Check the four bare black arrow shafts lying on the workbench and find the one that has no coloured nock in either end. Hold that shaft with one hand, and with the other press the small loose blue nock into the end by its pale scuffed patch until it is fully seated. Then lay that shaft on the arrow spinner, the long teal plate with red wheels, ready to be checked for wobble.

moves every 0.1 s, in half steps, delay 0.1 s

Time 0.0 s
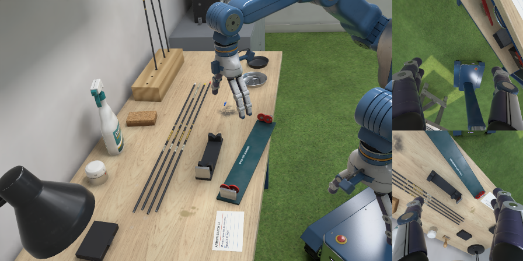C537 R508639465498600499552500414126t500425646i512574647m488574647e583579510 L568650370500600500449500586126t500575645i512426647m488426647e641580414

R510504506 L506498504
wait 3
R510504508 L506500504
hold
hold
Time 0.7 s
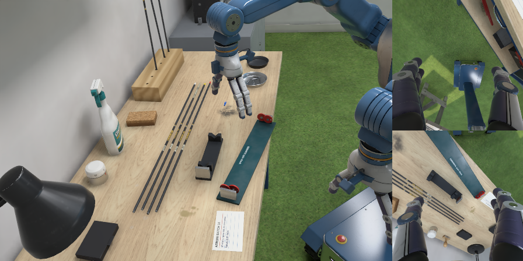C537 R508639466498600499552500414126t500425646i512574647m488574647e583579511 L568650370500600500449500586126t500575645i512426647m488426647e641580414

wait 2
R510506508500502498500t500501500i500499500m500499500 L504500506500498502500t500499500i500501500m500501500
R509508522500514500500t500512500i500488500m500488500 L495506514500486504500t500488500i500512500m500512500
R508514542500530500500 L481512525502472508500i500512500m500512500
R504522564500544500500t500510499i500490499m500490499 L469516537504460512500t500490500i500511500m500511500
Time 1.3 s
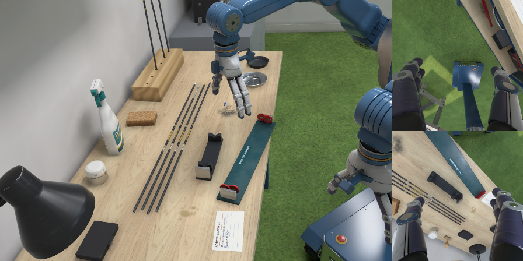C537 R508640467499600499548500412124t500429646i512570647m488570647e583578512 L566651371499600501445499583124t500571646i512430647m488430647e640580414

R503526576500554500500t500507499i500490499m500490499 L462520544505452514500t500493500i500511500m500511500
R503528580500560500500t500506500i500489500m500489500 L458524546507448516500t500494500i500511500m500511500
R503528580500560500500t500506500i500488500m500488500 L456524546507446518500t500494500i500511500m500511500
R503528578500560500500t500506500i500488498m500488498 L456524546507446516500t500494500i500511500m500511500
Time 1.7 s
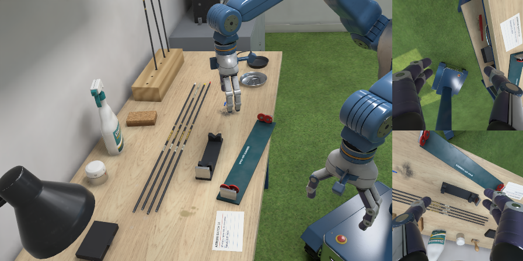C537 R508646481499600499512499401097t500441645i512555646m488555646e584573522 L557655378490599502421490560097t500559646i512445647m488445647e638581418

R501528578502560500500t500507500i500488494m500488494 L458522546507448516500t500493500i500511500m500511500
R501528578502558500500t500508500i500487488m500487488 L458522546507448516500t500492500i500511500m500511500
R503528580502560500500t500509499i500487486m500487486 L456524548507446516500t500491500i500512500m500512500
R503528580502560500500t500509495i500489490m500489490 L456524548507446516500t500491500i500512500m500512500
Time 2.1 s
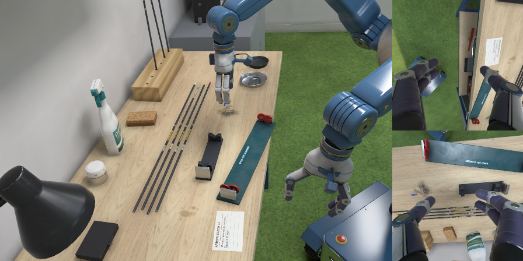C537 R508652497499600500468499405072t500449646i512538640m488538640e583571534 L546661387478598500405479524076t500551646i512458647m488458647e634582425

R503528580502560500500t500509491i500490495m500490495 L460522548507448516500t500491500i500512500m500512500
R503528580500560502500t500510488i500490499m500490499 L468518539505458514500t500491500i500513500m500513500
R503528582500562500500t500512489i500489500m500489500 L477514531502470510500t500489499i500506499m500506499
R503528580502560500500t500510493i500495500m500495500 L491504518502486506500t500488499i500506499m500506499
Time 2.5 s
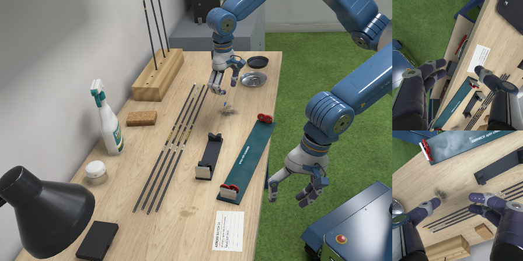C537 R507659514499600500431499428046t500462637i512525631m488525631e582572549 L536666396469595494406469487050t500540646i512473647m488473647e630584432

R505526580502560500500t500508497i500495500m500495500 Lt500488500i500503500m500503500
R507526580502560500500t500506499 Lt500498500i500501500m500501500
R507526582502560498500t500505500 Lt500494499i500507499m500507499
R507528584502560498500t500507500 Lt500495500i500501500m500501500
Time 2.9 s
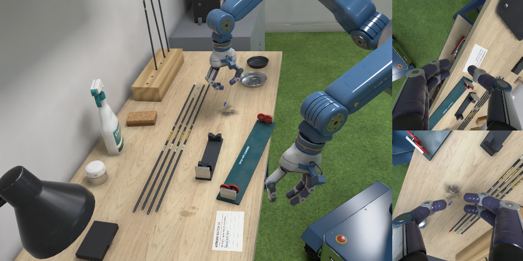C537 R507665530499600500406499465027t500473630i512517631m488517631e580578565 L534667397467594492408467480033t500528646i512478647m488478647e629585434

R505530584502560498500t500506500 Lt500491498i500505499m500505499
R507536578502556498500t500506500 Lt500497500i500498500m500498500
R509538566502546500500t500501499i500498499m500498499
R510540548504532500500i500500499m500500499 Lt500501501i500497501m500497501
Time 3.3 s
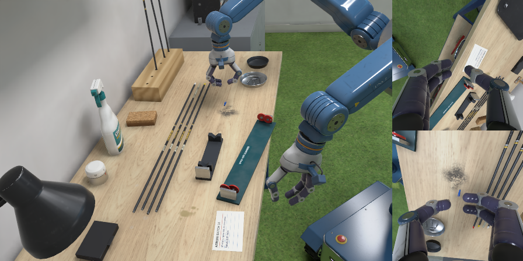C537 R507673546501600500400501507019t500481630i512516631m488516631e580587580 L534667397467594492408466480023t500521644i512481646m488481646e629585434

R511542530502520500500t500501500i500501500m500501500
R511544518
R510542512
R510536508
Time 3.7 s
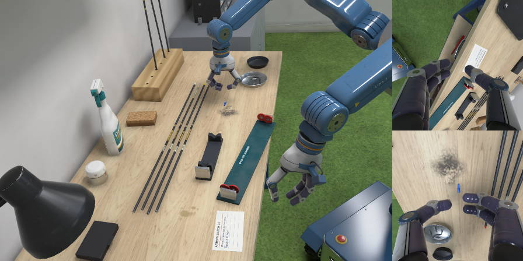C537 R507683552501600500403500524018t500482630i512517630m488517630e579594586 L535667397467594492408466480027t500522645i512478647m488478647e629585434

R510524508
R510510508
hold
hold
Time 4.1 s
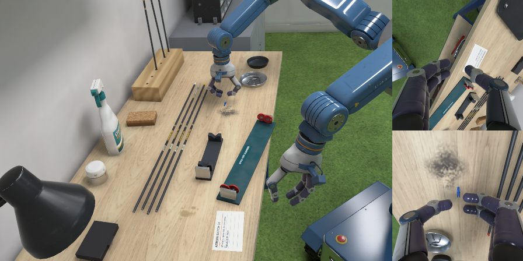C537 R507689552501600501403500523018t500482630i512517630m488517630e577595585 L534667397467594492408466480027t500522645i512478647m488478647e629585434

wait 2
R512496508 L506498506
hold
R512496510
hold
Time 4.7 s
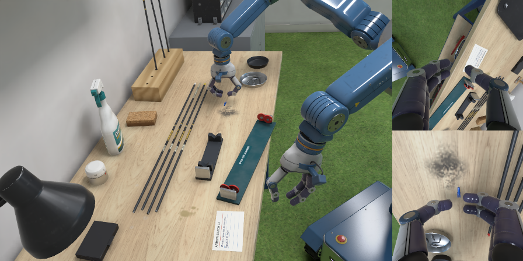C537 R507689552500600501403500523018t500482630i512517630m488517630e577595585 L535667397467594492408466480027t500522645i512478647m488478647e629585434

L506498506500500500500
hold
R510498508
R510502508
R510506508
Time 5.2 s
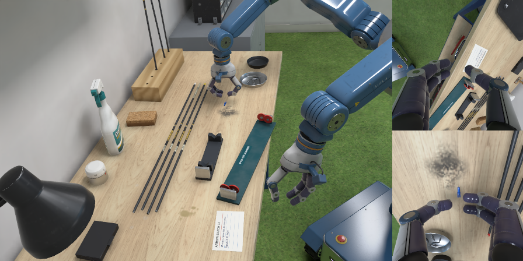C537 R507689552500600501403500523018t500482630i512517630m488517630e577596585 L535667397467594492408467480027t500522645i512478647m488478647e629585434

R508508508
R508508508
R508506508
R510506510
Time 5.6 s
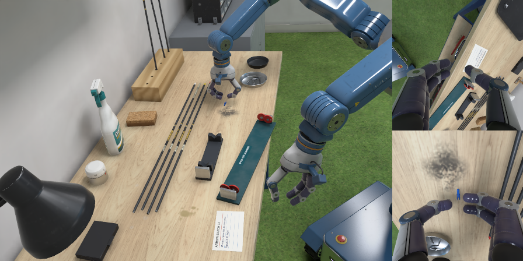C537 R507692552500600501403500523018t500482630i512517630m488517630e576596584 L535667397467594492408467480027t500522645i512478647m488478647e629585434

R510508510
R510508508
R508506508
R510506508
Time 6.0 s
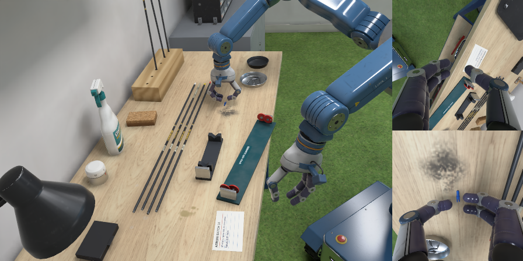C537 R506694552500600501403500523018t500482630i512517630m488517630e576597583 L535667397467594492408467480027t500522645i512478647m488478647e629585434

R510508508
R510508508
R510506508
R510506508
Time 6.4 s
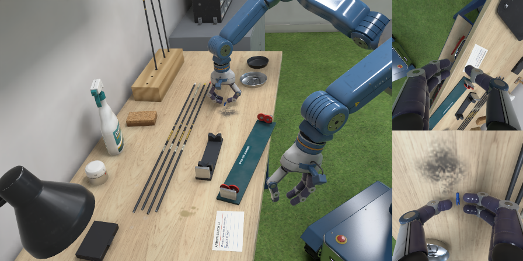C537 R506697552500600501403500523018t500482630i512517630m488517630e575597582 L535667397467594492408467480027t500522645i512478647m488478647e629585434

R510506510
R510506510
R510508508
R510504508
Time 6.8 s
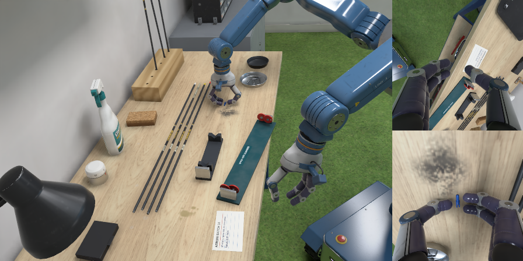C537 R506699552501600500403500523018t500482630i512517630m488517630e574598582 L535667397467594492408467480027t500522645i512478647m488478647e629585434

hold
R510496508
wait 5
Rt500505500i500495500m500495500
hold
R510498510i500495500m500495500
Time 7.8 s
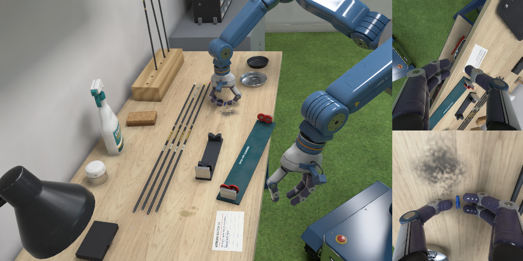C537 R506699551500600500403500523016t500483630i512516630m488516631e574598582 L535667397467594492408467480027t500522645i512478647m488478647e629585434

Rt500503500i500495500m500495500
Rt500503500i500495500m500495500
Rt500503500i500495500m500495500
Rt500504500i500495500m500495500
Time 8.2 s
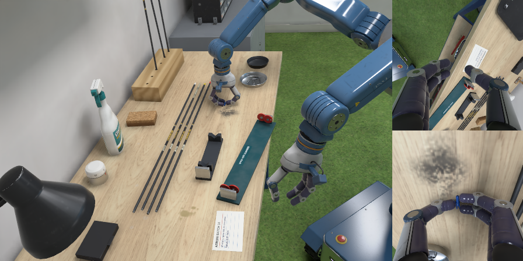C537 R506700552500600500403500523004t500488629i512510630m488510630e574598582 L535667397467594492408467480027t500522645i512478647m488478647e629585434

Rt500499500i500501500m500499500
Rt500501498i500499499m500499499
Rt500502497
Rt500503498i500497499m500498499
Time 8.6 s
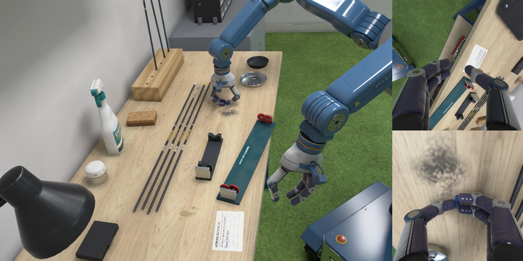C537 R506699552500600500403500523002t500489629i512508630m488508631e574598582 L535667397467594492408467480027t500522645i512478647m488478647e629585434

hold
hold
hold
Rt500502500
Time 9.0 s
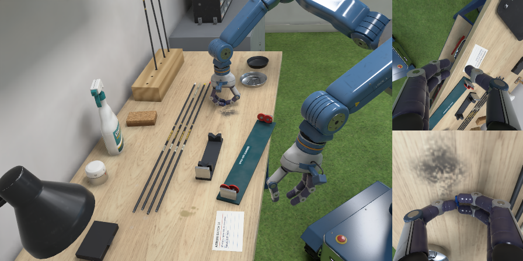C537 R506700552500600500403500523001t500490628i512507630m488508630e574598582 L535667397467594492408467480027t500522645i512478647m488478647e629585434

hold
hold
R510490508
R510482508
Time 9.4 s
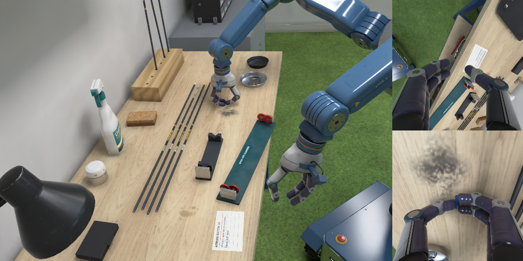C537 R506700552500600500403500523001t500490629i512507630m488508630e574598582 L535667397467594492408467480027t500522645i512478647m488478647e629585434

R510468504502500498500t500503499m500497499
R508458496502494498500
R501466476500482500500
R494480456500470500500
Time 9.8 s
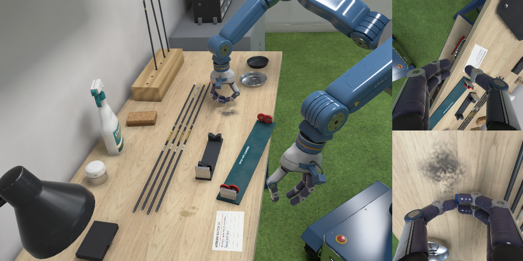C537 R506694551501600501402501521001t500490630i512507630m488508631e575596581 L535667397467594492408467480027t500522645i512478647m488478647e629585434

R492492446500464500500
R492498444500464500500
R490498446500466500500
R492498446498464500500
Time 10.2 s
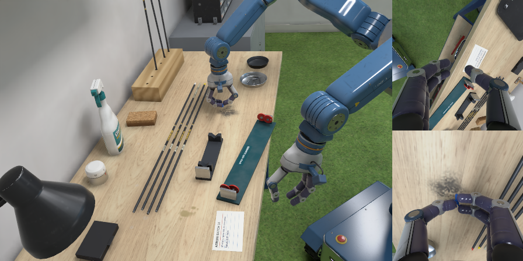C537 R503692539501600502400501496001t500490630i512507630m488508631e571591567 L535667397467594492408467480027t500522645i512478647m488478647e629584434

R490500444498464500500
R492504448500468500500
R497518466500478500500
R502528490498490502500
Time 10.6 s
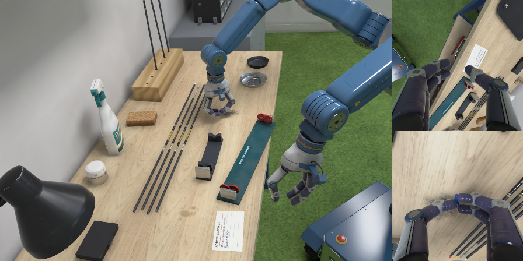C537 R500693526501600502404501470001t500490630i512507630m488508631e567590552 L535667397467594492408466480027t500522645i512478647m488478647e629584434

R504526504
R504516508
R506506508
hold
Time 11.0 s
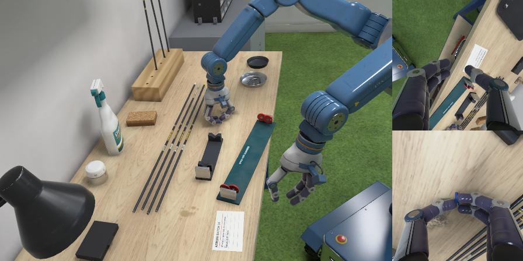C537 R499699523500600501406500466000t500490630i512507630m488507631e565592549 L535667398467594492408467480027t500522645i512478647m488478647e629584434

hold
hold
hold
hold
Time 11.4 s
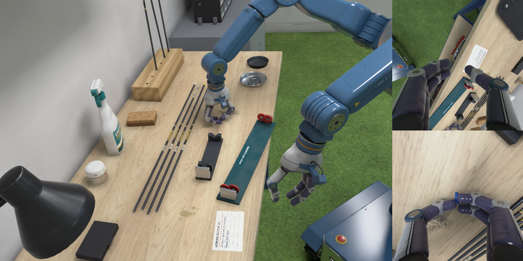C537 R499699523500600501406500466000t500490630i512507630m488507631e565592549 L535667397467594492408467480027t500522645i512478647m488478647e629585434

Rm500497498
Rt500501499i500499499m500499499
Rt500499500i500501500m500501500
Rt500497500i500503500m500503500
Rt500495500i500505500m500505500
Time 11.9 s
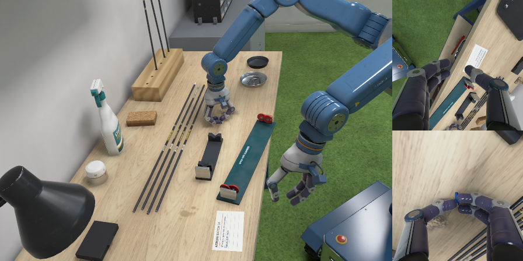C537 R499699523500600501406500466001t500490629i512507630m488508631e565592549 L535667397467594492408467480027t500522645i512478647m488478647e629585434

Rt500493500i500508500m500509500
Rt500495500i500507500m500507500
hold
hold
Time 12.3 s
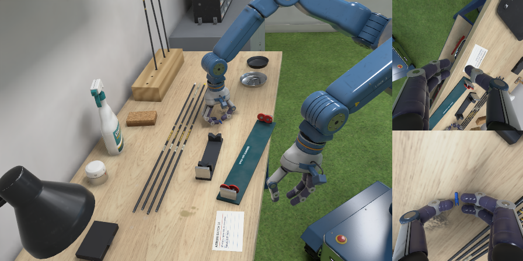C537 R499699523500600501406500466015t500483630i512514630m488515631e565592549 L535667397467594492408467480027t500522645i512478647m488478647e629585434

hold
hold
R504488506
R504474506t500498500i500502500m500502500
R494464506500490502500t500496500i500505500m500505500
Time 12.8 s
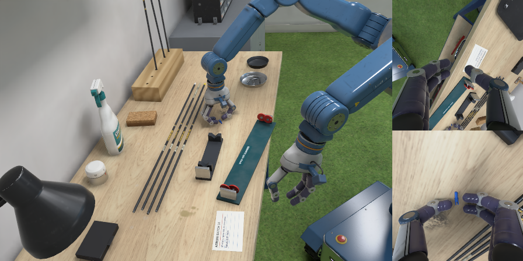C537 R499697523500600501406500466018t500482630i512516630m488517631e566592549 L535667397467594492408467480027t500522645i512478647m488478647e629585434

R482464509500478508500m500504500
R466474509499464514500
R452486510497452518500
R444496508497446520500
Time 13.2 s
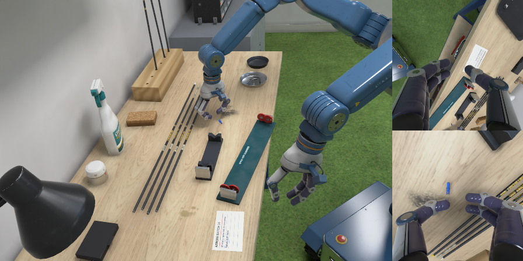C537 R493692524493600499415493447026t500478629i512521630m488521631e567590550 L535667397467594492408466480027t500522645i512478647m488478647e629585434

R444498508497444522500
R446498508499444522500
R446496510499446522500
R448498510497446520500
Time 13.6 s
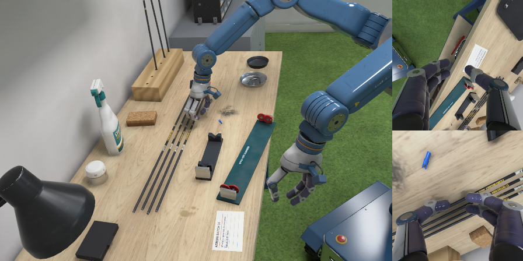C537 R479692524480597490446481418026t500478630i512521630m488521631e564595551 L535667397467594492408467480027t500522645i512478647m488478647e629584434

R448500510497446520500
R462504507497458518500
R482508507498476512500
R498506506500490506500
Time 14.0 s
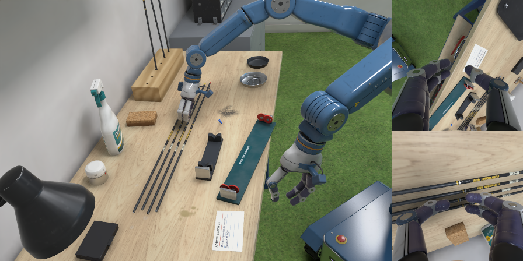C537 R468693524473594479480473406026t500478630i512521630m488521631e561602551 L535667397467594492408467480027t500522645i512478647m488478647e629584434

hold
hold
hold
hold
R506504508
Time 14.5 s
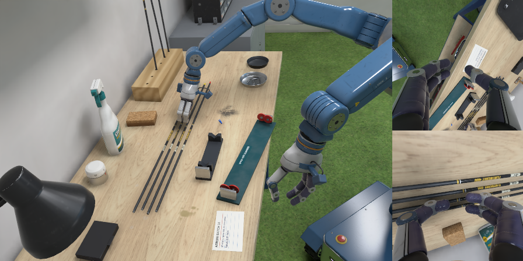C537 R467694524472594479483473405026t500478630i512521630m488521631e560603550 L535667397467594492408467480027t500522645i512478647m488478647e629584434

R504512508
R506514508
R510512508
R520506503
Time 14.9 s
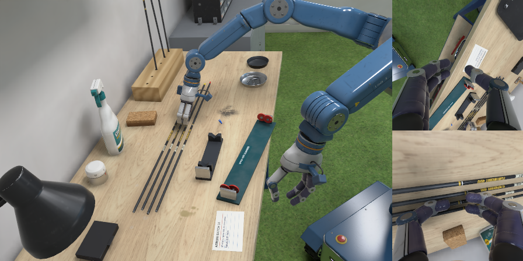C537 R467696524472594479483473405026t500478630i512521630m488521631e560605550 L535667397467594492408467480027t500522645i512478647m488478647e629585434

R532502501
R538502501t500499500
R536500501
R536502501
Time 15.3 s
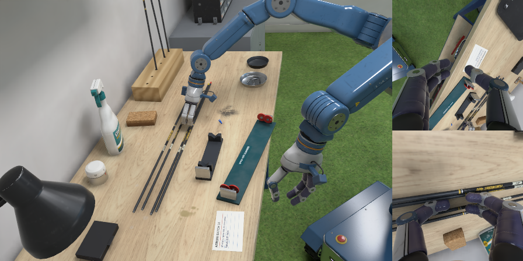C537 R472696523471593479483473405025t500479629i512521630m488521631e561602552 L535667397467594492408467480027t500522645i512478647m488478647e629585434

R536504501
R534504501t500498502
R532504501
R532506503
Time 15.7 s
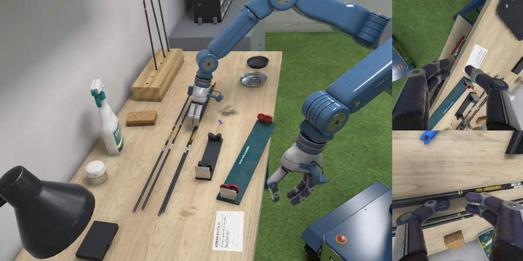C537 R477696522471593479483474405026t500479629i512521630m488521631e564597554 L535666397467594492408466480027t500522645i512478647m488478647e629585434

R532508503
R528508503
R526506503t500497502
R524506503
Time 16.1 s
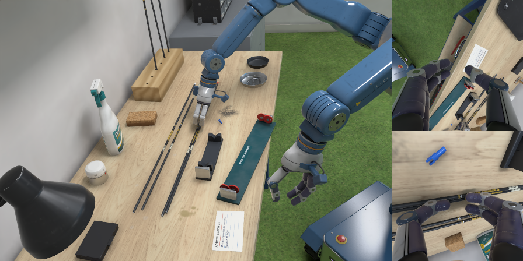C537 R482696521471594480483474405025t500479629i512521630m488521631e565595557 L535666397467594492408466480027t500522645i512478647m488478647e629585434

R522506505
R512496508t500497502
R498486510
R479482515
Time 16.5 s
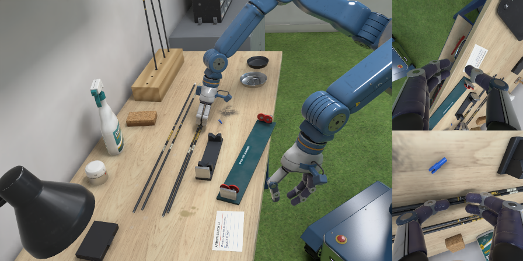C537 R484696520472594479483474405028t500476631i512521630m488521631e566593558 L535667397467594492408467480027t500522645i512478647m488478647e629585434

R463482517t500501499
R457488518
R455494518t500502499
R455498520500502500500
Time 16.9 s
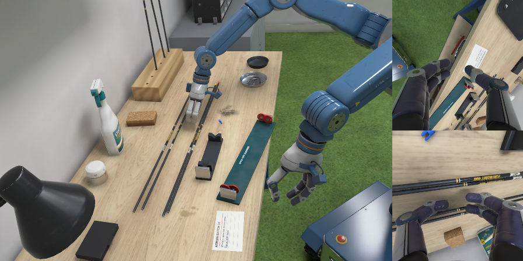C537 R474693523472594479483473405027t500477630i512521630m488521631e564597555 L535666397467594492408466480027t500522645i512478647m488478647e629584434

R455498520
R457498520
R465498517
R484504513
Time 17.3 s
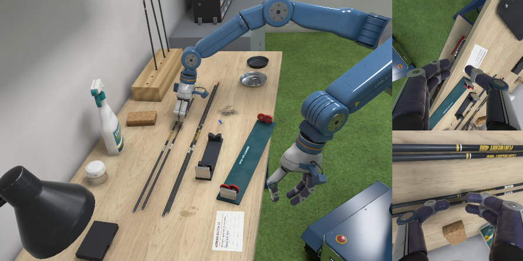C537 R463694525473594479482473405027t500478630i512521630m488521631e559607549 L535667397467594492408466480027t500522645i512478647m488478647e629584434

R504510508
R514514507
R514512507
R522506507
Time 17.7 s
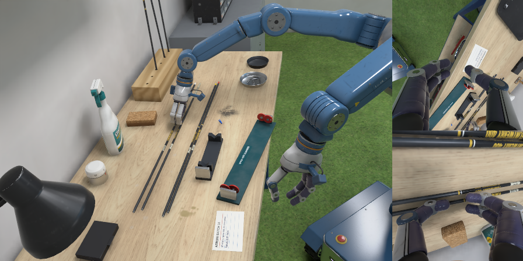C537 R461696526472594478482473405026t500478630i512521630m488521631e557613546 L535667397467594492408467480027t500522645i512478647m488478647e629584434

R532500503
R536496501
R536496501
R532496503
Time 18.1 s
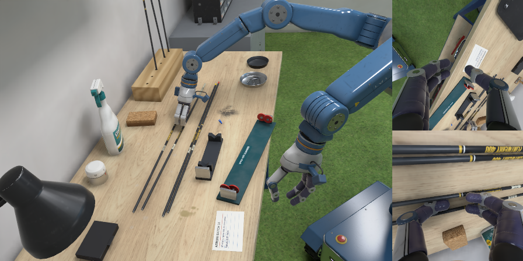C537 R465697525472594478483473405026t500478630i512521630m488521631e558609548 L535667397467594492408467480027t500522645i512478647m488478647e629585434

R530498503
R528498501
R526496501
R522496503
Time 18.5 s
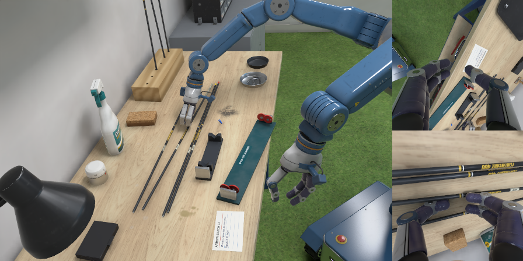C537 R470697523472594479482473405026t500478630i512521630m488521631e560603551 L535667397468594492408467480027t500522645i512478647m488478647e629585434

R518494505
R510486508
R502476508500506498500t500505500i500495500m500495500
R504480512500530492500
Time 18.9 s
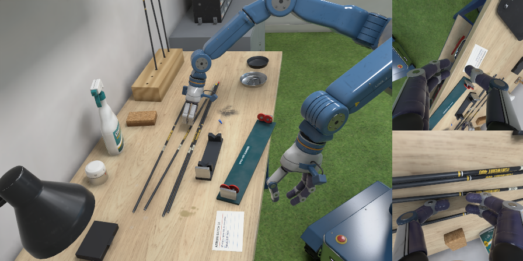C537 R472696523472594479482473405026t500478630i512521630m488521631e562601552 L535667397467594492408467480027t500522645i512478647m488478647e629585434

R511488514499556486500i500495500m500495500
R517494515499570484500t500500499i500499500m500499500
R517494515499572484500t500500499i500499500m500498499
R517494517499572482500t500502500i500498500m500499500
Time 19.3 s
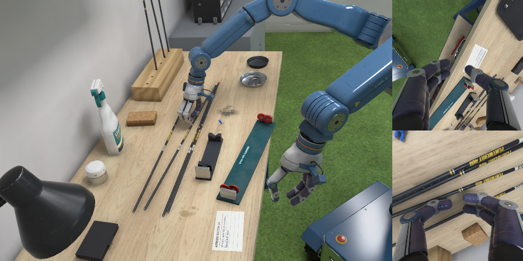C537 R473694525475596488444476421017t500482629i512516630m488516631e562600550 L535667397467594492408467480027t500522645i512478647m488478647e629584434

R517496517499572482500t500501500i500499500m500498500
R517496515499574482500t500502500i500499500m500499500
R515494515499572482500t500501499i500499499m500498499
R517496517497572482500t500499500i500500501m500499500
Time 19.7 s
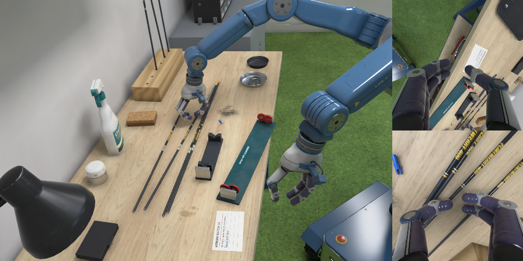C537 R475694528485599498409485461014t500484629i512515630m488515631e561602546 L535667397467594492408467480027t500522645i512478647m488478647e629584434

R519496517497572484500t500500501m500501500
R521496519499572482500i500500501
R525496517499566482500t500501500m500501500
R522498511500542490500
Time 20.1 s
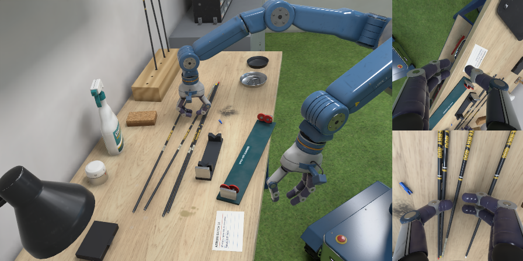C537 R476693530498600501401498512014t500484630i512515631m488515630e558608542 L535667397467594492408466480027t500522645i512478647m488478647e629584434

hold
hold
hold
hold
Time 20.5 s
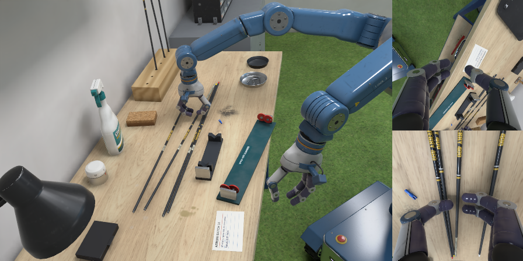C537 R477693530501600501403501524014t500484629i512515631m488515630e558611542 L535667397467594492408467480027t500522645i512478647m488478647e629584434

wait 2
R514498493500474506500t500494500i500506499m500506500
R509496478498444512500
R507496472497432514500t500495500i500505500
R507498470497430514500
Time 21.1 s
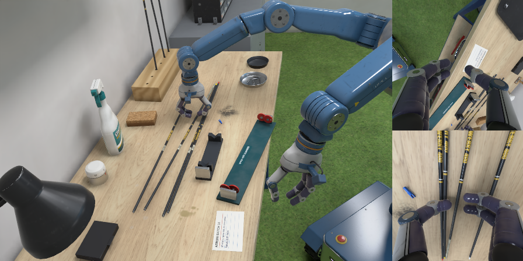C537 R477693527497600500400497504022t500480629i512519630m488519630e558608541 L535667397468594492408467480027t500522645i512478647m488478647e629585434

R505498472497432514500m500501500
R503498472497432514500
R503496472497432514500
R503496472495430514500
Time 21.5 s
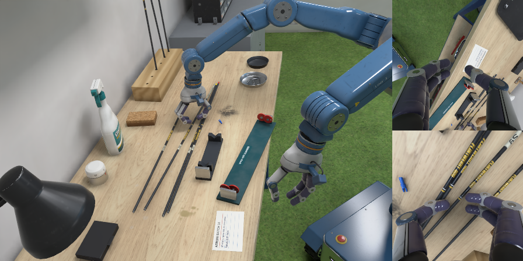C537 R476694520488599493412486454026t500478629i512521631m488521631e560604541 L535667397467594492408467480027t500522645i512478647m488478647e629585434

R505496472495430514500
R503498472497430516500
R503498472497430516500
R503500476496436512500
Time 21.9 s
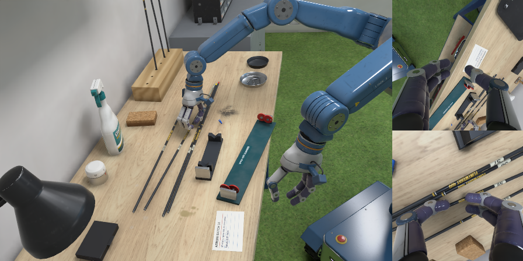C537 R475693512484597482450477417026t500478629i512521631m488521631e560603541 L535667397467594492408467480027t500522645i512478647m488478647e629584434

R503504486498458508500
R508512498
R508514506
R510514508
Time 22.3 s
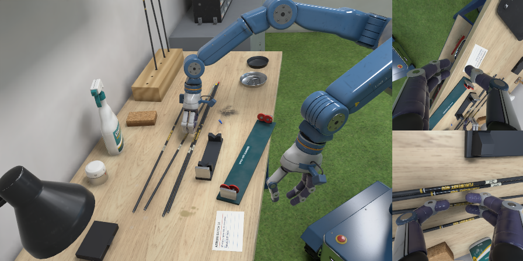C537 R474695507485596476479473406026t500478629i512521631m488521631e559605539 L535667397467594492408467480027t500522645i512478647m488478647e629584434

R514508505
R520502503
R522498501
R524496503
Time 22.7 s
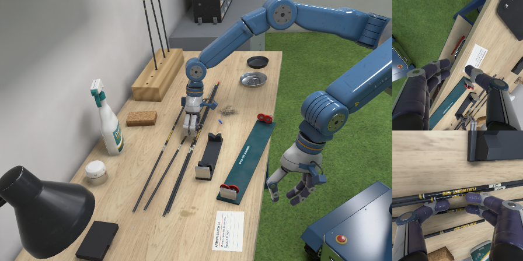C537 R475698507485596476479473406026t500478629i512521631m488521631e560605539 L535667397467594492408467480027t500522645i512478647m488478647e629584434

R520496503
R518496503
R516498503
R516498503
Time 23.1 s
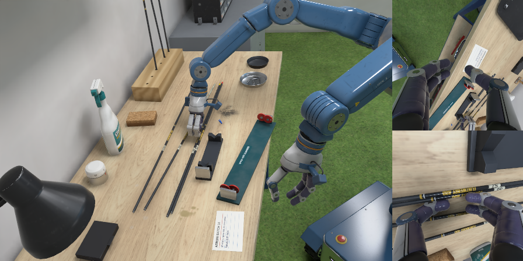C537 R479697506485596476479473406026t500478629i512521631m488521631e561602540 L535667397467594492408467480027t500522645i512478647m488478647e629585434

R514498503
R512496506
R510496506
R510498506
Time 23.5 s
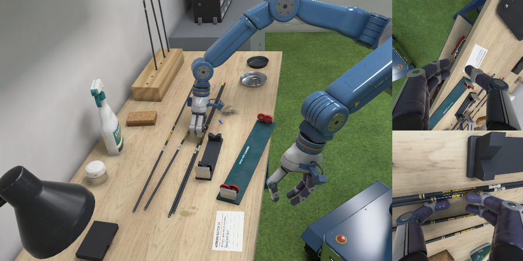C537 R481697506485596476479473406026t500478629i512521631m488521631e561600541 L535667397467594492408467480027t500522645i512478647m488478647e629585434

hold
hold
hold
hold
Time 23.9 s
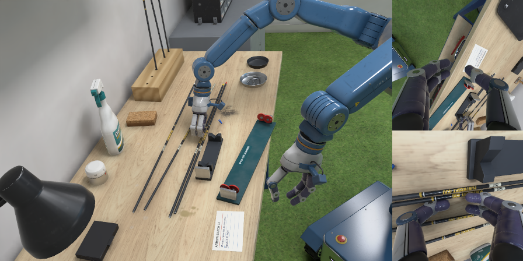C537 R481697506485596476479473406026t500478629i512521631m488521631e562600541 L535667397467594492408467480027t500522645i512478647m488478647e629584434

hold
hold
R500484506t500499500
R496474510500506500500t500505500i500495500m500495500
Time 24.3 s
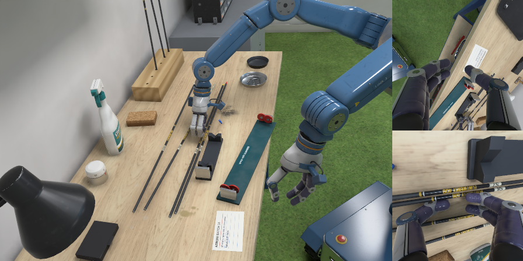C537 R481697506485596476479473406026t500478629i512521631m488521631e562600541 L535667397467594492408467480027t500522645i512478647m488478647e629584434

R497478520502532494500
R499488532504558490500i500495500m500495500
R501494538504572488500t500501500i500499500m500499500
R502496540503574486500t500500499i500498499m500499499
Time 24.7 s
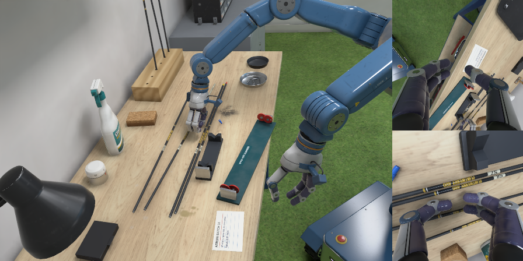C537 R479694509484597480458475413017t500482629i512516631m488517631e562599542 L535667397467594492408467480027t500522645i512478647m488478647e629585434

R500496540503576486500t500502500i500499500m500499500
R502496540503576486500t500500499i500498500m500498500
R502494540505576486500t500501500i500499500
R501494538505574486500t500501500i500498500
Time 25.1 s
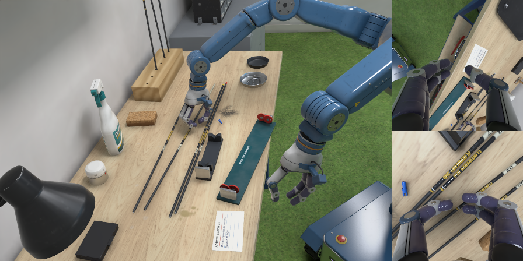C537 R478694516487599490416484449015t500483629i512515631m488515630e561600542 L535667397467594492408467480027t500522645i512478647m488478647e629584434

R503496538503574486500t500499501i500499500m500501500
R506496540503576486500t500501501i500501500m500500501
R510498540505574486500i500501500
R513498538505570486500t500501500
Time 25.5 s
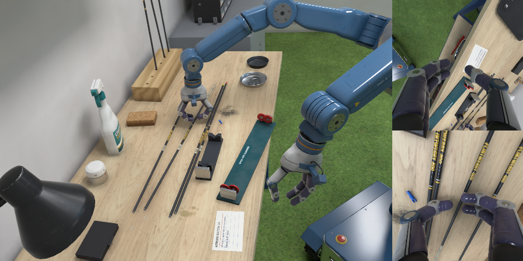C537 R477693523495600498400495500014t500483629i512514630m488515630e559606541 L535667397467594492408467480027t500522645i512478647m488478647e629584434

R515498525504544490500
R519500513502516496500m500500499
hold
hold
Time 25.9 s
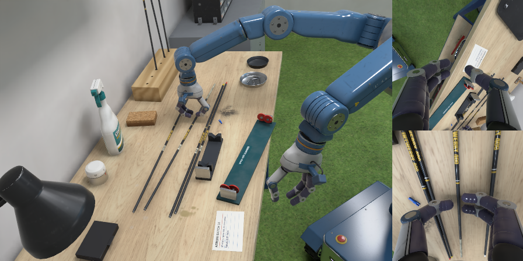C537 R476693528502600501405502532013t500484630i512515631m488514631e557613539 L535667397467594492408467480027t500522645i512478647m488478647e629584434

hold
hold
hold
R520506505
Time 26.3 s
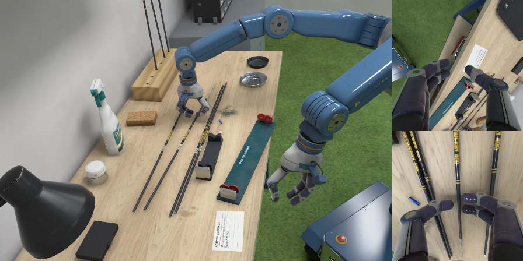C537 R477693528502600501405501532013t500484629i512515631m488514630e557613540 L535667397467594492408467480027t500522645i512478647m488478647e629584434

R518508505
R518510507500502502500
R518510507
R518508507
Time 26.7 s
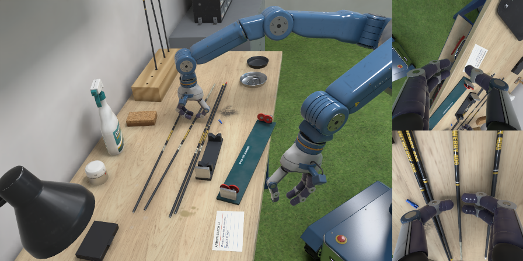C537 R476695528501600501405501532013t500484629i512515631m488514630e557614539 L535667397467594492408467480027t500522645i512478647m488478647e629585434

R520510505500500500500
R518510505
R518510507
R520510507
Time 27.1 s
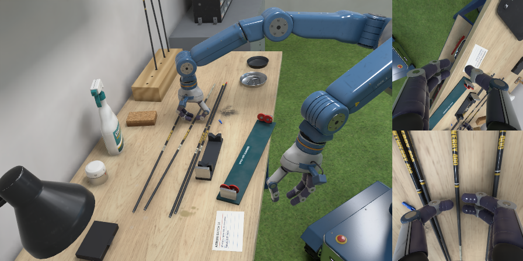C537 R476697528501600500405500532013t500484629i512515631m488514630e557615539 L535667397467594492408467480027t500522645i512478647m488478647e629584434

R520508507
R520508507
R520508505
R520508505
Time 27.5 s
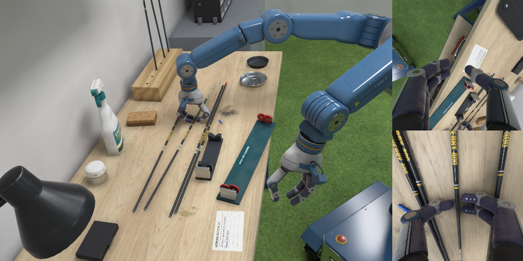C537 R476699528500600500405500532013t500484629i512514630m488514630e556616539 L535667397467594492408467480027t500522645i512478647m488478647e629584434

R522500507
Rm500500501
hold
hold
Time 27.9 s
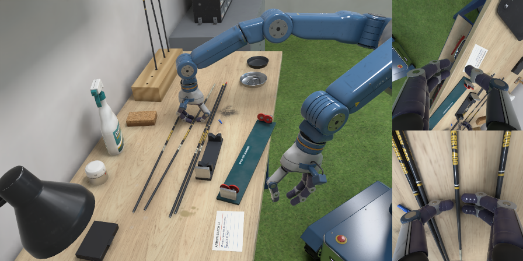C537 R476700528500600500405500532013t500485629i512514630m488514630e556616539 L535667397467594492408467480027t500522645i512478647m488478647e629585434

hold
R520500505
Rt500505500i500495500m500495500
hold
Ri500495500m500495500
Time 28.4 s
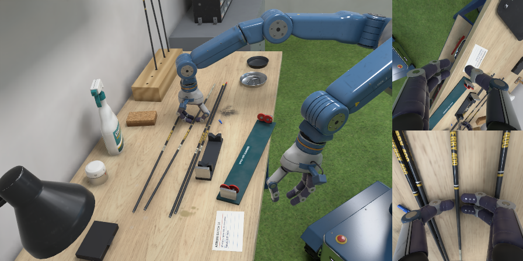C537 R476699528500600500405500532008t500487629i512512630m488512631e556616539 L535667397467594492408467480027t500522645i512478647m488478647e629585434

Rt500504500i500495500m500495500
R520502507t500499500i500495500m500499500
Rt500500499i500499499m500499499
Rt500502497i500499498m500498498
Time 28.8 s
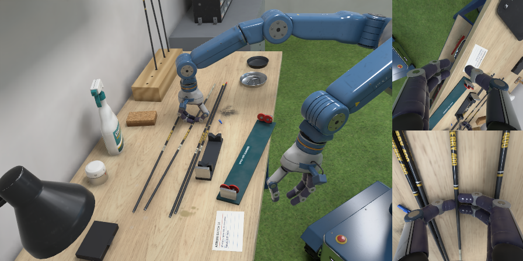C537 R476699528500600500405500532003t500488630i512508631m488509631e556616539 L535667397467594492408466480027t500522645i512478647m488478647e629584434

Rt500503498i500500499
Rt500503499i500499500
Rm500498500
hold
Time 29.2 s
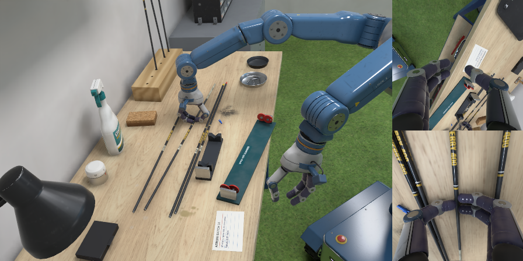C537 R476700528500600500405500532003t500489629i512509630m488508630e556617539 L535667397467594492408467480027t500522645i512478647m488478647e629585434

hold
Ri500498499
R522502505
hold
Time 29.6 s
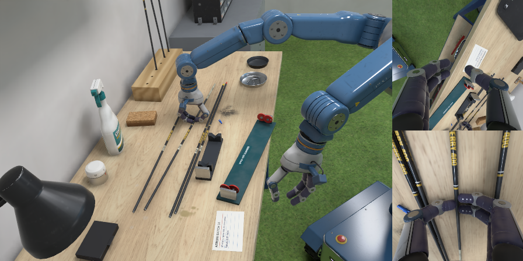C537 R476700528500600500405500532002t500489629i512509630m488508630e556616539 L535667397467594492408467480027t500522645i512478647m488478647e629585434

hold
R520500507
R520498507
hold
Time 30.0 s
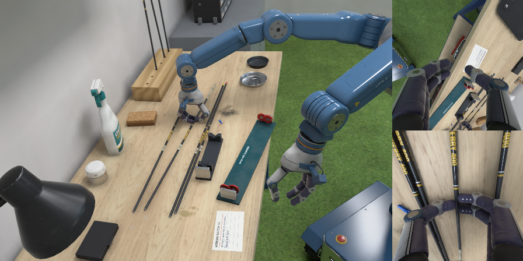C537 R476700528500600500405500532002t500489629i512509630m488508630e556616539 L535667397467594492408467480027t500522645i512478647m488478647e629585434

R520494507
R522492505
R522490505
R520484507t500503498i500498499m500497498
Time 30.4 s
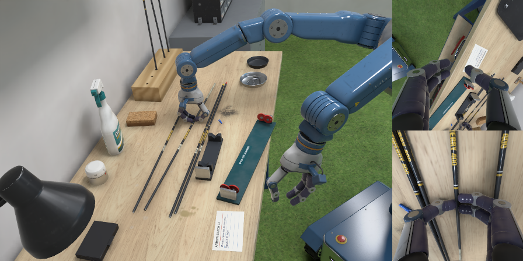C537 R476698528500600500405500532002t500489629i512508630m488508630e557616539 L535667397467594492408467480027t500522645i512478647m488478647e629585434

R520466507t500504498i500497499
R520448507
R522440505t500505497m500496498
R526440499500500500500t500506497i500496498
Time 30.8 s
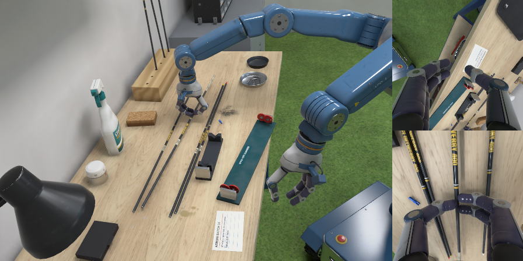C537 R475690528500600500405500532002t500489629i512508630m488508630e557612540 L535667397468594492408467480027t500522645i512478647m488478647e629584434

R535448483500496500500i500495498
R543458462500492500500m500495498
R550476442500488498500
R553492430502484498500
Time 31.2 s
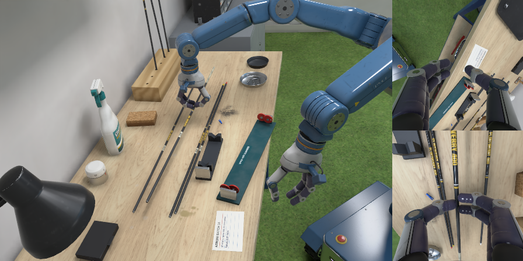C537 R479679521498600500404499527002t500490630i512508631m488508630e561601540 L535667397468594492408467480027t500522645i512478647m488478647e629585434

R555500426502484498500
R553500426500484500500
R549498426498484500500
R549498426498482500500
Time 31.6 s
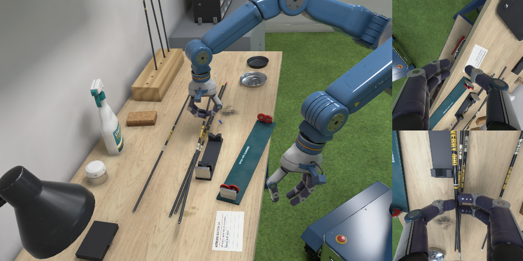C537 R489679504499600500401499515002t500490630i512508631m488508631e566593533 L535667397468594492408467480027t500522645i512478647m488478647e629585434

R549498426498484500500
R549498424500484500500
R549496424500484500500
R547496426498484500500
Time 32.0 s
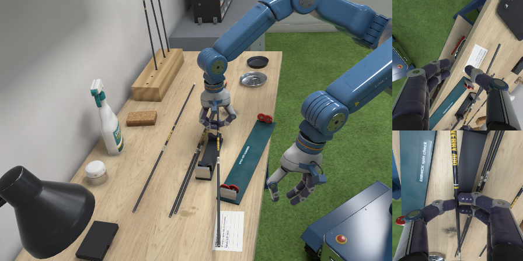C537 R499679487499600501400499502002t500490630i512508631m488508631e571588523 L535667397468594492408467480027t500522645i512478647m488478647e629585434

R549498424498482500500
R549498422498482500500
R549498424498484498500
R549498424498484498500
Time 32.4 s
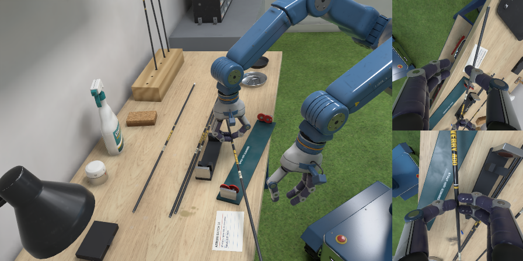C537 R509679470499600500401499489002t500490630i512508631m488508631e577586511 L535667397467594492408467480027t500522645i512478647m488478647e629585434

R549498424498482500500
R547498428498482500500
R540498440498486500500
R530498457498490498500
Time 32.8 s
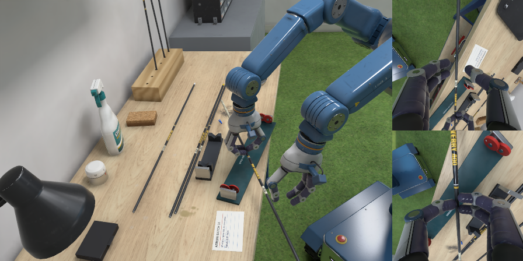C537 R518679453499600500403499477002t500490630i512508631m488508631e583587500 L535667397467594492408467480027t500522645i512478647m488478647e629585434

R519496477
hold
hold
hold
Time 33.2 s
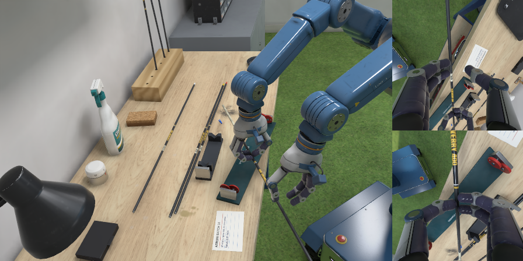C537 R521679449500600499404500474002t500490630i512508631m488508631e586588496 L535667397467594492408467480027t500522645i512478647m488478647e629584434

hold
hold
L514510491502498504500
L521522479502496506500
L525526473504496506500
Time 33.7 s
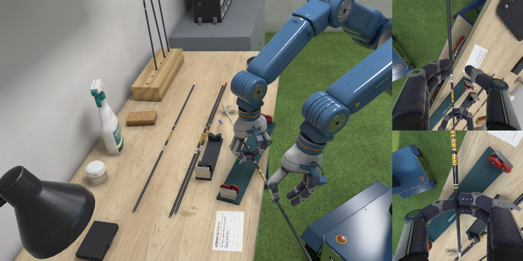C537 R520679449500600499403500474002t500490630i512508631m488508631e585588496 L535668396467594492408466479027t500522645i512478647m488478647e630584433

R506498502t500506496i500495496m500496498 L525526473504496506500
L519528479502496506500
L509528486500498504500
L500530496
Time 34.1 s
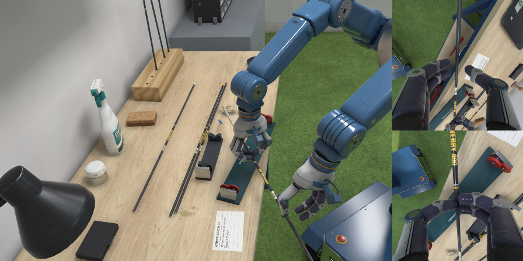C537 R521679449500600499403500474002t500490630i512508631m488508631e585588496 L539674390463593493411462475027t500522645i512478647m488478647e631583429

L496526500500500502500
L498516504
hold
hold
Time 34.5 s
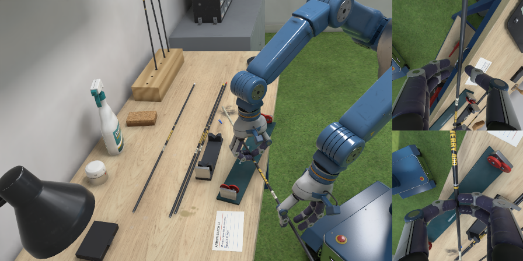C537 R520679449500600499403500474002t500490630i512508630m488508631e585588496 L538679388462592493411461475027t500522645i512478647m488478647e630587427

hold
hold
Lt500495500i500505500m500505500
hold
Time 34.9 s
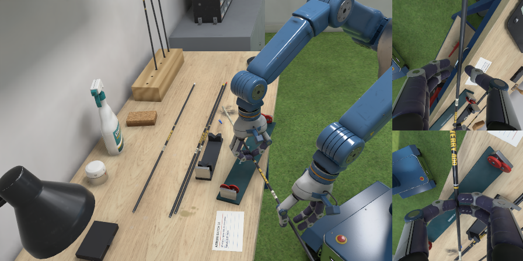C537 R520679449500600499403500474002t500490630i512508630m488508631e585588496 L538679389462592493411461475026t500522645i512479647m488479647e630587427

Lt500495500i500506500m500506500
Lt500495500i500506500m500506500
Lt500495500i500506500m500506500
Lt500495500i500506500m500506500
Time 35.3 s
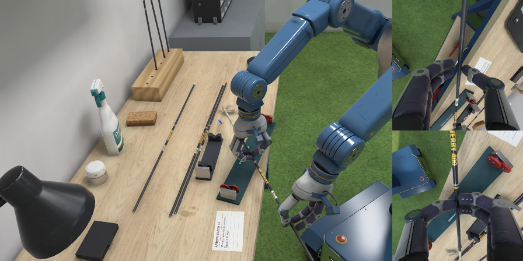C537 R520679449500600499403500474002t500490630i512508630m488508631e585588496 L538679389462592493411461475013t500515645i512486647m488486647e630587427

Lt500495500i500506500m500506500
Lt500495500i500506500m500506500
Lt500500499i500506500m500506500
Lt500493497i500506497m500506497
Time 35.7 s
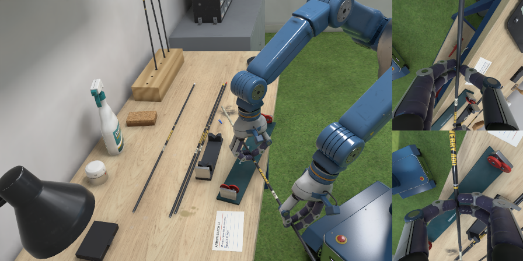C537 R520679449500600499404500474002t500490630i512508630m488508631e585588496 L538679389462592493411461475004t500512646i512491648m488491648e630587427

Lt500485493i500510495m500510495
Lt500479490i500513493m500513493
hold
Li500514493m500514493
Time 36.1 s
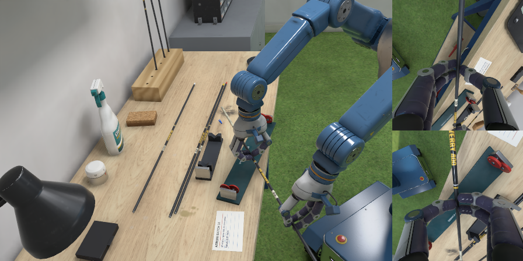C537 R520679449500600499404500474002t500490630i512508630m488508631e585588496 L538679389462592493411461475000t500504643i512496645m488496645e630587427

R506498502500500502500 Lm500510495
Lt500489494i500510495
Lm500510495
hold
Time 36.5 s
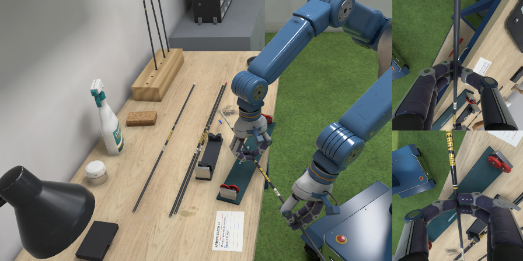C537 R520679449499600499404499474002t500490630i512508630m488508631e586588496 L538679389462592493411461475000t500503642i512497644m488497644e630587427

Lt500495498i500504498m500504498
Lt500507502i500493501m500493501
Lt500515503i500486502m500486502
Ri500496498 Lt500515503i500486502m500486502
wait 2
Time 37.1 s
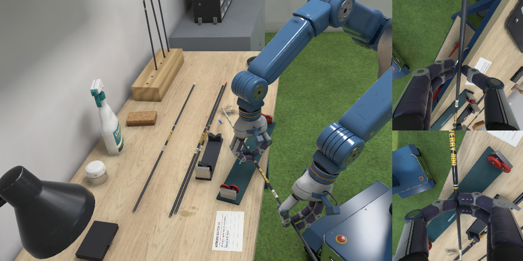C537 R520679449499600499404499474002t500490630i512508630m488508631e586588496 L538679389462592493411461475015t500516645i512485646m488485646e630587427

hold
L506496504500500500500
L510492506494496498500
L512490508490492496500
L512486510492492496500
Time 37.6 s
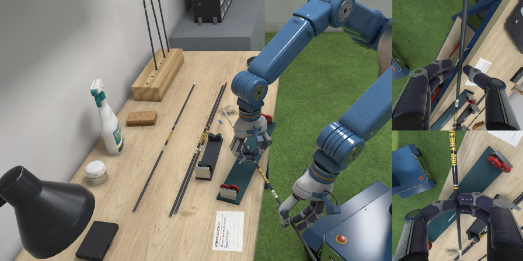C537 R520679449499600500403499474002t500490630i512508630m488508631e586588496 L539679388463592491411462474020t500519646i512482647m488482647e630586428

L510484510
L510484508
R506498502 L510484506
hold
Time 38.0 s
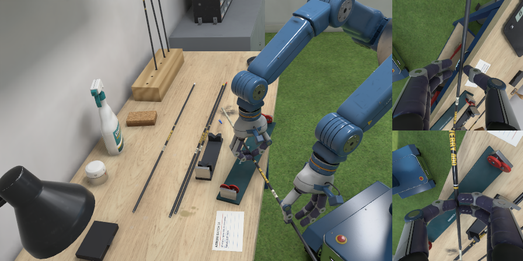C537 R520679449499600499403499474002t500490630i512508630m488508631e586588496 L540676389465592486412462472020t500519646i512482647m488482647e631584431

L504494506
hold
hold
hold
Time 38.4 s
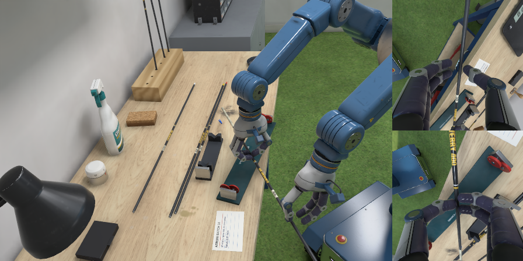C537 R520679449499600499403499474002t500490630i512508630m488508631e586588496 L541675389465593486412462472020t500519646i512482647m488482647e631583431

L500500502504506502500
L494504500506510504500
L494508500506508502500
L496506500
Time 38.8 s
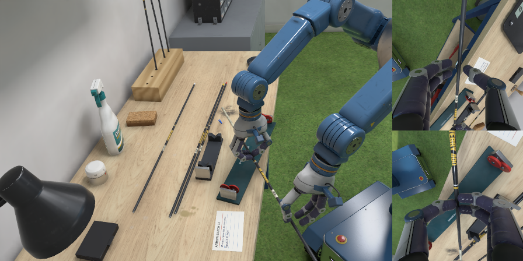C537 R521679449499600499403499474002t500490630i512508630m488508631e586588496 L539676389463592490411462475020t500519646i512482647m488482647e631584429

L500502504
hold
hold
Lt500494500i500505500m500506500
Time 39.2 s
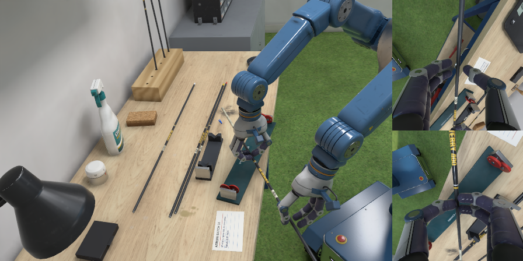C537 R520679449499600499403499474002t500490630i512508630m488508631e586588496 L538677389463593491411462475020t500519646i512482647m488482647e630586428

hold
Lt500494500i500506500m500506500
Lt500494500i500506500m500506500
Lt500495500i500506500m500506500
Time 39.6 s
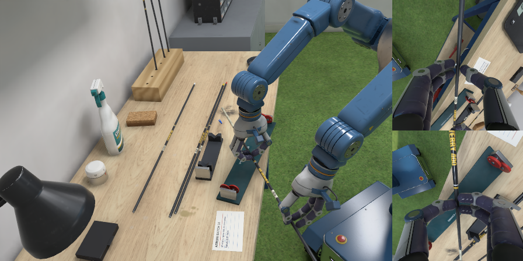C537 R520679449499600499403499474002t500490630i512508630m488508631e586588496 L538677389463593491411462475008t500513646i512487647m488488647e630586428

Lt500494500i500506500m500506500
Lt500497499i500502499m500503499
Lt500494497i500504498m500504498
Lt500492496i500505497m500506497
Lm500506497
Lt500492497i500507498m500507497
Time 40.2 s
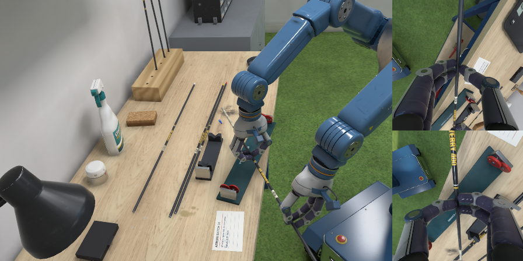C537 R520679449499600499403499474002t500490630i512508630m488508631e586588496 L538677389463593491411462475003t500510646i512490647m488490647e630586428

hold
hold
Lt500488494i500510496m500510496
Lt500482491i500514494m500515494
Li500514493m500515493
Lt500482491
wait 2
Lt500491496i500507497m500507497
Lt500501500i500500501m500501500
Lt500502500i500498500m500498500
Lt500504500i500496500m500496500
Rt500507495i500496499 Lt500505499i500494499m500494499
Li500496499m500496499
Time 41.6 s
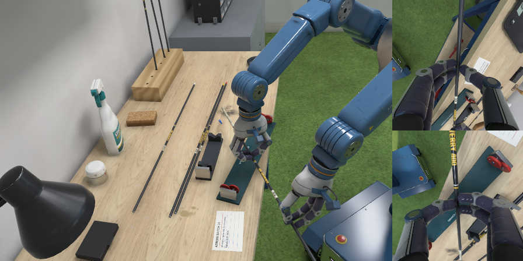C537 R520679449499600499403499474002t500490630i512508630m488508631e586588496 L538677389463593491411462475006t500512646i512489647m488489647e630586428

hold
hold
L504500504
hold
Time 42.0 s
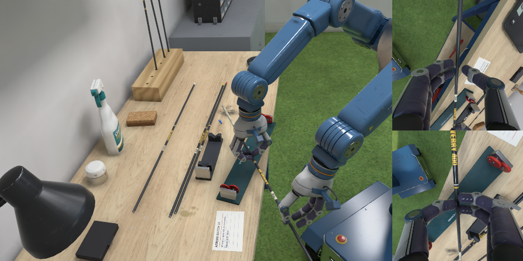C537 R520679449499600499403499474002t500490629i512508631m488508631e586588496 L538677389463593491411462475014t500516645i512485646m488485646e630586428

L502500504
hold
Lt500496500i500504500m500504500
hold
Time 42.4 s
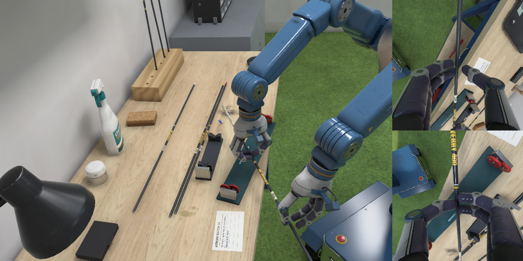C537 R520679449499600499403499474002t500490629i512508631m488508631e586588496 L538677389463593491411462475014t500516645i512485646m488485646e630586428

Lt500496500i500504500m500504500
Lt500496500i500505500m500504500
Lt500496500m500504500
Lt500496500i500505500m500505500
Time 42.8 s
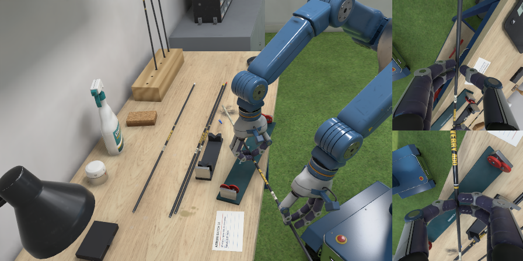C537 R520679449499600499403499474002t500490629i512508631m488508631e586588496 L538677389463593491411462475005t500512645i512490646m488489646e630586428

Lt500496500i500505500m500505500
Lt500499500i500501500m500501500
Lt500496499i500503499m500503499
Lt500494498i500504498m500505498
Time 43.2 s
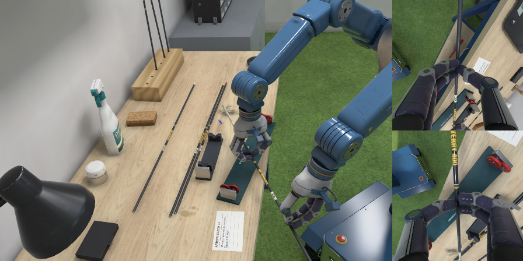C537 R520679449499600499403499474002t500490629i512508631m488508631e586588496 L538677389463593491411462475000t500507645i512494647m488494647e630586428

hold
Li500504499
Lt500499500i500502500m500501500
Lt500501500i500501500m500499500
Lt500505500i500495500m500495500
Lt500510500i500490500m500491500
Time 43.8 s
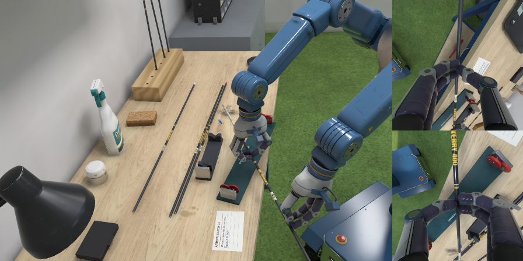C537 R520679449499600499403499474002t500490629i512509631m488508631e586588496 L538677389463593491411462475000t500506645i512496646m488495646e630586428

Lt500510501i500489501m500490501
hold
Rt500506496i500495497 Li500496500
Lm500498500
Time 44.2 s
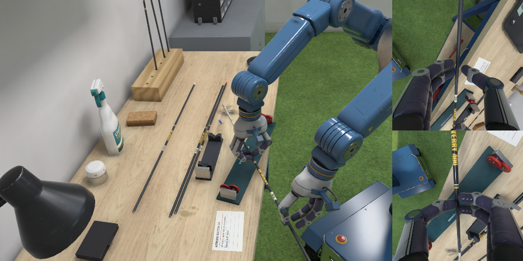C537 R520679449499600499403499474002t500490629i512509631m488508631e586588496 L538677389463593491411462475013t500516646i512485647m488485647e630586428

Lt500501500
L504502506502502502500
L502510504506502502500
L500510502506502502500
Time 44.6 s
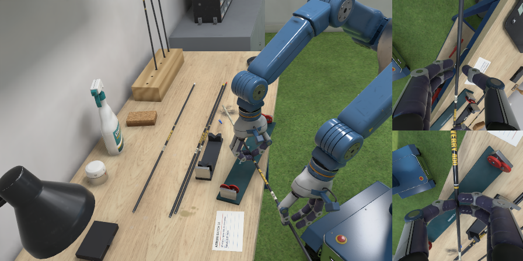C537 R520679449499600499403499474002t500490629i512508631m488508631e586588496 L538678389463592492411462475016t500517646i512484646m488484647e630586427

L502506502
hold
hold
hold
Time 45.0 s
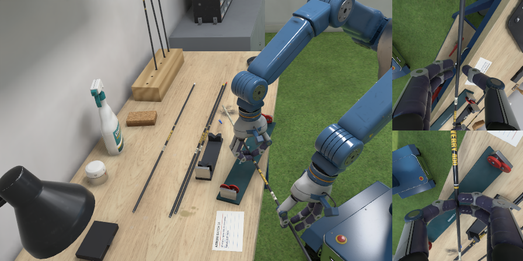C537 R520679449499600499403499474002t500490629i512508631m488508631e586588496 L538680388462592494411462475016t500517646i512484646m488484647e629588426

hold
Lt500494500i500505500m500505500
hold
Lt500494500i500505500m500505500
Lt500494500i500505500m500505500
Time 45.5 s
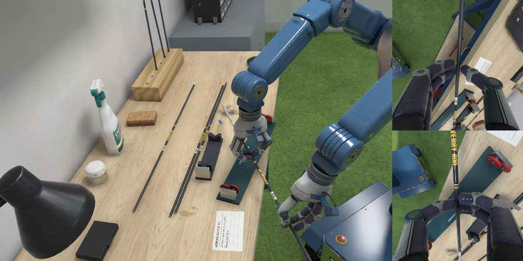C537 R520679449499600499403499474002t500490629i512508631m488508631e586588496 L538680388462592494411462475009t500513646i512487647m488487647e629587426

Lt500499500i500505500m500505500
Lt500497498i500502499m500502499
Lt500494497i500503498m500504498
Lt500491496i500504498
Lt500492497i500504498m500505498
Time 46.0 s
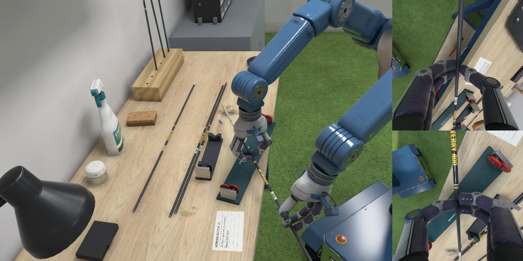C537 R520679449499600499403499474002t500490629i512508631m488508631e586588496 L538679388462592494411462475004t500510646i512490647m488490647e629587426

Li500505498
hold
hold
Lt500488495i500509497m500510496
Lt500481490i500514493m500515493
Lt500479489i500516493m500517492
Li500517492
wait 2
L504498504508500502500
L504498504512500504500
L504498504508502504500
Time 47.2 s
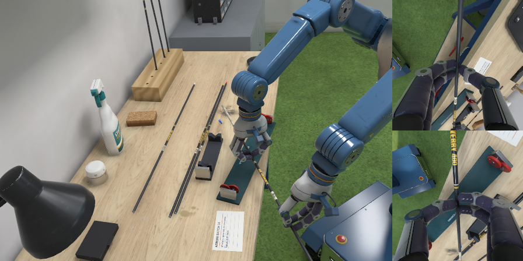C537 R520679449499600499403499474002t500490629i512508631m488508631e586588496 L538679388462592496411462474001t500509645i512490646m488490647e629588425

hold
L504496506
hold
Rt500506497i500495497m500496499
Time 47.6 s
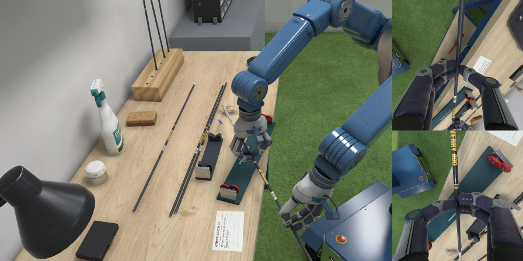C537 R520679449499600499403499474002t500490629i512508631m488508631e586588496 L538680388461592499411462473001t500509645i512490646m488490647e630588424

Rt500499503i500502504m500501503
Rt500479516i500523516m500525516
Rt500454519i500547519m500551518
Rt500442511i500555511m500555511
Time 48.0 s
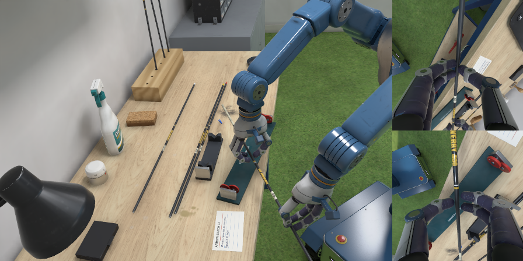C537 R520679449499600499403499474025t500479641i512521643m488521642e586588496 L537679388461592499411462473001t500509645i512490646m488490647e630588424

Rt500460501i500543500m500542500
Rt500480497
Rt500490497i500510497m500510497
Rt500495499
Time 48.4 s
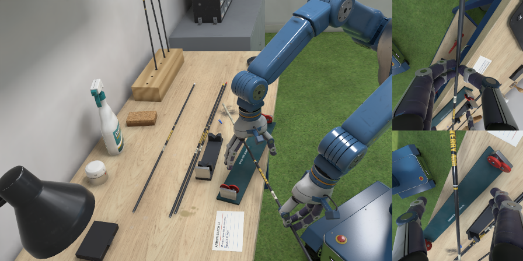C537 R520679449499600499403499474125t500429647i512571648m488572648e586588496 L537679388461592499411462473001t500509645i512490646m488490647e630588424

Rt500496499i500502499
R506490502t500507500i500493500m500492500
R506470502t500512500i500489500m500488500
R504452506498498500500i500489500m500488500
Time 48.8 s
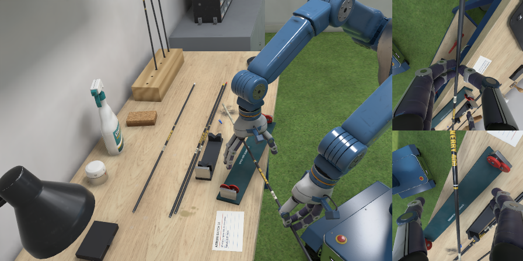C537 R520678449499600499403499474122t500430646i512569647m488569647e586588496 L537679388461592499411462473001t500509645i512490646m488490647e630588424

R503448520496494502500t500508499i500490499m500489499
R497454536492488506500t500506499i500490499m500489499
R488474559486480513500t500506500i500489500m500488500
R483492577483474517500t500506500i500488500m500487500
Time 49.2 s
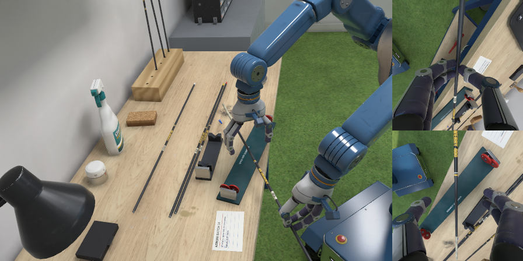C537 R519668454496600495406494468096t500441646i512555646m488554646e588581501 L537679388461592499411462473001t500509645i512490646m488490647e630588424

R483498585483472517500t500507500i500488500m500487500 Li500516493m500518492
R483498585483472517500t500508500i500488500m500488500
R481500585483472519500t500509500i500488500m500488500
R481500587483472519500t500509500i500488500m500488500
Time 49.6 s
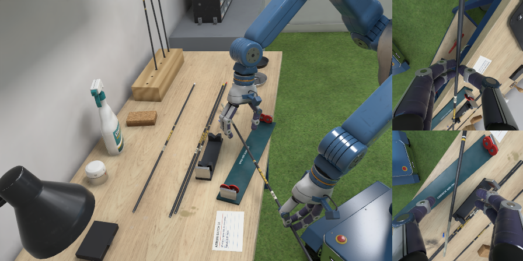C537 R514668471486597478416477451073t500449646i512541647m488539646e588571519 L537679388461592499411462473001t500509645i512490646m488490647e630588424

R481500587485472517500t500509500i500488500m500488500
R483500587485472517500t500509500i500488500m500488500
R483500589485472517500t500511500i500490500m500495500
R484498593485474517500t500512500i500495500m500495500
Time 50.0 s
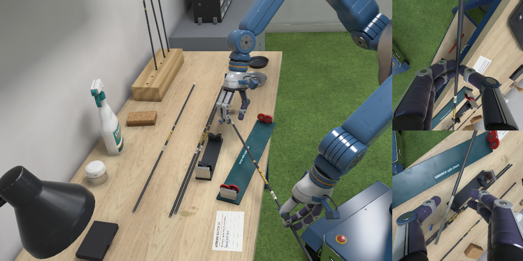C537 R510668488481590461433459438048t500460646i512526647m488525646e583570546 L537679388461592499411462473001t500509645i512490646m488490647e630588424

R484498595485474515500t500512500i500496500
R486500595485474515500t500509500i500499500m500500501
R488500597483472517500t500503499i500496499m500496499
R490498598483472517500t500505500i500499500m500499500 L504500506
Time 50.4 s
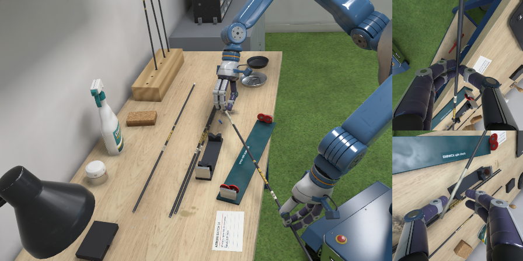C537 R505669505480581445453443433032t500474646i512522647m488523647e581583577 L537679388461592499411462473001t500509645i512490646m488490647e630588424

R492498596485472515500t500504499i500497499m500497499 L504506510494500500500
R494500596485472515500t500501500i500501500m500501500 L507514514488498498500
R494502598483472515500t500501500 L507518516486498497500
R494508598485474515500m500501500 L505514514488500496500
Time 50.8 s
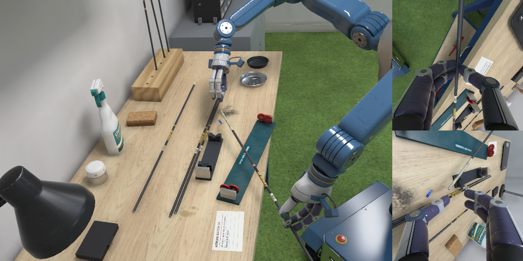C537 R500669522484570431475429434027t500476645i512520646m488521646e584605598 L538682390462592494411462474001t500509645i512490646m488490647e629588426

R497522588488480510500 L502506510
R503534570492488506500t500501500 L504502506498500500500
R510542546
R515544525
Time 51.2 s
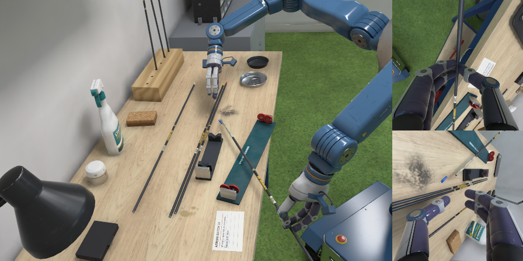C537 R496676537489563423489422438027t500477645i512521646m488521646e582614601 L538684390463592489411462476001t500509645i512490646m488490647e628589429

R518540505
R520530495
R520512497
hold
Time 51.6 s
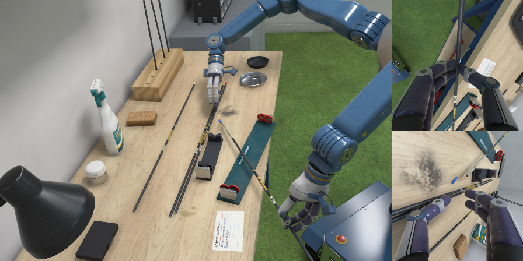C537 R497686536489563423489422438027t500478645i512521646m488521646e579614597 L538684391463592489411462476001t500509645i512490646m488490647e628589429

hold
Lt500481490m500518491
hold
hold
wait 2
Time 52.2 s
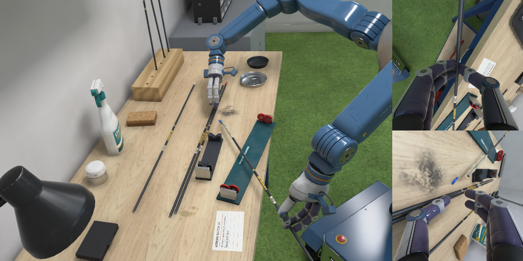C537 R497686536489563423489422438026t500478645i512521646m488521646e579614597 L538684390463592489411462476001t500509645i512490646m488490647e628589429

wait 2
L502506510500502500500
L499514514498502498500
L497518516496502498500
L499518516496502500500
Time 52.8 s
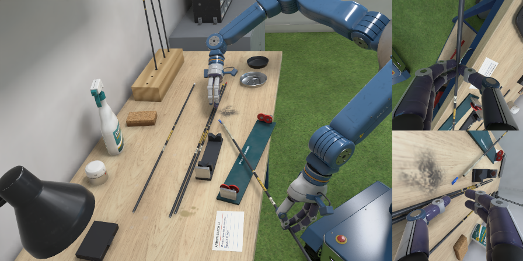C537 R497686536489563423489422438026t500478645i512521646m488521646e579614597 L537686392464593488410462477001t500509645i512490646m488490647e627590430

L500516512
L504512508
L504506506
hold
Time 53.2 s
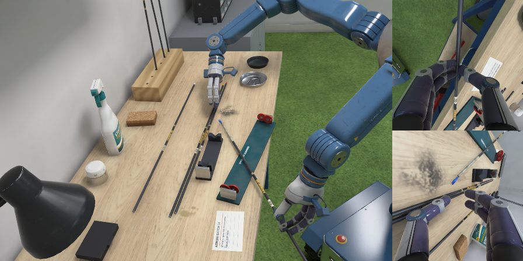C537 R497686536489563423489422438026t500478645i512521646m488521646e579614597 L536690393464592487410462478001t500509645i512490646m488491647e625592431

hold
hold
R518498493
R519504479502502502500
R519508473504502502500
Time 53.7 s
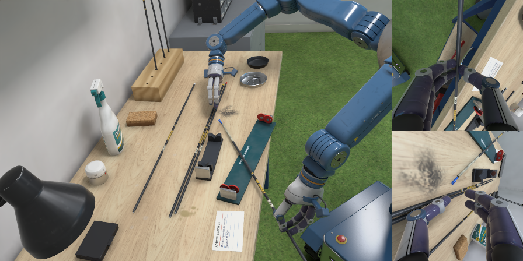C537 R497686535489563423489422438026t500478645i512521646m488521646e579614597 L536690393464592487410462478001t500509645i512490646m488491647e625592431

R517506475
R517506481502502500500
R516506489
R516506497
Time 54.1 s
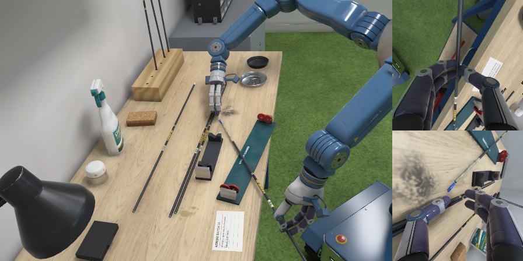C537 R498689528487564424489423437026t500478645i512521646m488521646e577611593 L536690393464592487410462478001t500509645i512490646m488491647e625592431

R514504501500502500500
R514498505
hold
hold
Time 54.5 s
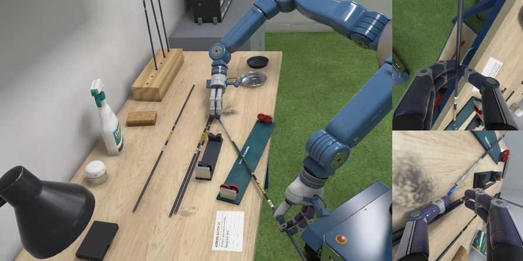C537 R498692526487564424489423437026t500478645i512521646m488521646e575611592 L536690393464592487410462478001t500509645i512490646m488491647e625592431

R512492510
hold
R514494505
R514492503
R516492501
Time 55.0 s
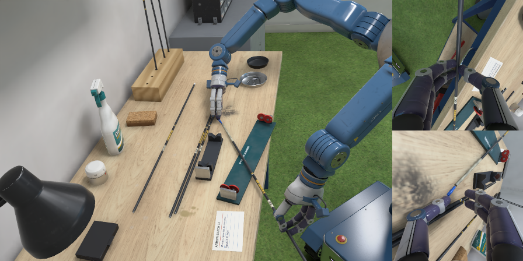C537 R498692525487564424489423437026t500478645i512521646m488521646e575611592 L536690393464592487410462478001t500509645i512490646m488491647e625592431

R516492501
R514492503
R514492503
R516494501
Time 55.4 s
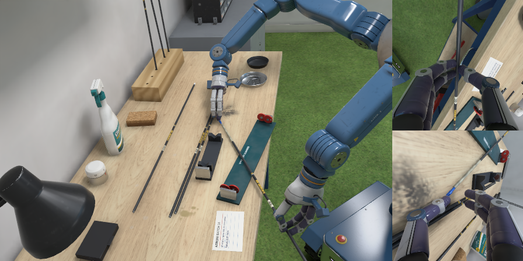C537 R498692524487564424489423437026t500478645i512521646m488521646e575610591 L536690393464592487410462478001t500509645i512490646m488491647e625592431

R518494501
R518492503
R516492503 Lm500519490
R516492503
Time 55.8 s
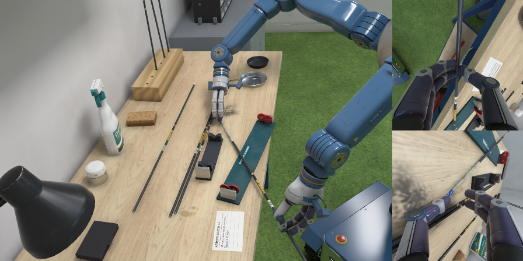C537 R499692522487564424489423437026t500478645i512521646m488521646e575610591 L536690393464592487410462478001t500509645i512490646m488491647e625592431

R516492503
R514492501
R514492501
R512492510
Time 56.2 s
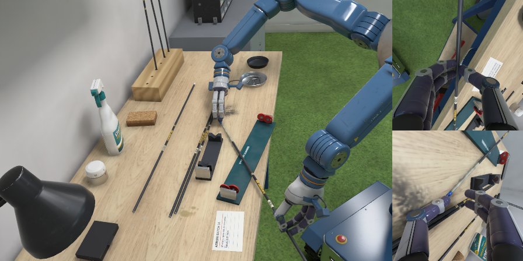C537 R500692521486564425489423437027t500477645i512521646m488521646e575609591 L536690393464592487410462478001t500509645i512490646m488491646e625592431

R512494512 L504498506
hold
hold
hold
hold
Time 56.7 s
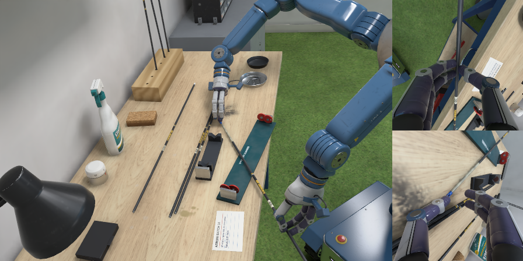C537 R500692521487564424489423437027t500477645i512521646m488521646e575609591 L536690393464592487410462478001t500509645i512490646m488491646e625592431

R514494507
R514494503 Lt500479489i500518491m500520489
R514494501
R516494499
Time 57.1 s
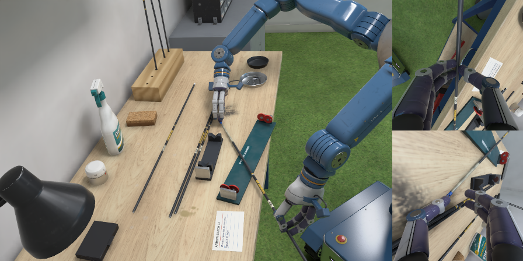C537 R500692521486564425489423437027t500477645i512521646m488521646e575609591 L536690393464592487410462478001t500509645i512490646m488491646e625592431

R516494499
R516496499t500502500
R516496497
R518498497t500504500
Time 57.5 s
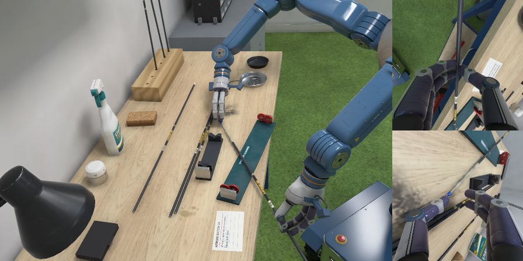C537 R500691520486564425489423437029t500475645i512521646m488521646e575608590 L537689392464592487410462478001t500509645i512491646m488491646e625592430

R518498499
Rt500506500
Rt500507500
hold
Rt500508499
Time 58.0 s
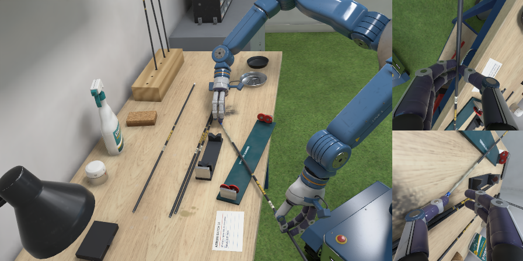C537 R500691519486564425489423437030t500475646i512521646m488521646e575608590 L537689392464592487410462478001t500509645i512491646m488491646e625592430

R517500515t500508499
R513496526t500509499
R509478532
R509454532
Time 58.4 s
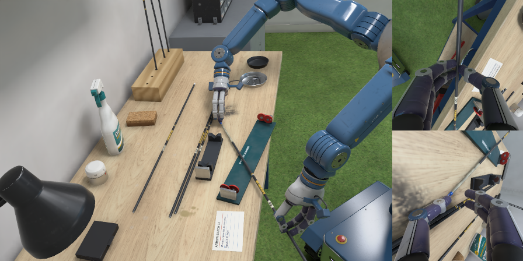C537 R500691521487565425489424436023t500481646i512521646m488521646e575609591 L536690393464592487410462478001t500509645i512491646m488491646e625592431

R513432524t500499499
R518422509504502498500t500496500
R527432479510512490500t500495500
R534450449517524483500
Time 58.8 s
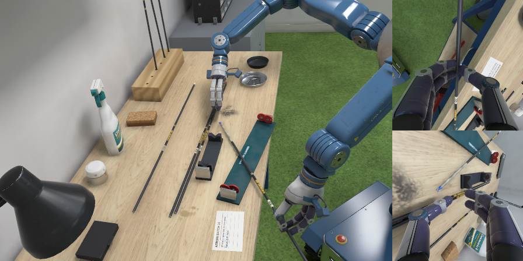C537 R499678522486566426487425436024t500481645i512521646m488521646e580609596 L536690393464592487410462478001t500509645i512491646m488491646e625592431

R539472424521532479500t500498500
R540484408523538475500
R540494404523540473500
R536496403523540475500 L504496504
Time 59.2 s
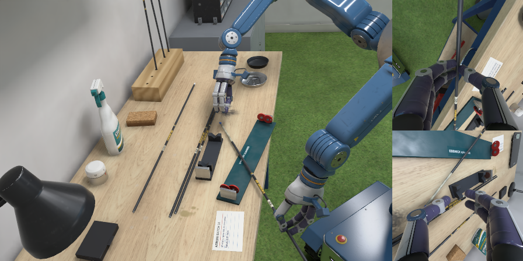C537 R504673504481579441460439431026t500478645i512521646m488521646e579591584 L536690393464592487410462478001t500509645i512491646m488491646e625592431

R534496399521540475500 L504488506498500500500
R532496395521538475500 L504480508496500500500
R532496395521538475500 L504476508496502498500
R532496393519538475500 L504476508496502498500
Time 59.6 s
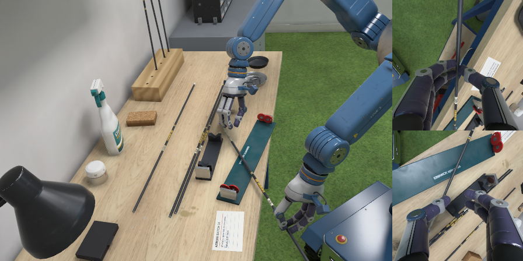C537 R511674482483591462432461438026t500478645i512521646m488521646e580573547 L536687393464592485410462479001t500509645i512491646m488491646e625591432

R532496393519538475500 L504484506
R532496393521538475500
R532496393519538475500
R532500395519536475500
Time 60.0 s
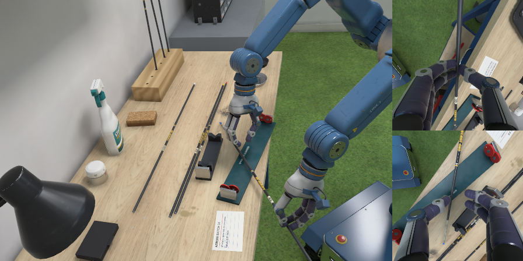C537 R517673460492598482411484456026t500478645i512521646m488521646e586575514 L536685393465592483410462480001t500509645i512491646m488491646e626590433

R531512413513526479500
R527524429507518486500
R522534447504510492500
R519540463
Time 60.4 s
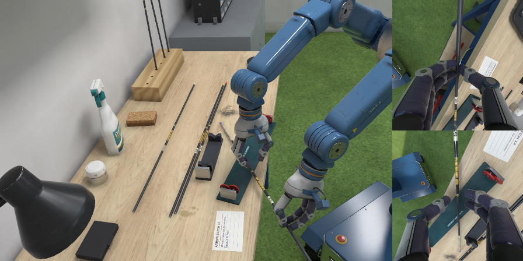C537 R522677442502600493404500473026t500478645i512521646m488521646e586588496 L536685393465592483410462480001t500509645i512491646m488491646e626590433

R515540475
R511536486498500500500
R510532494
R508526500
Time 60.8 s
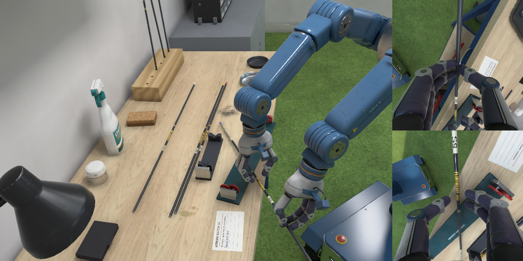C537 R523686436503600494404501473026t500478645i512521646m488521646e585596491 L536685393465592484410462480001t500509645i512491646m488491646e626590433

R508514502
R508504504
hold
hold
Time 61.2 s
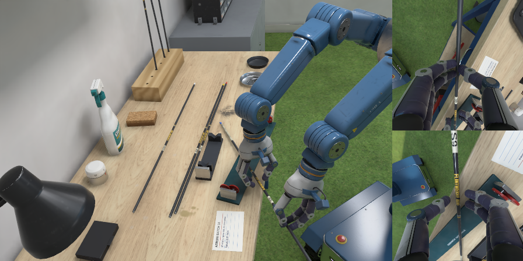C537 R524689436503600493404501473026t500478645i512521646m488521646e584598490 L536685393465592484410462480001t500509645i512491646m488491646e626590433

Rt500505500i500496500m500496500
hold
Rt500505500i500496500m500496500
Rt500505500i500496500m500496500
Rt500505500i500496500m500496500
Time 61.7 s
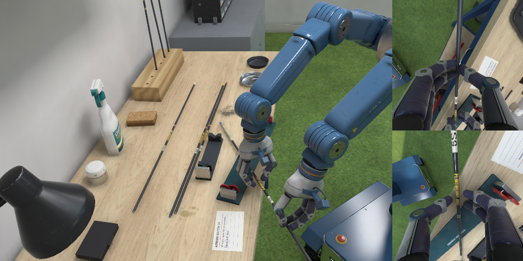C537 R523689436503600493404501473018t500483645i512518646m488518646e584598490 L536685393465592484410462480001t500509645i512491646m488491646e626590433

Rt500505500i500496500m500496500
Rt500505500i500496500m500496500
Rt500505500i500496500m500496500
Rt500505500i500496500m500496500
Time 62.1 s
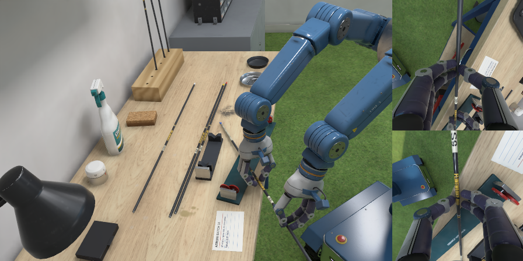C537 R523689436503600493404501473008t500488645i512513646m488513646e584598490 L536685393465592484410462480001t500509645i512491646m488491646e626590433

Rt500499500i500501500m500499500
Rt500503498i500498499m500498499
Rt500507497i500495498m500496498
Rt500509496i500494498m500495498
Rm500495498
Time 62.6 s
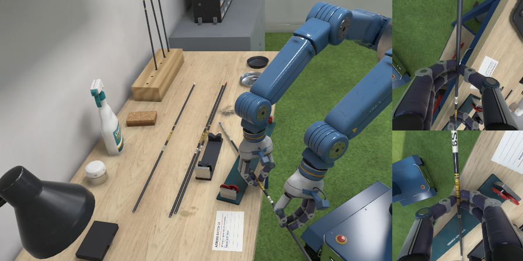C537 R523689436503600493404501473004t500491645i512512646m488512646e584598490 L536685393465592484410462480001t500509645i512491646m488491646e626590433

Ri500494498m500494498
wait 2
Rt500511495i500491497m500491497 Lt500489495i500510496m500510496
Rt500512494i500490496m500490496 Lt500501500i500501500m500501500
Rt500513494 Lt500502500i500498500m500498500
Lt500503500i500496500m500496500
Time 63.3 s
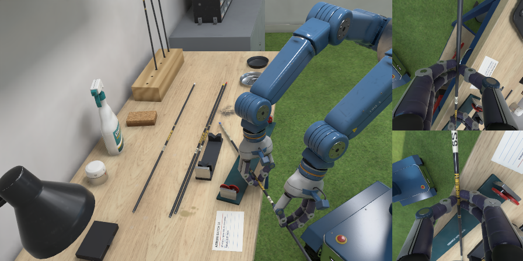C537 R523689436503600493404501473003t500491645i512511646m488511646e584598490 L536685393465592484410462480003t500510646i512490646m488491647e626590433

Lt500510500i500489500m500489500
Lt500518499i500483500m500483500
Lt500514499i500487500m500487500
Lt500507500i500493500m500493500
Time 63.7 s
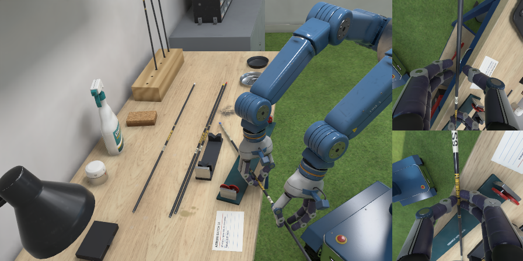C537 R523689436503600493404501473002t500492645i512511646m488511646e584598490 L536685393465592484410462480023t500521646i512480647m488481647e626590433

hold
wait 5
L508490502
L516478491
R508488504502500500500 L523466481
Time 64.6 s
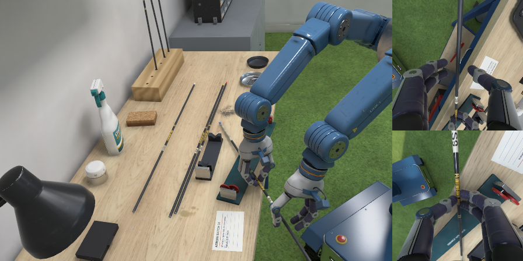C537 R523689436503600493404501473002t500492645i512511646m488511646e584598490 L536685393465592484410462480037t500528646i512474647m488474647e626589433

R510472504506500502500 L531458473
R512462506510500504500 L539450470
R512460510512500502500 L547446468
R511464520510506502500 L551444470
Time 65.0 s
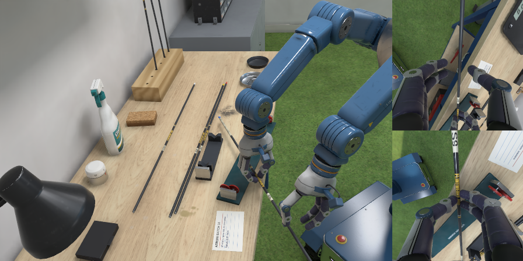C537 R523684436501600497403501474002t500492645i512511646m488511646e585597490 L542676387465592484410462480037t500528646i512474647m488474647e631583430

R509472538508518502500 L555444472
R508482554506526500500 L553450478
R506492562502530500500 L543460484
R504498564500532500500 L528472491
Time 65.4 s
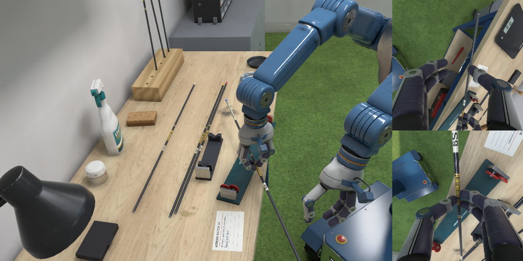C537 R523678442500600503401501485002t500492645i512511646m488511646e587592492 L553665380464592484410462480037t500528646i512474647m488474647e641573427

R504498562500532500500
R502498560500532500500
R502498562500532500500
R504498560500532500500
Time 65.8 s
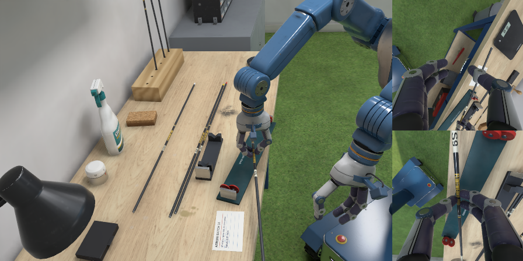C537 R523678456501600503400501510002t500492645i512511646m488511646e587584499 L556662378465592484410462480037t500528646i512474647m488474647e644571427

R504496560500532500500
R504498558502530500500
R502502554502528500500
R502502540502518500500
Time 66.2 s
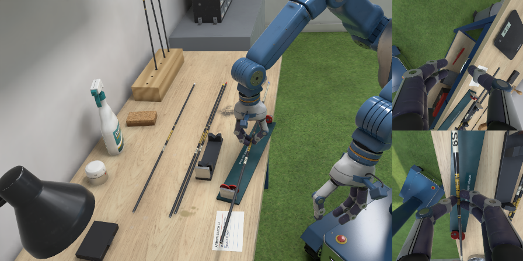C537 R523678468502600502406501533002t500492645i512511646m488511646e586579507 L556662378465592484410462480037t500528646i512474647m488474647e644571427

R503500520500508502500
R504498504500502502500 L504498502
R506498500
hold
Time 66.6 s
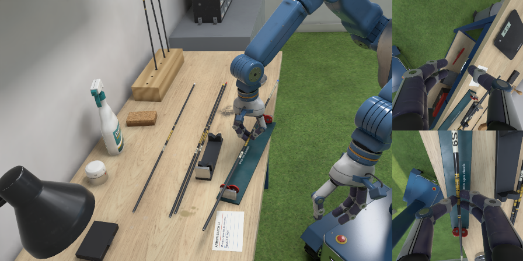C537 R523679473502600503409500541002t500492645i512511646m488511646e586577510 L556662378465592484410462480037t500528646i512474647m488474647e644571427

hold
Rt500512495i500490496m500489496
hold
hold
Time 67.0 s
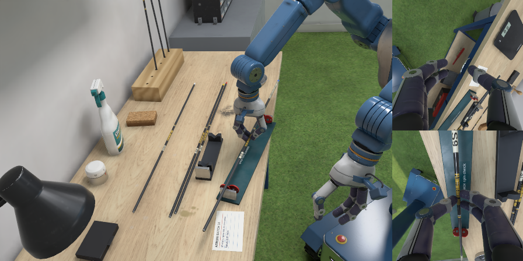C537 R523679473502600503409500541003t500492645i512511646m488511646e586577510 L556662378465592484410462480037t500528646i512474647m488474647e644571427

L504496504
hold
hold
L504498504
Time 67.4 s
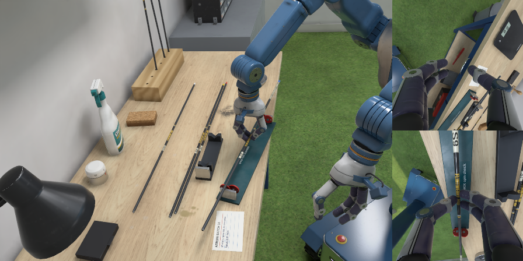C537 R523679473502600503409500541003t500491645i512511646m488511646e586577510 L556662378465592484410462480037t500528646i512474647m488474647e644571427

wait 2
R504508502
R504518504
R502522502498500500500
R502520502
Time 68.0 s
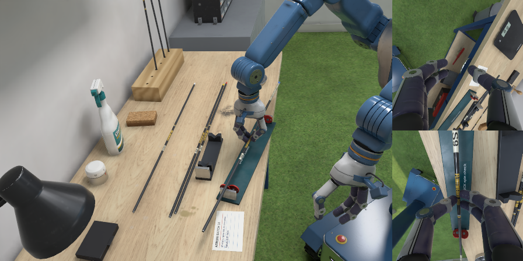C537 R523681473502600503409500541003t500491645i512511646m488511646e585578510 L556662378465592484410462480037t500528646i512474647m488474647e644571427

R504514502
R504510502
hold
hold
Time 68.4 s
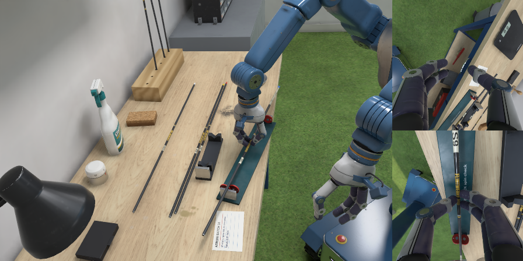C537 R523685473502600502409501541003t500491645i512511646m488511646e584579509 L556662378465592484410462480037t500528646i512474647m488474647e644571427

hold
Rt500509496i500493497m500493497
Rt500503499i500498499m500498499
Rt500499500i500501500m500501500
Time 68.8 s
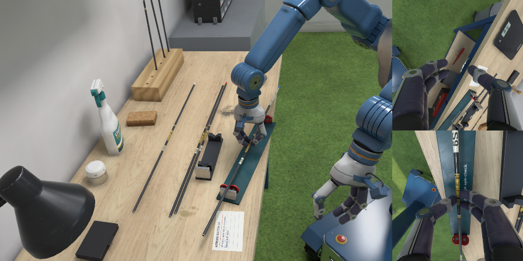C537 R523685473502600502409501541003t500491645i512511646m488511646e584579509 L556662378465592484410462480037t500528646i512474647m488474647e644571427

Rt500496500i500503500m500503500
Rt500493500i500505500m500505500
Rt500489500i500509500m500509500
Rt500492500i500505500m500505500
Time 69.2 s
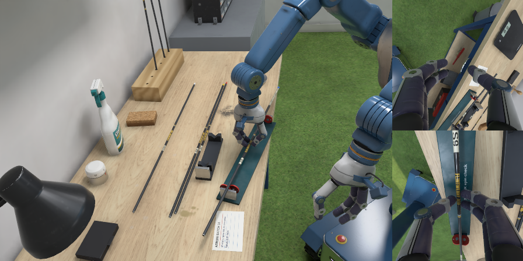C537 R523685473502600502409501541010t500487645i512514646m488514647e584579509 L556662378465592484410462480037t500528646i512474647m488474647e644571427

hold
R504494502t500497500i500502500m500502500
R504476502
R502458506
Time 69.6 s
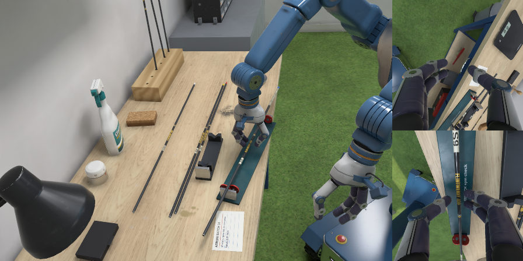C537 R523684473502600502409501541023t500479646i512520646m488520647e584579509 L556662378465592484410462480037t500528646i512474647m488474647e644571427

R497450514502508502500
R491458526504520504500
R478476547506538508500
R467494565508554510500
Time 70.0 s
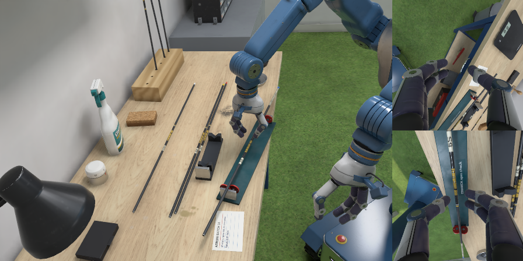C537 R522676476500600503412499547026t500478646i512521647m488521647e586576513 L556662378465592484410462480037t500528646i512474647m488474647e644571427

R461502574510560510500
R461504574510560510500
R459502576510562512500
R463502574512560512500
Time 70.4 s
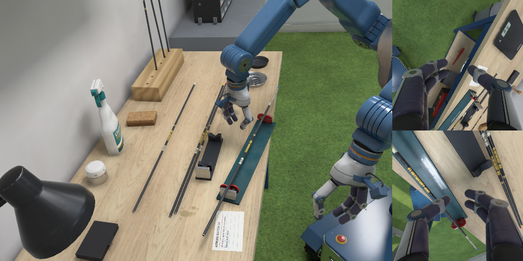C537 R513676490497599510439490579026t500478646i512521647m488521647e581576521 L556662379465592484410462480037t500528646i512474647m488474647e644571427

R463502574512560510500
R461504578512562510500
R461504578512562512500
R463506576512560512500
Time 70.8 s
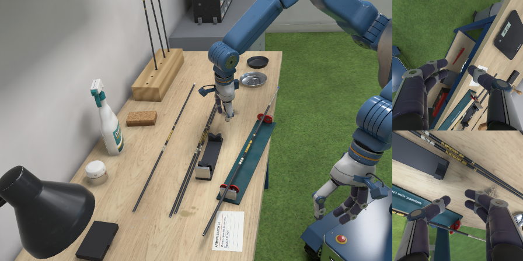C537 R504676505497598519480481596026t500478646i512521647m488521647e575581529 L556662378465592484410462480037t500528646i512474647m488474647e644571427

R467512569510554510500
R474522559510546508500
R487534537506528506500
R497542516
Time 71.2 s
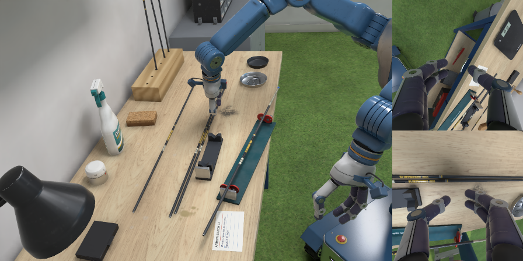C537 R496680519500596527521474594026t500478646i512521647m488521647e568588533 L556662379465592484410462480037t500528646i512474647m488474647e644571427

R504538506502502502500
R506526504
R506512504
hold
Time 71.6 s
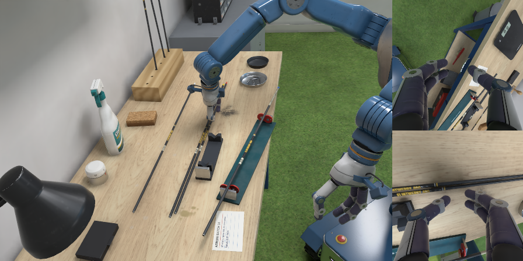C537 R495688521500596528525473593026t500478646i512521647m488521647e566592533 L556662378465592484410462480037t500528646i512474647m488474647e644571427

hold
R506508506
R506520506
R504522506
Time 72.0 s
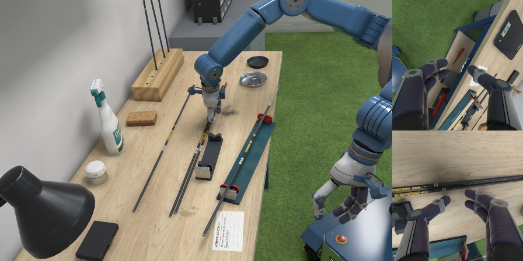C537 R495690521500596528525473593026t500478646i512521647m488521647e566593532 L556662378465592484410462480037t500528646i512474647m488474647e644571427

R502514506
R496506506
R492500508
R488496510
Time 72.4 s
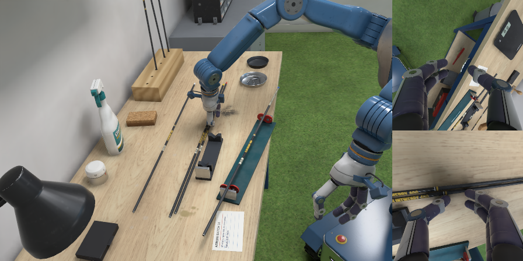C537 R494693521500596528525473593026t500478646i512521647m488521647e564595532 L556662378465592484410462480037t500528646i512474647m488474647e644571427

R486496511
R488498510
R488498510
R488496510
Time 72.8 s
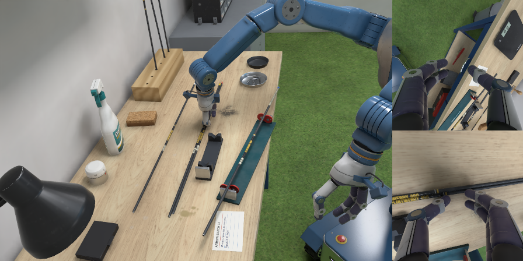C537 R490693522500596528525473593026t500478646i512521647m488521647e563599531 L556662378465592484410462480037t500528646i512474647m488474647e644571427

R490496510
R492496510
R492498510
R494500510
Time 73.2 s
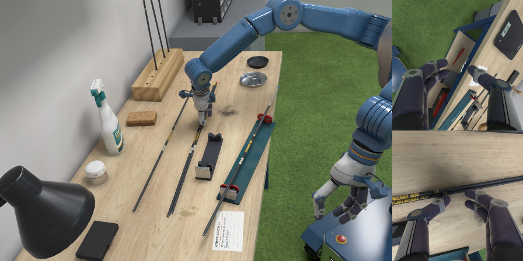C537 R486693523500596528525473593026t500478646i512521647m488521647e561602531 L556662378465592484410462480037t500528646i512474647m488474647e644571427

R496500510
R498500512502502498500
R500500512
R504504510
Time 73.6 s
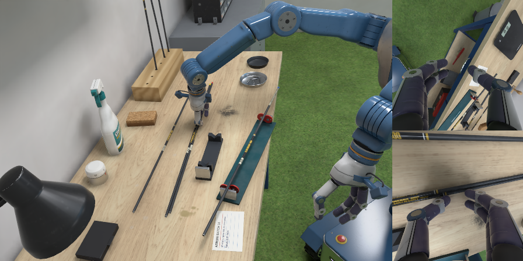C537 R483693524501596529525472593026t500478646i512521647m488521647e560607530 L556662378465592484410462480037t500528646i512474647m488474647e644571427

R508504510500500498500
R512506512
R512506512502500496500
R514506511
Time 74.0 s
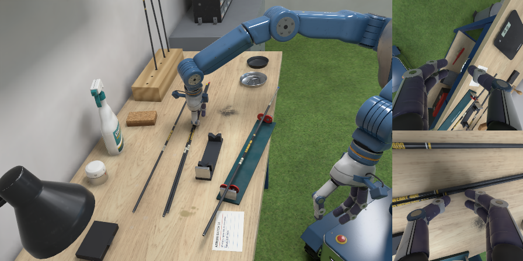C537 R480693524501596528525473593026t500478646i512521647m488521647e559610529 L556662378465592484410462480037t500528646i512474647m488474647e644571427

R520504509
R526496509
R532486507
R534476507
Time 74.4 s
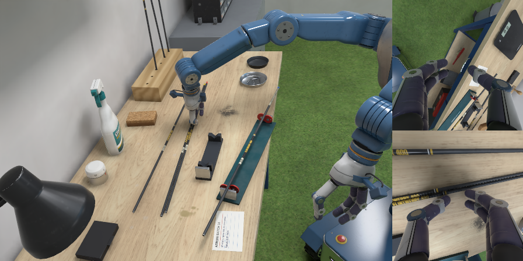C537 R479692525501596528525472593026t500478646i512521647m488521647e558613529 L556662378465592484410462480037t500528646i512474647m488474647e644571427

R534468507502500498500
R536458507502500498500
R538448505
R538442507500502498500
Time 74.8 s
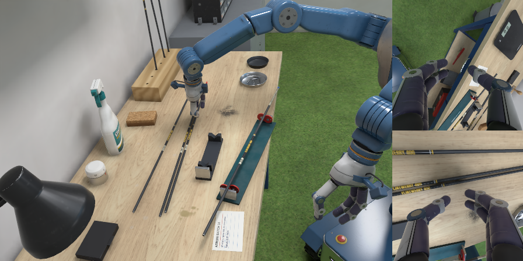C537 R481682524500596528525473593026t500478646i512521647m488521647e561604530 L556662378465592484410462480037t500528646i512474647m488474647e644571427

R540436508
R547436512502500498500
R549438514
R543446514
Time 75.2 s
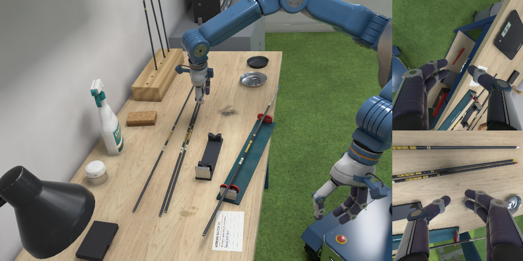C537 R488668525500596528525473593026t500478646i512521647m488521647e566591534 L556662378465592484410462480037t500528646i512474647m488474647e644571427

R530458511
R516478507
hold
hold
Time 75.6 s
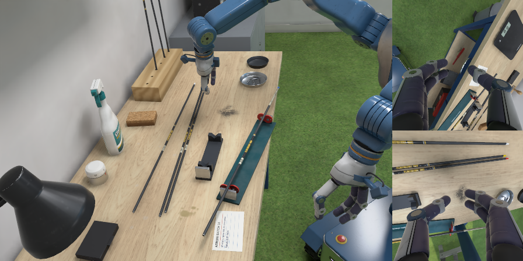C537 R493661526500596528525473593026t500478646i512521647m488521647e571584538 L556662379465592484410462480037t500528646i512474647m488474647e644571427

R506498506
hold
hold
hold
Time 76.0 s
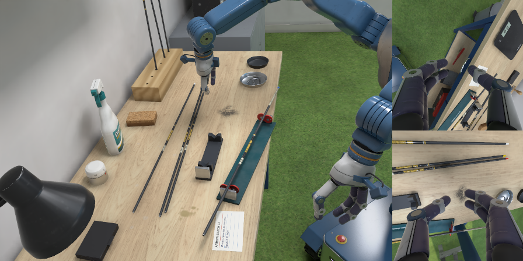C537 R493661526500596528525472593026t500478646i512521647m488521647e571584538 L556662378465592484410462480037t500528646i512474647m488474647e644571427

hold
hold
hold
hold
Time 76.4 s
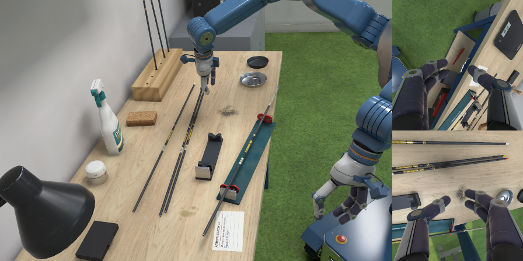C537 R492661526500596528525472593026t500478646i512521647m488521647e571584538 L556662378465592484410462480037t500528646i512474647m488474647e644571427

hold
hold
hold
hold
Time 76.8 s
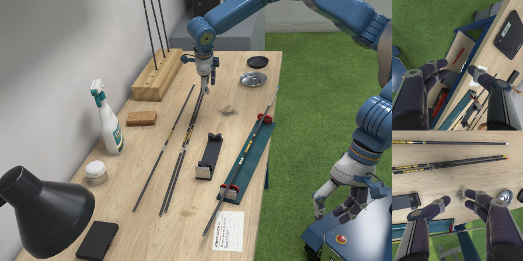C537 R493661526500596528525472593026t500478646i512521647m488521647e571584538 L556662378465592484410462480037t500528646i512474647m488474647e644571427

done
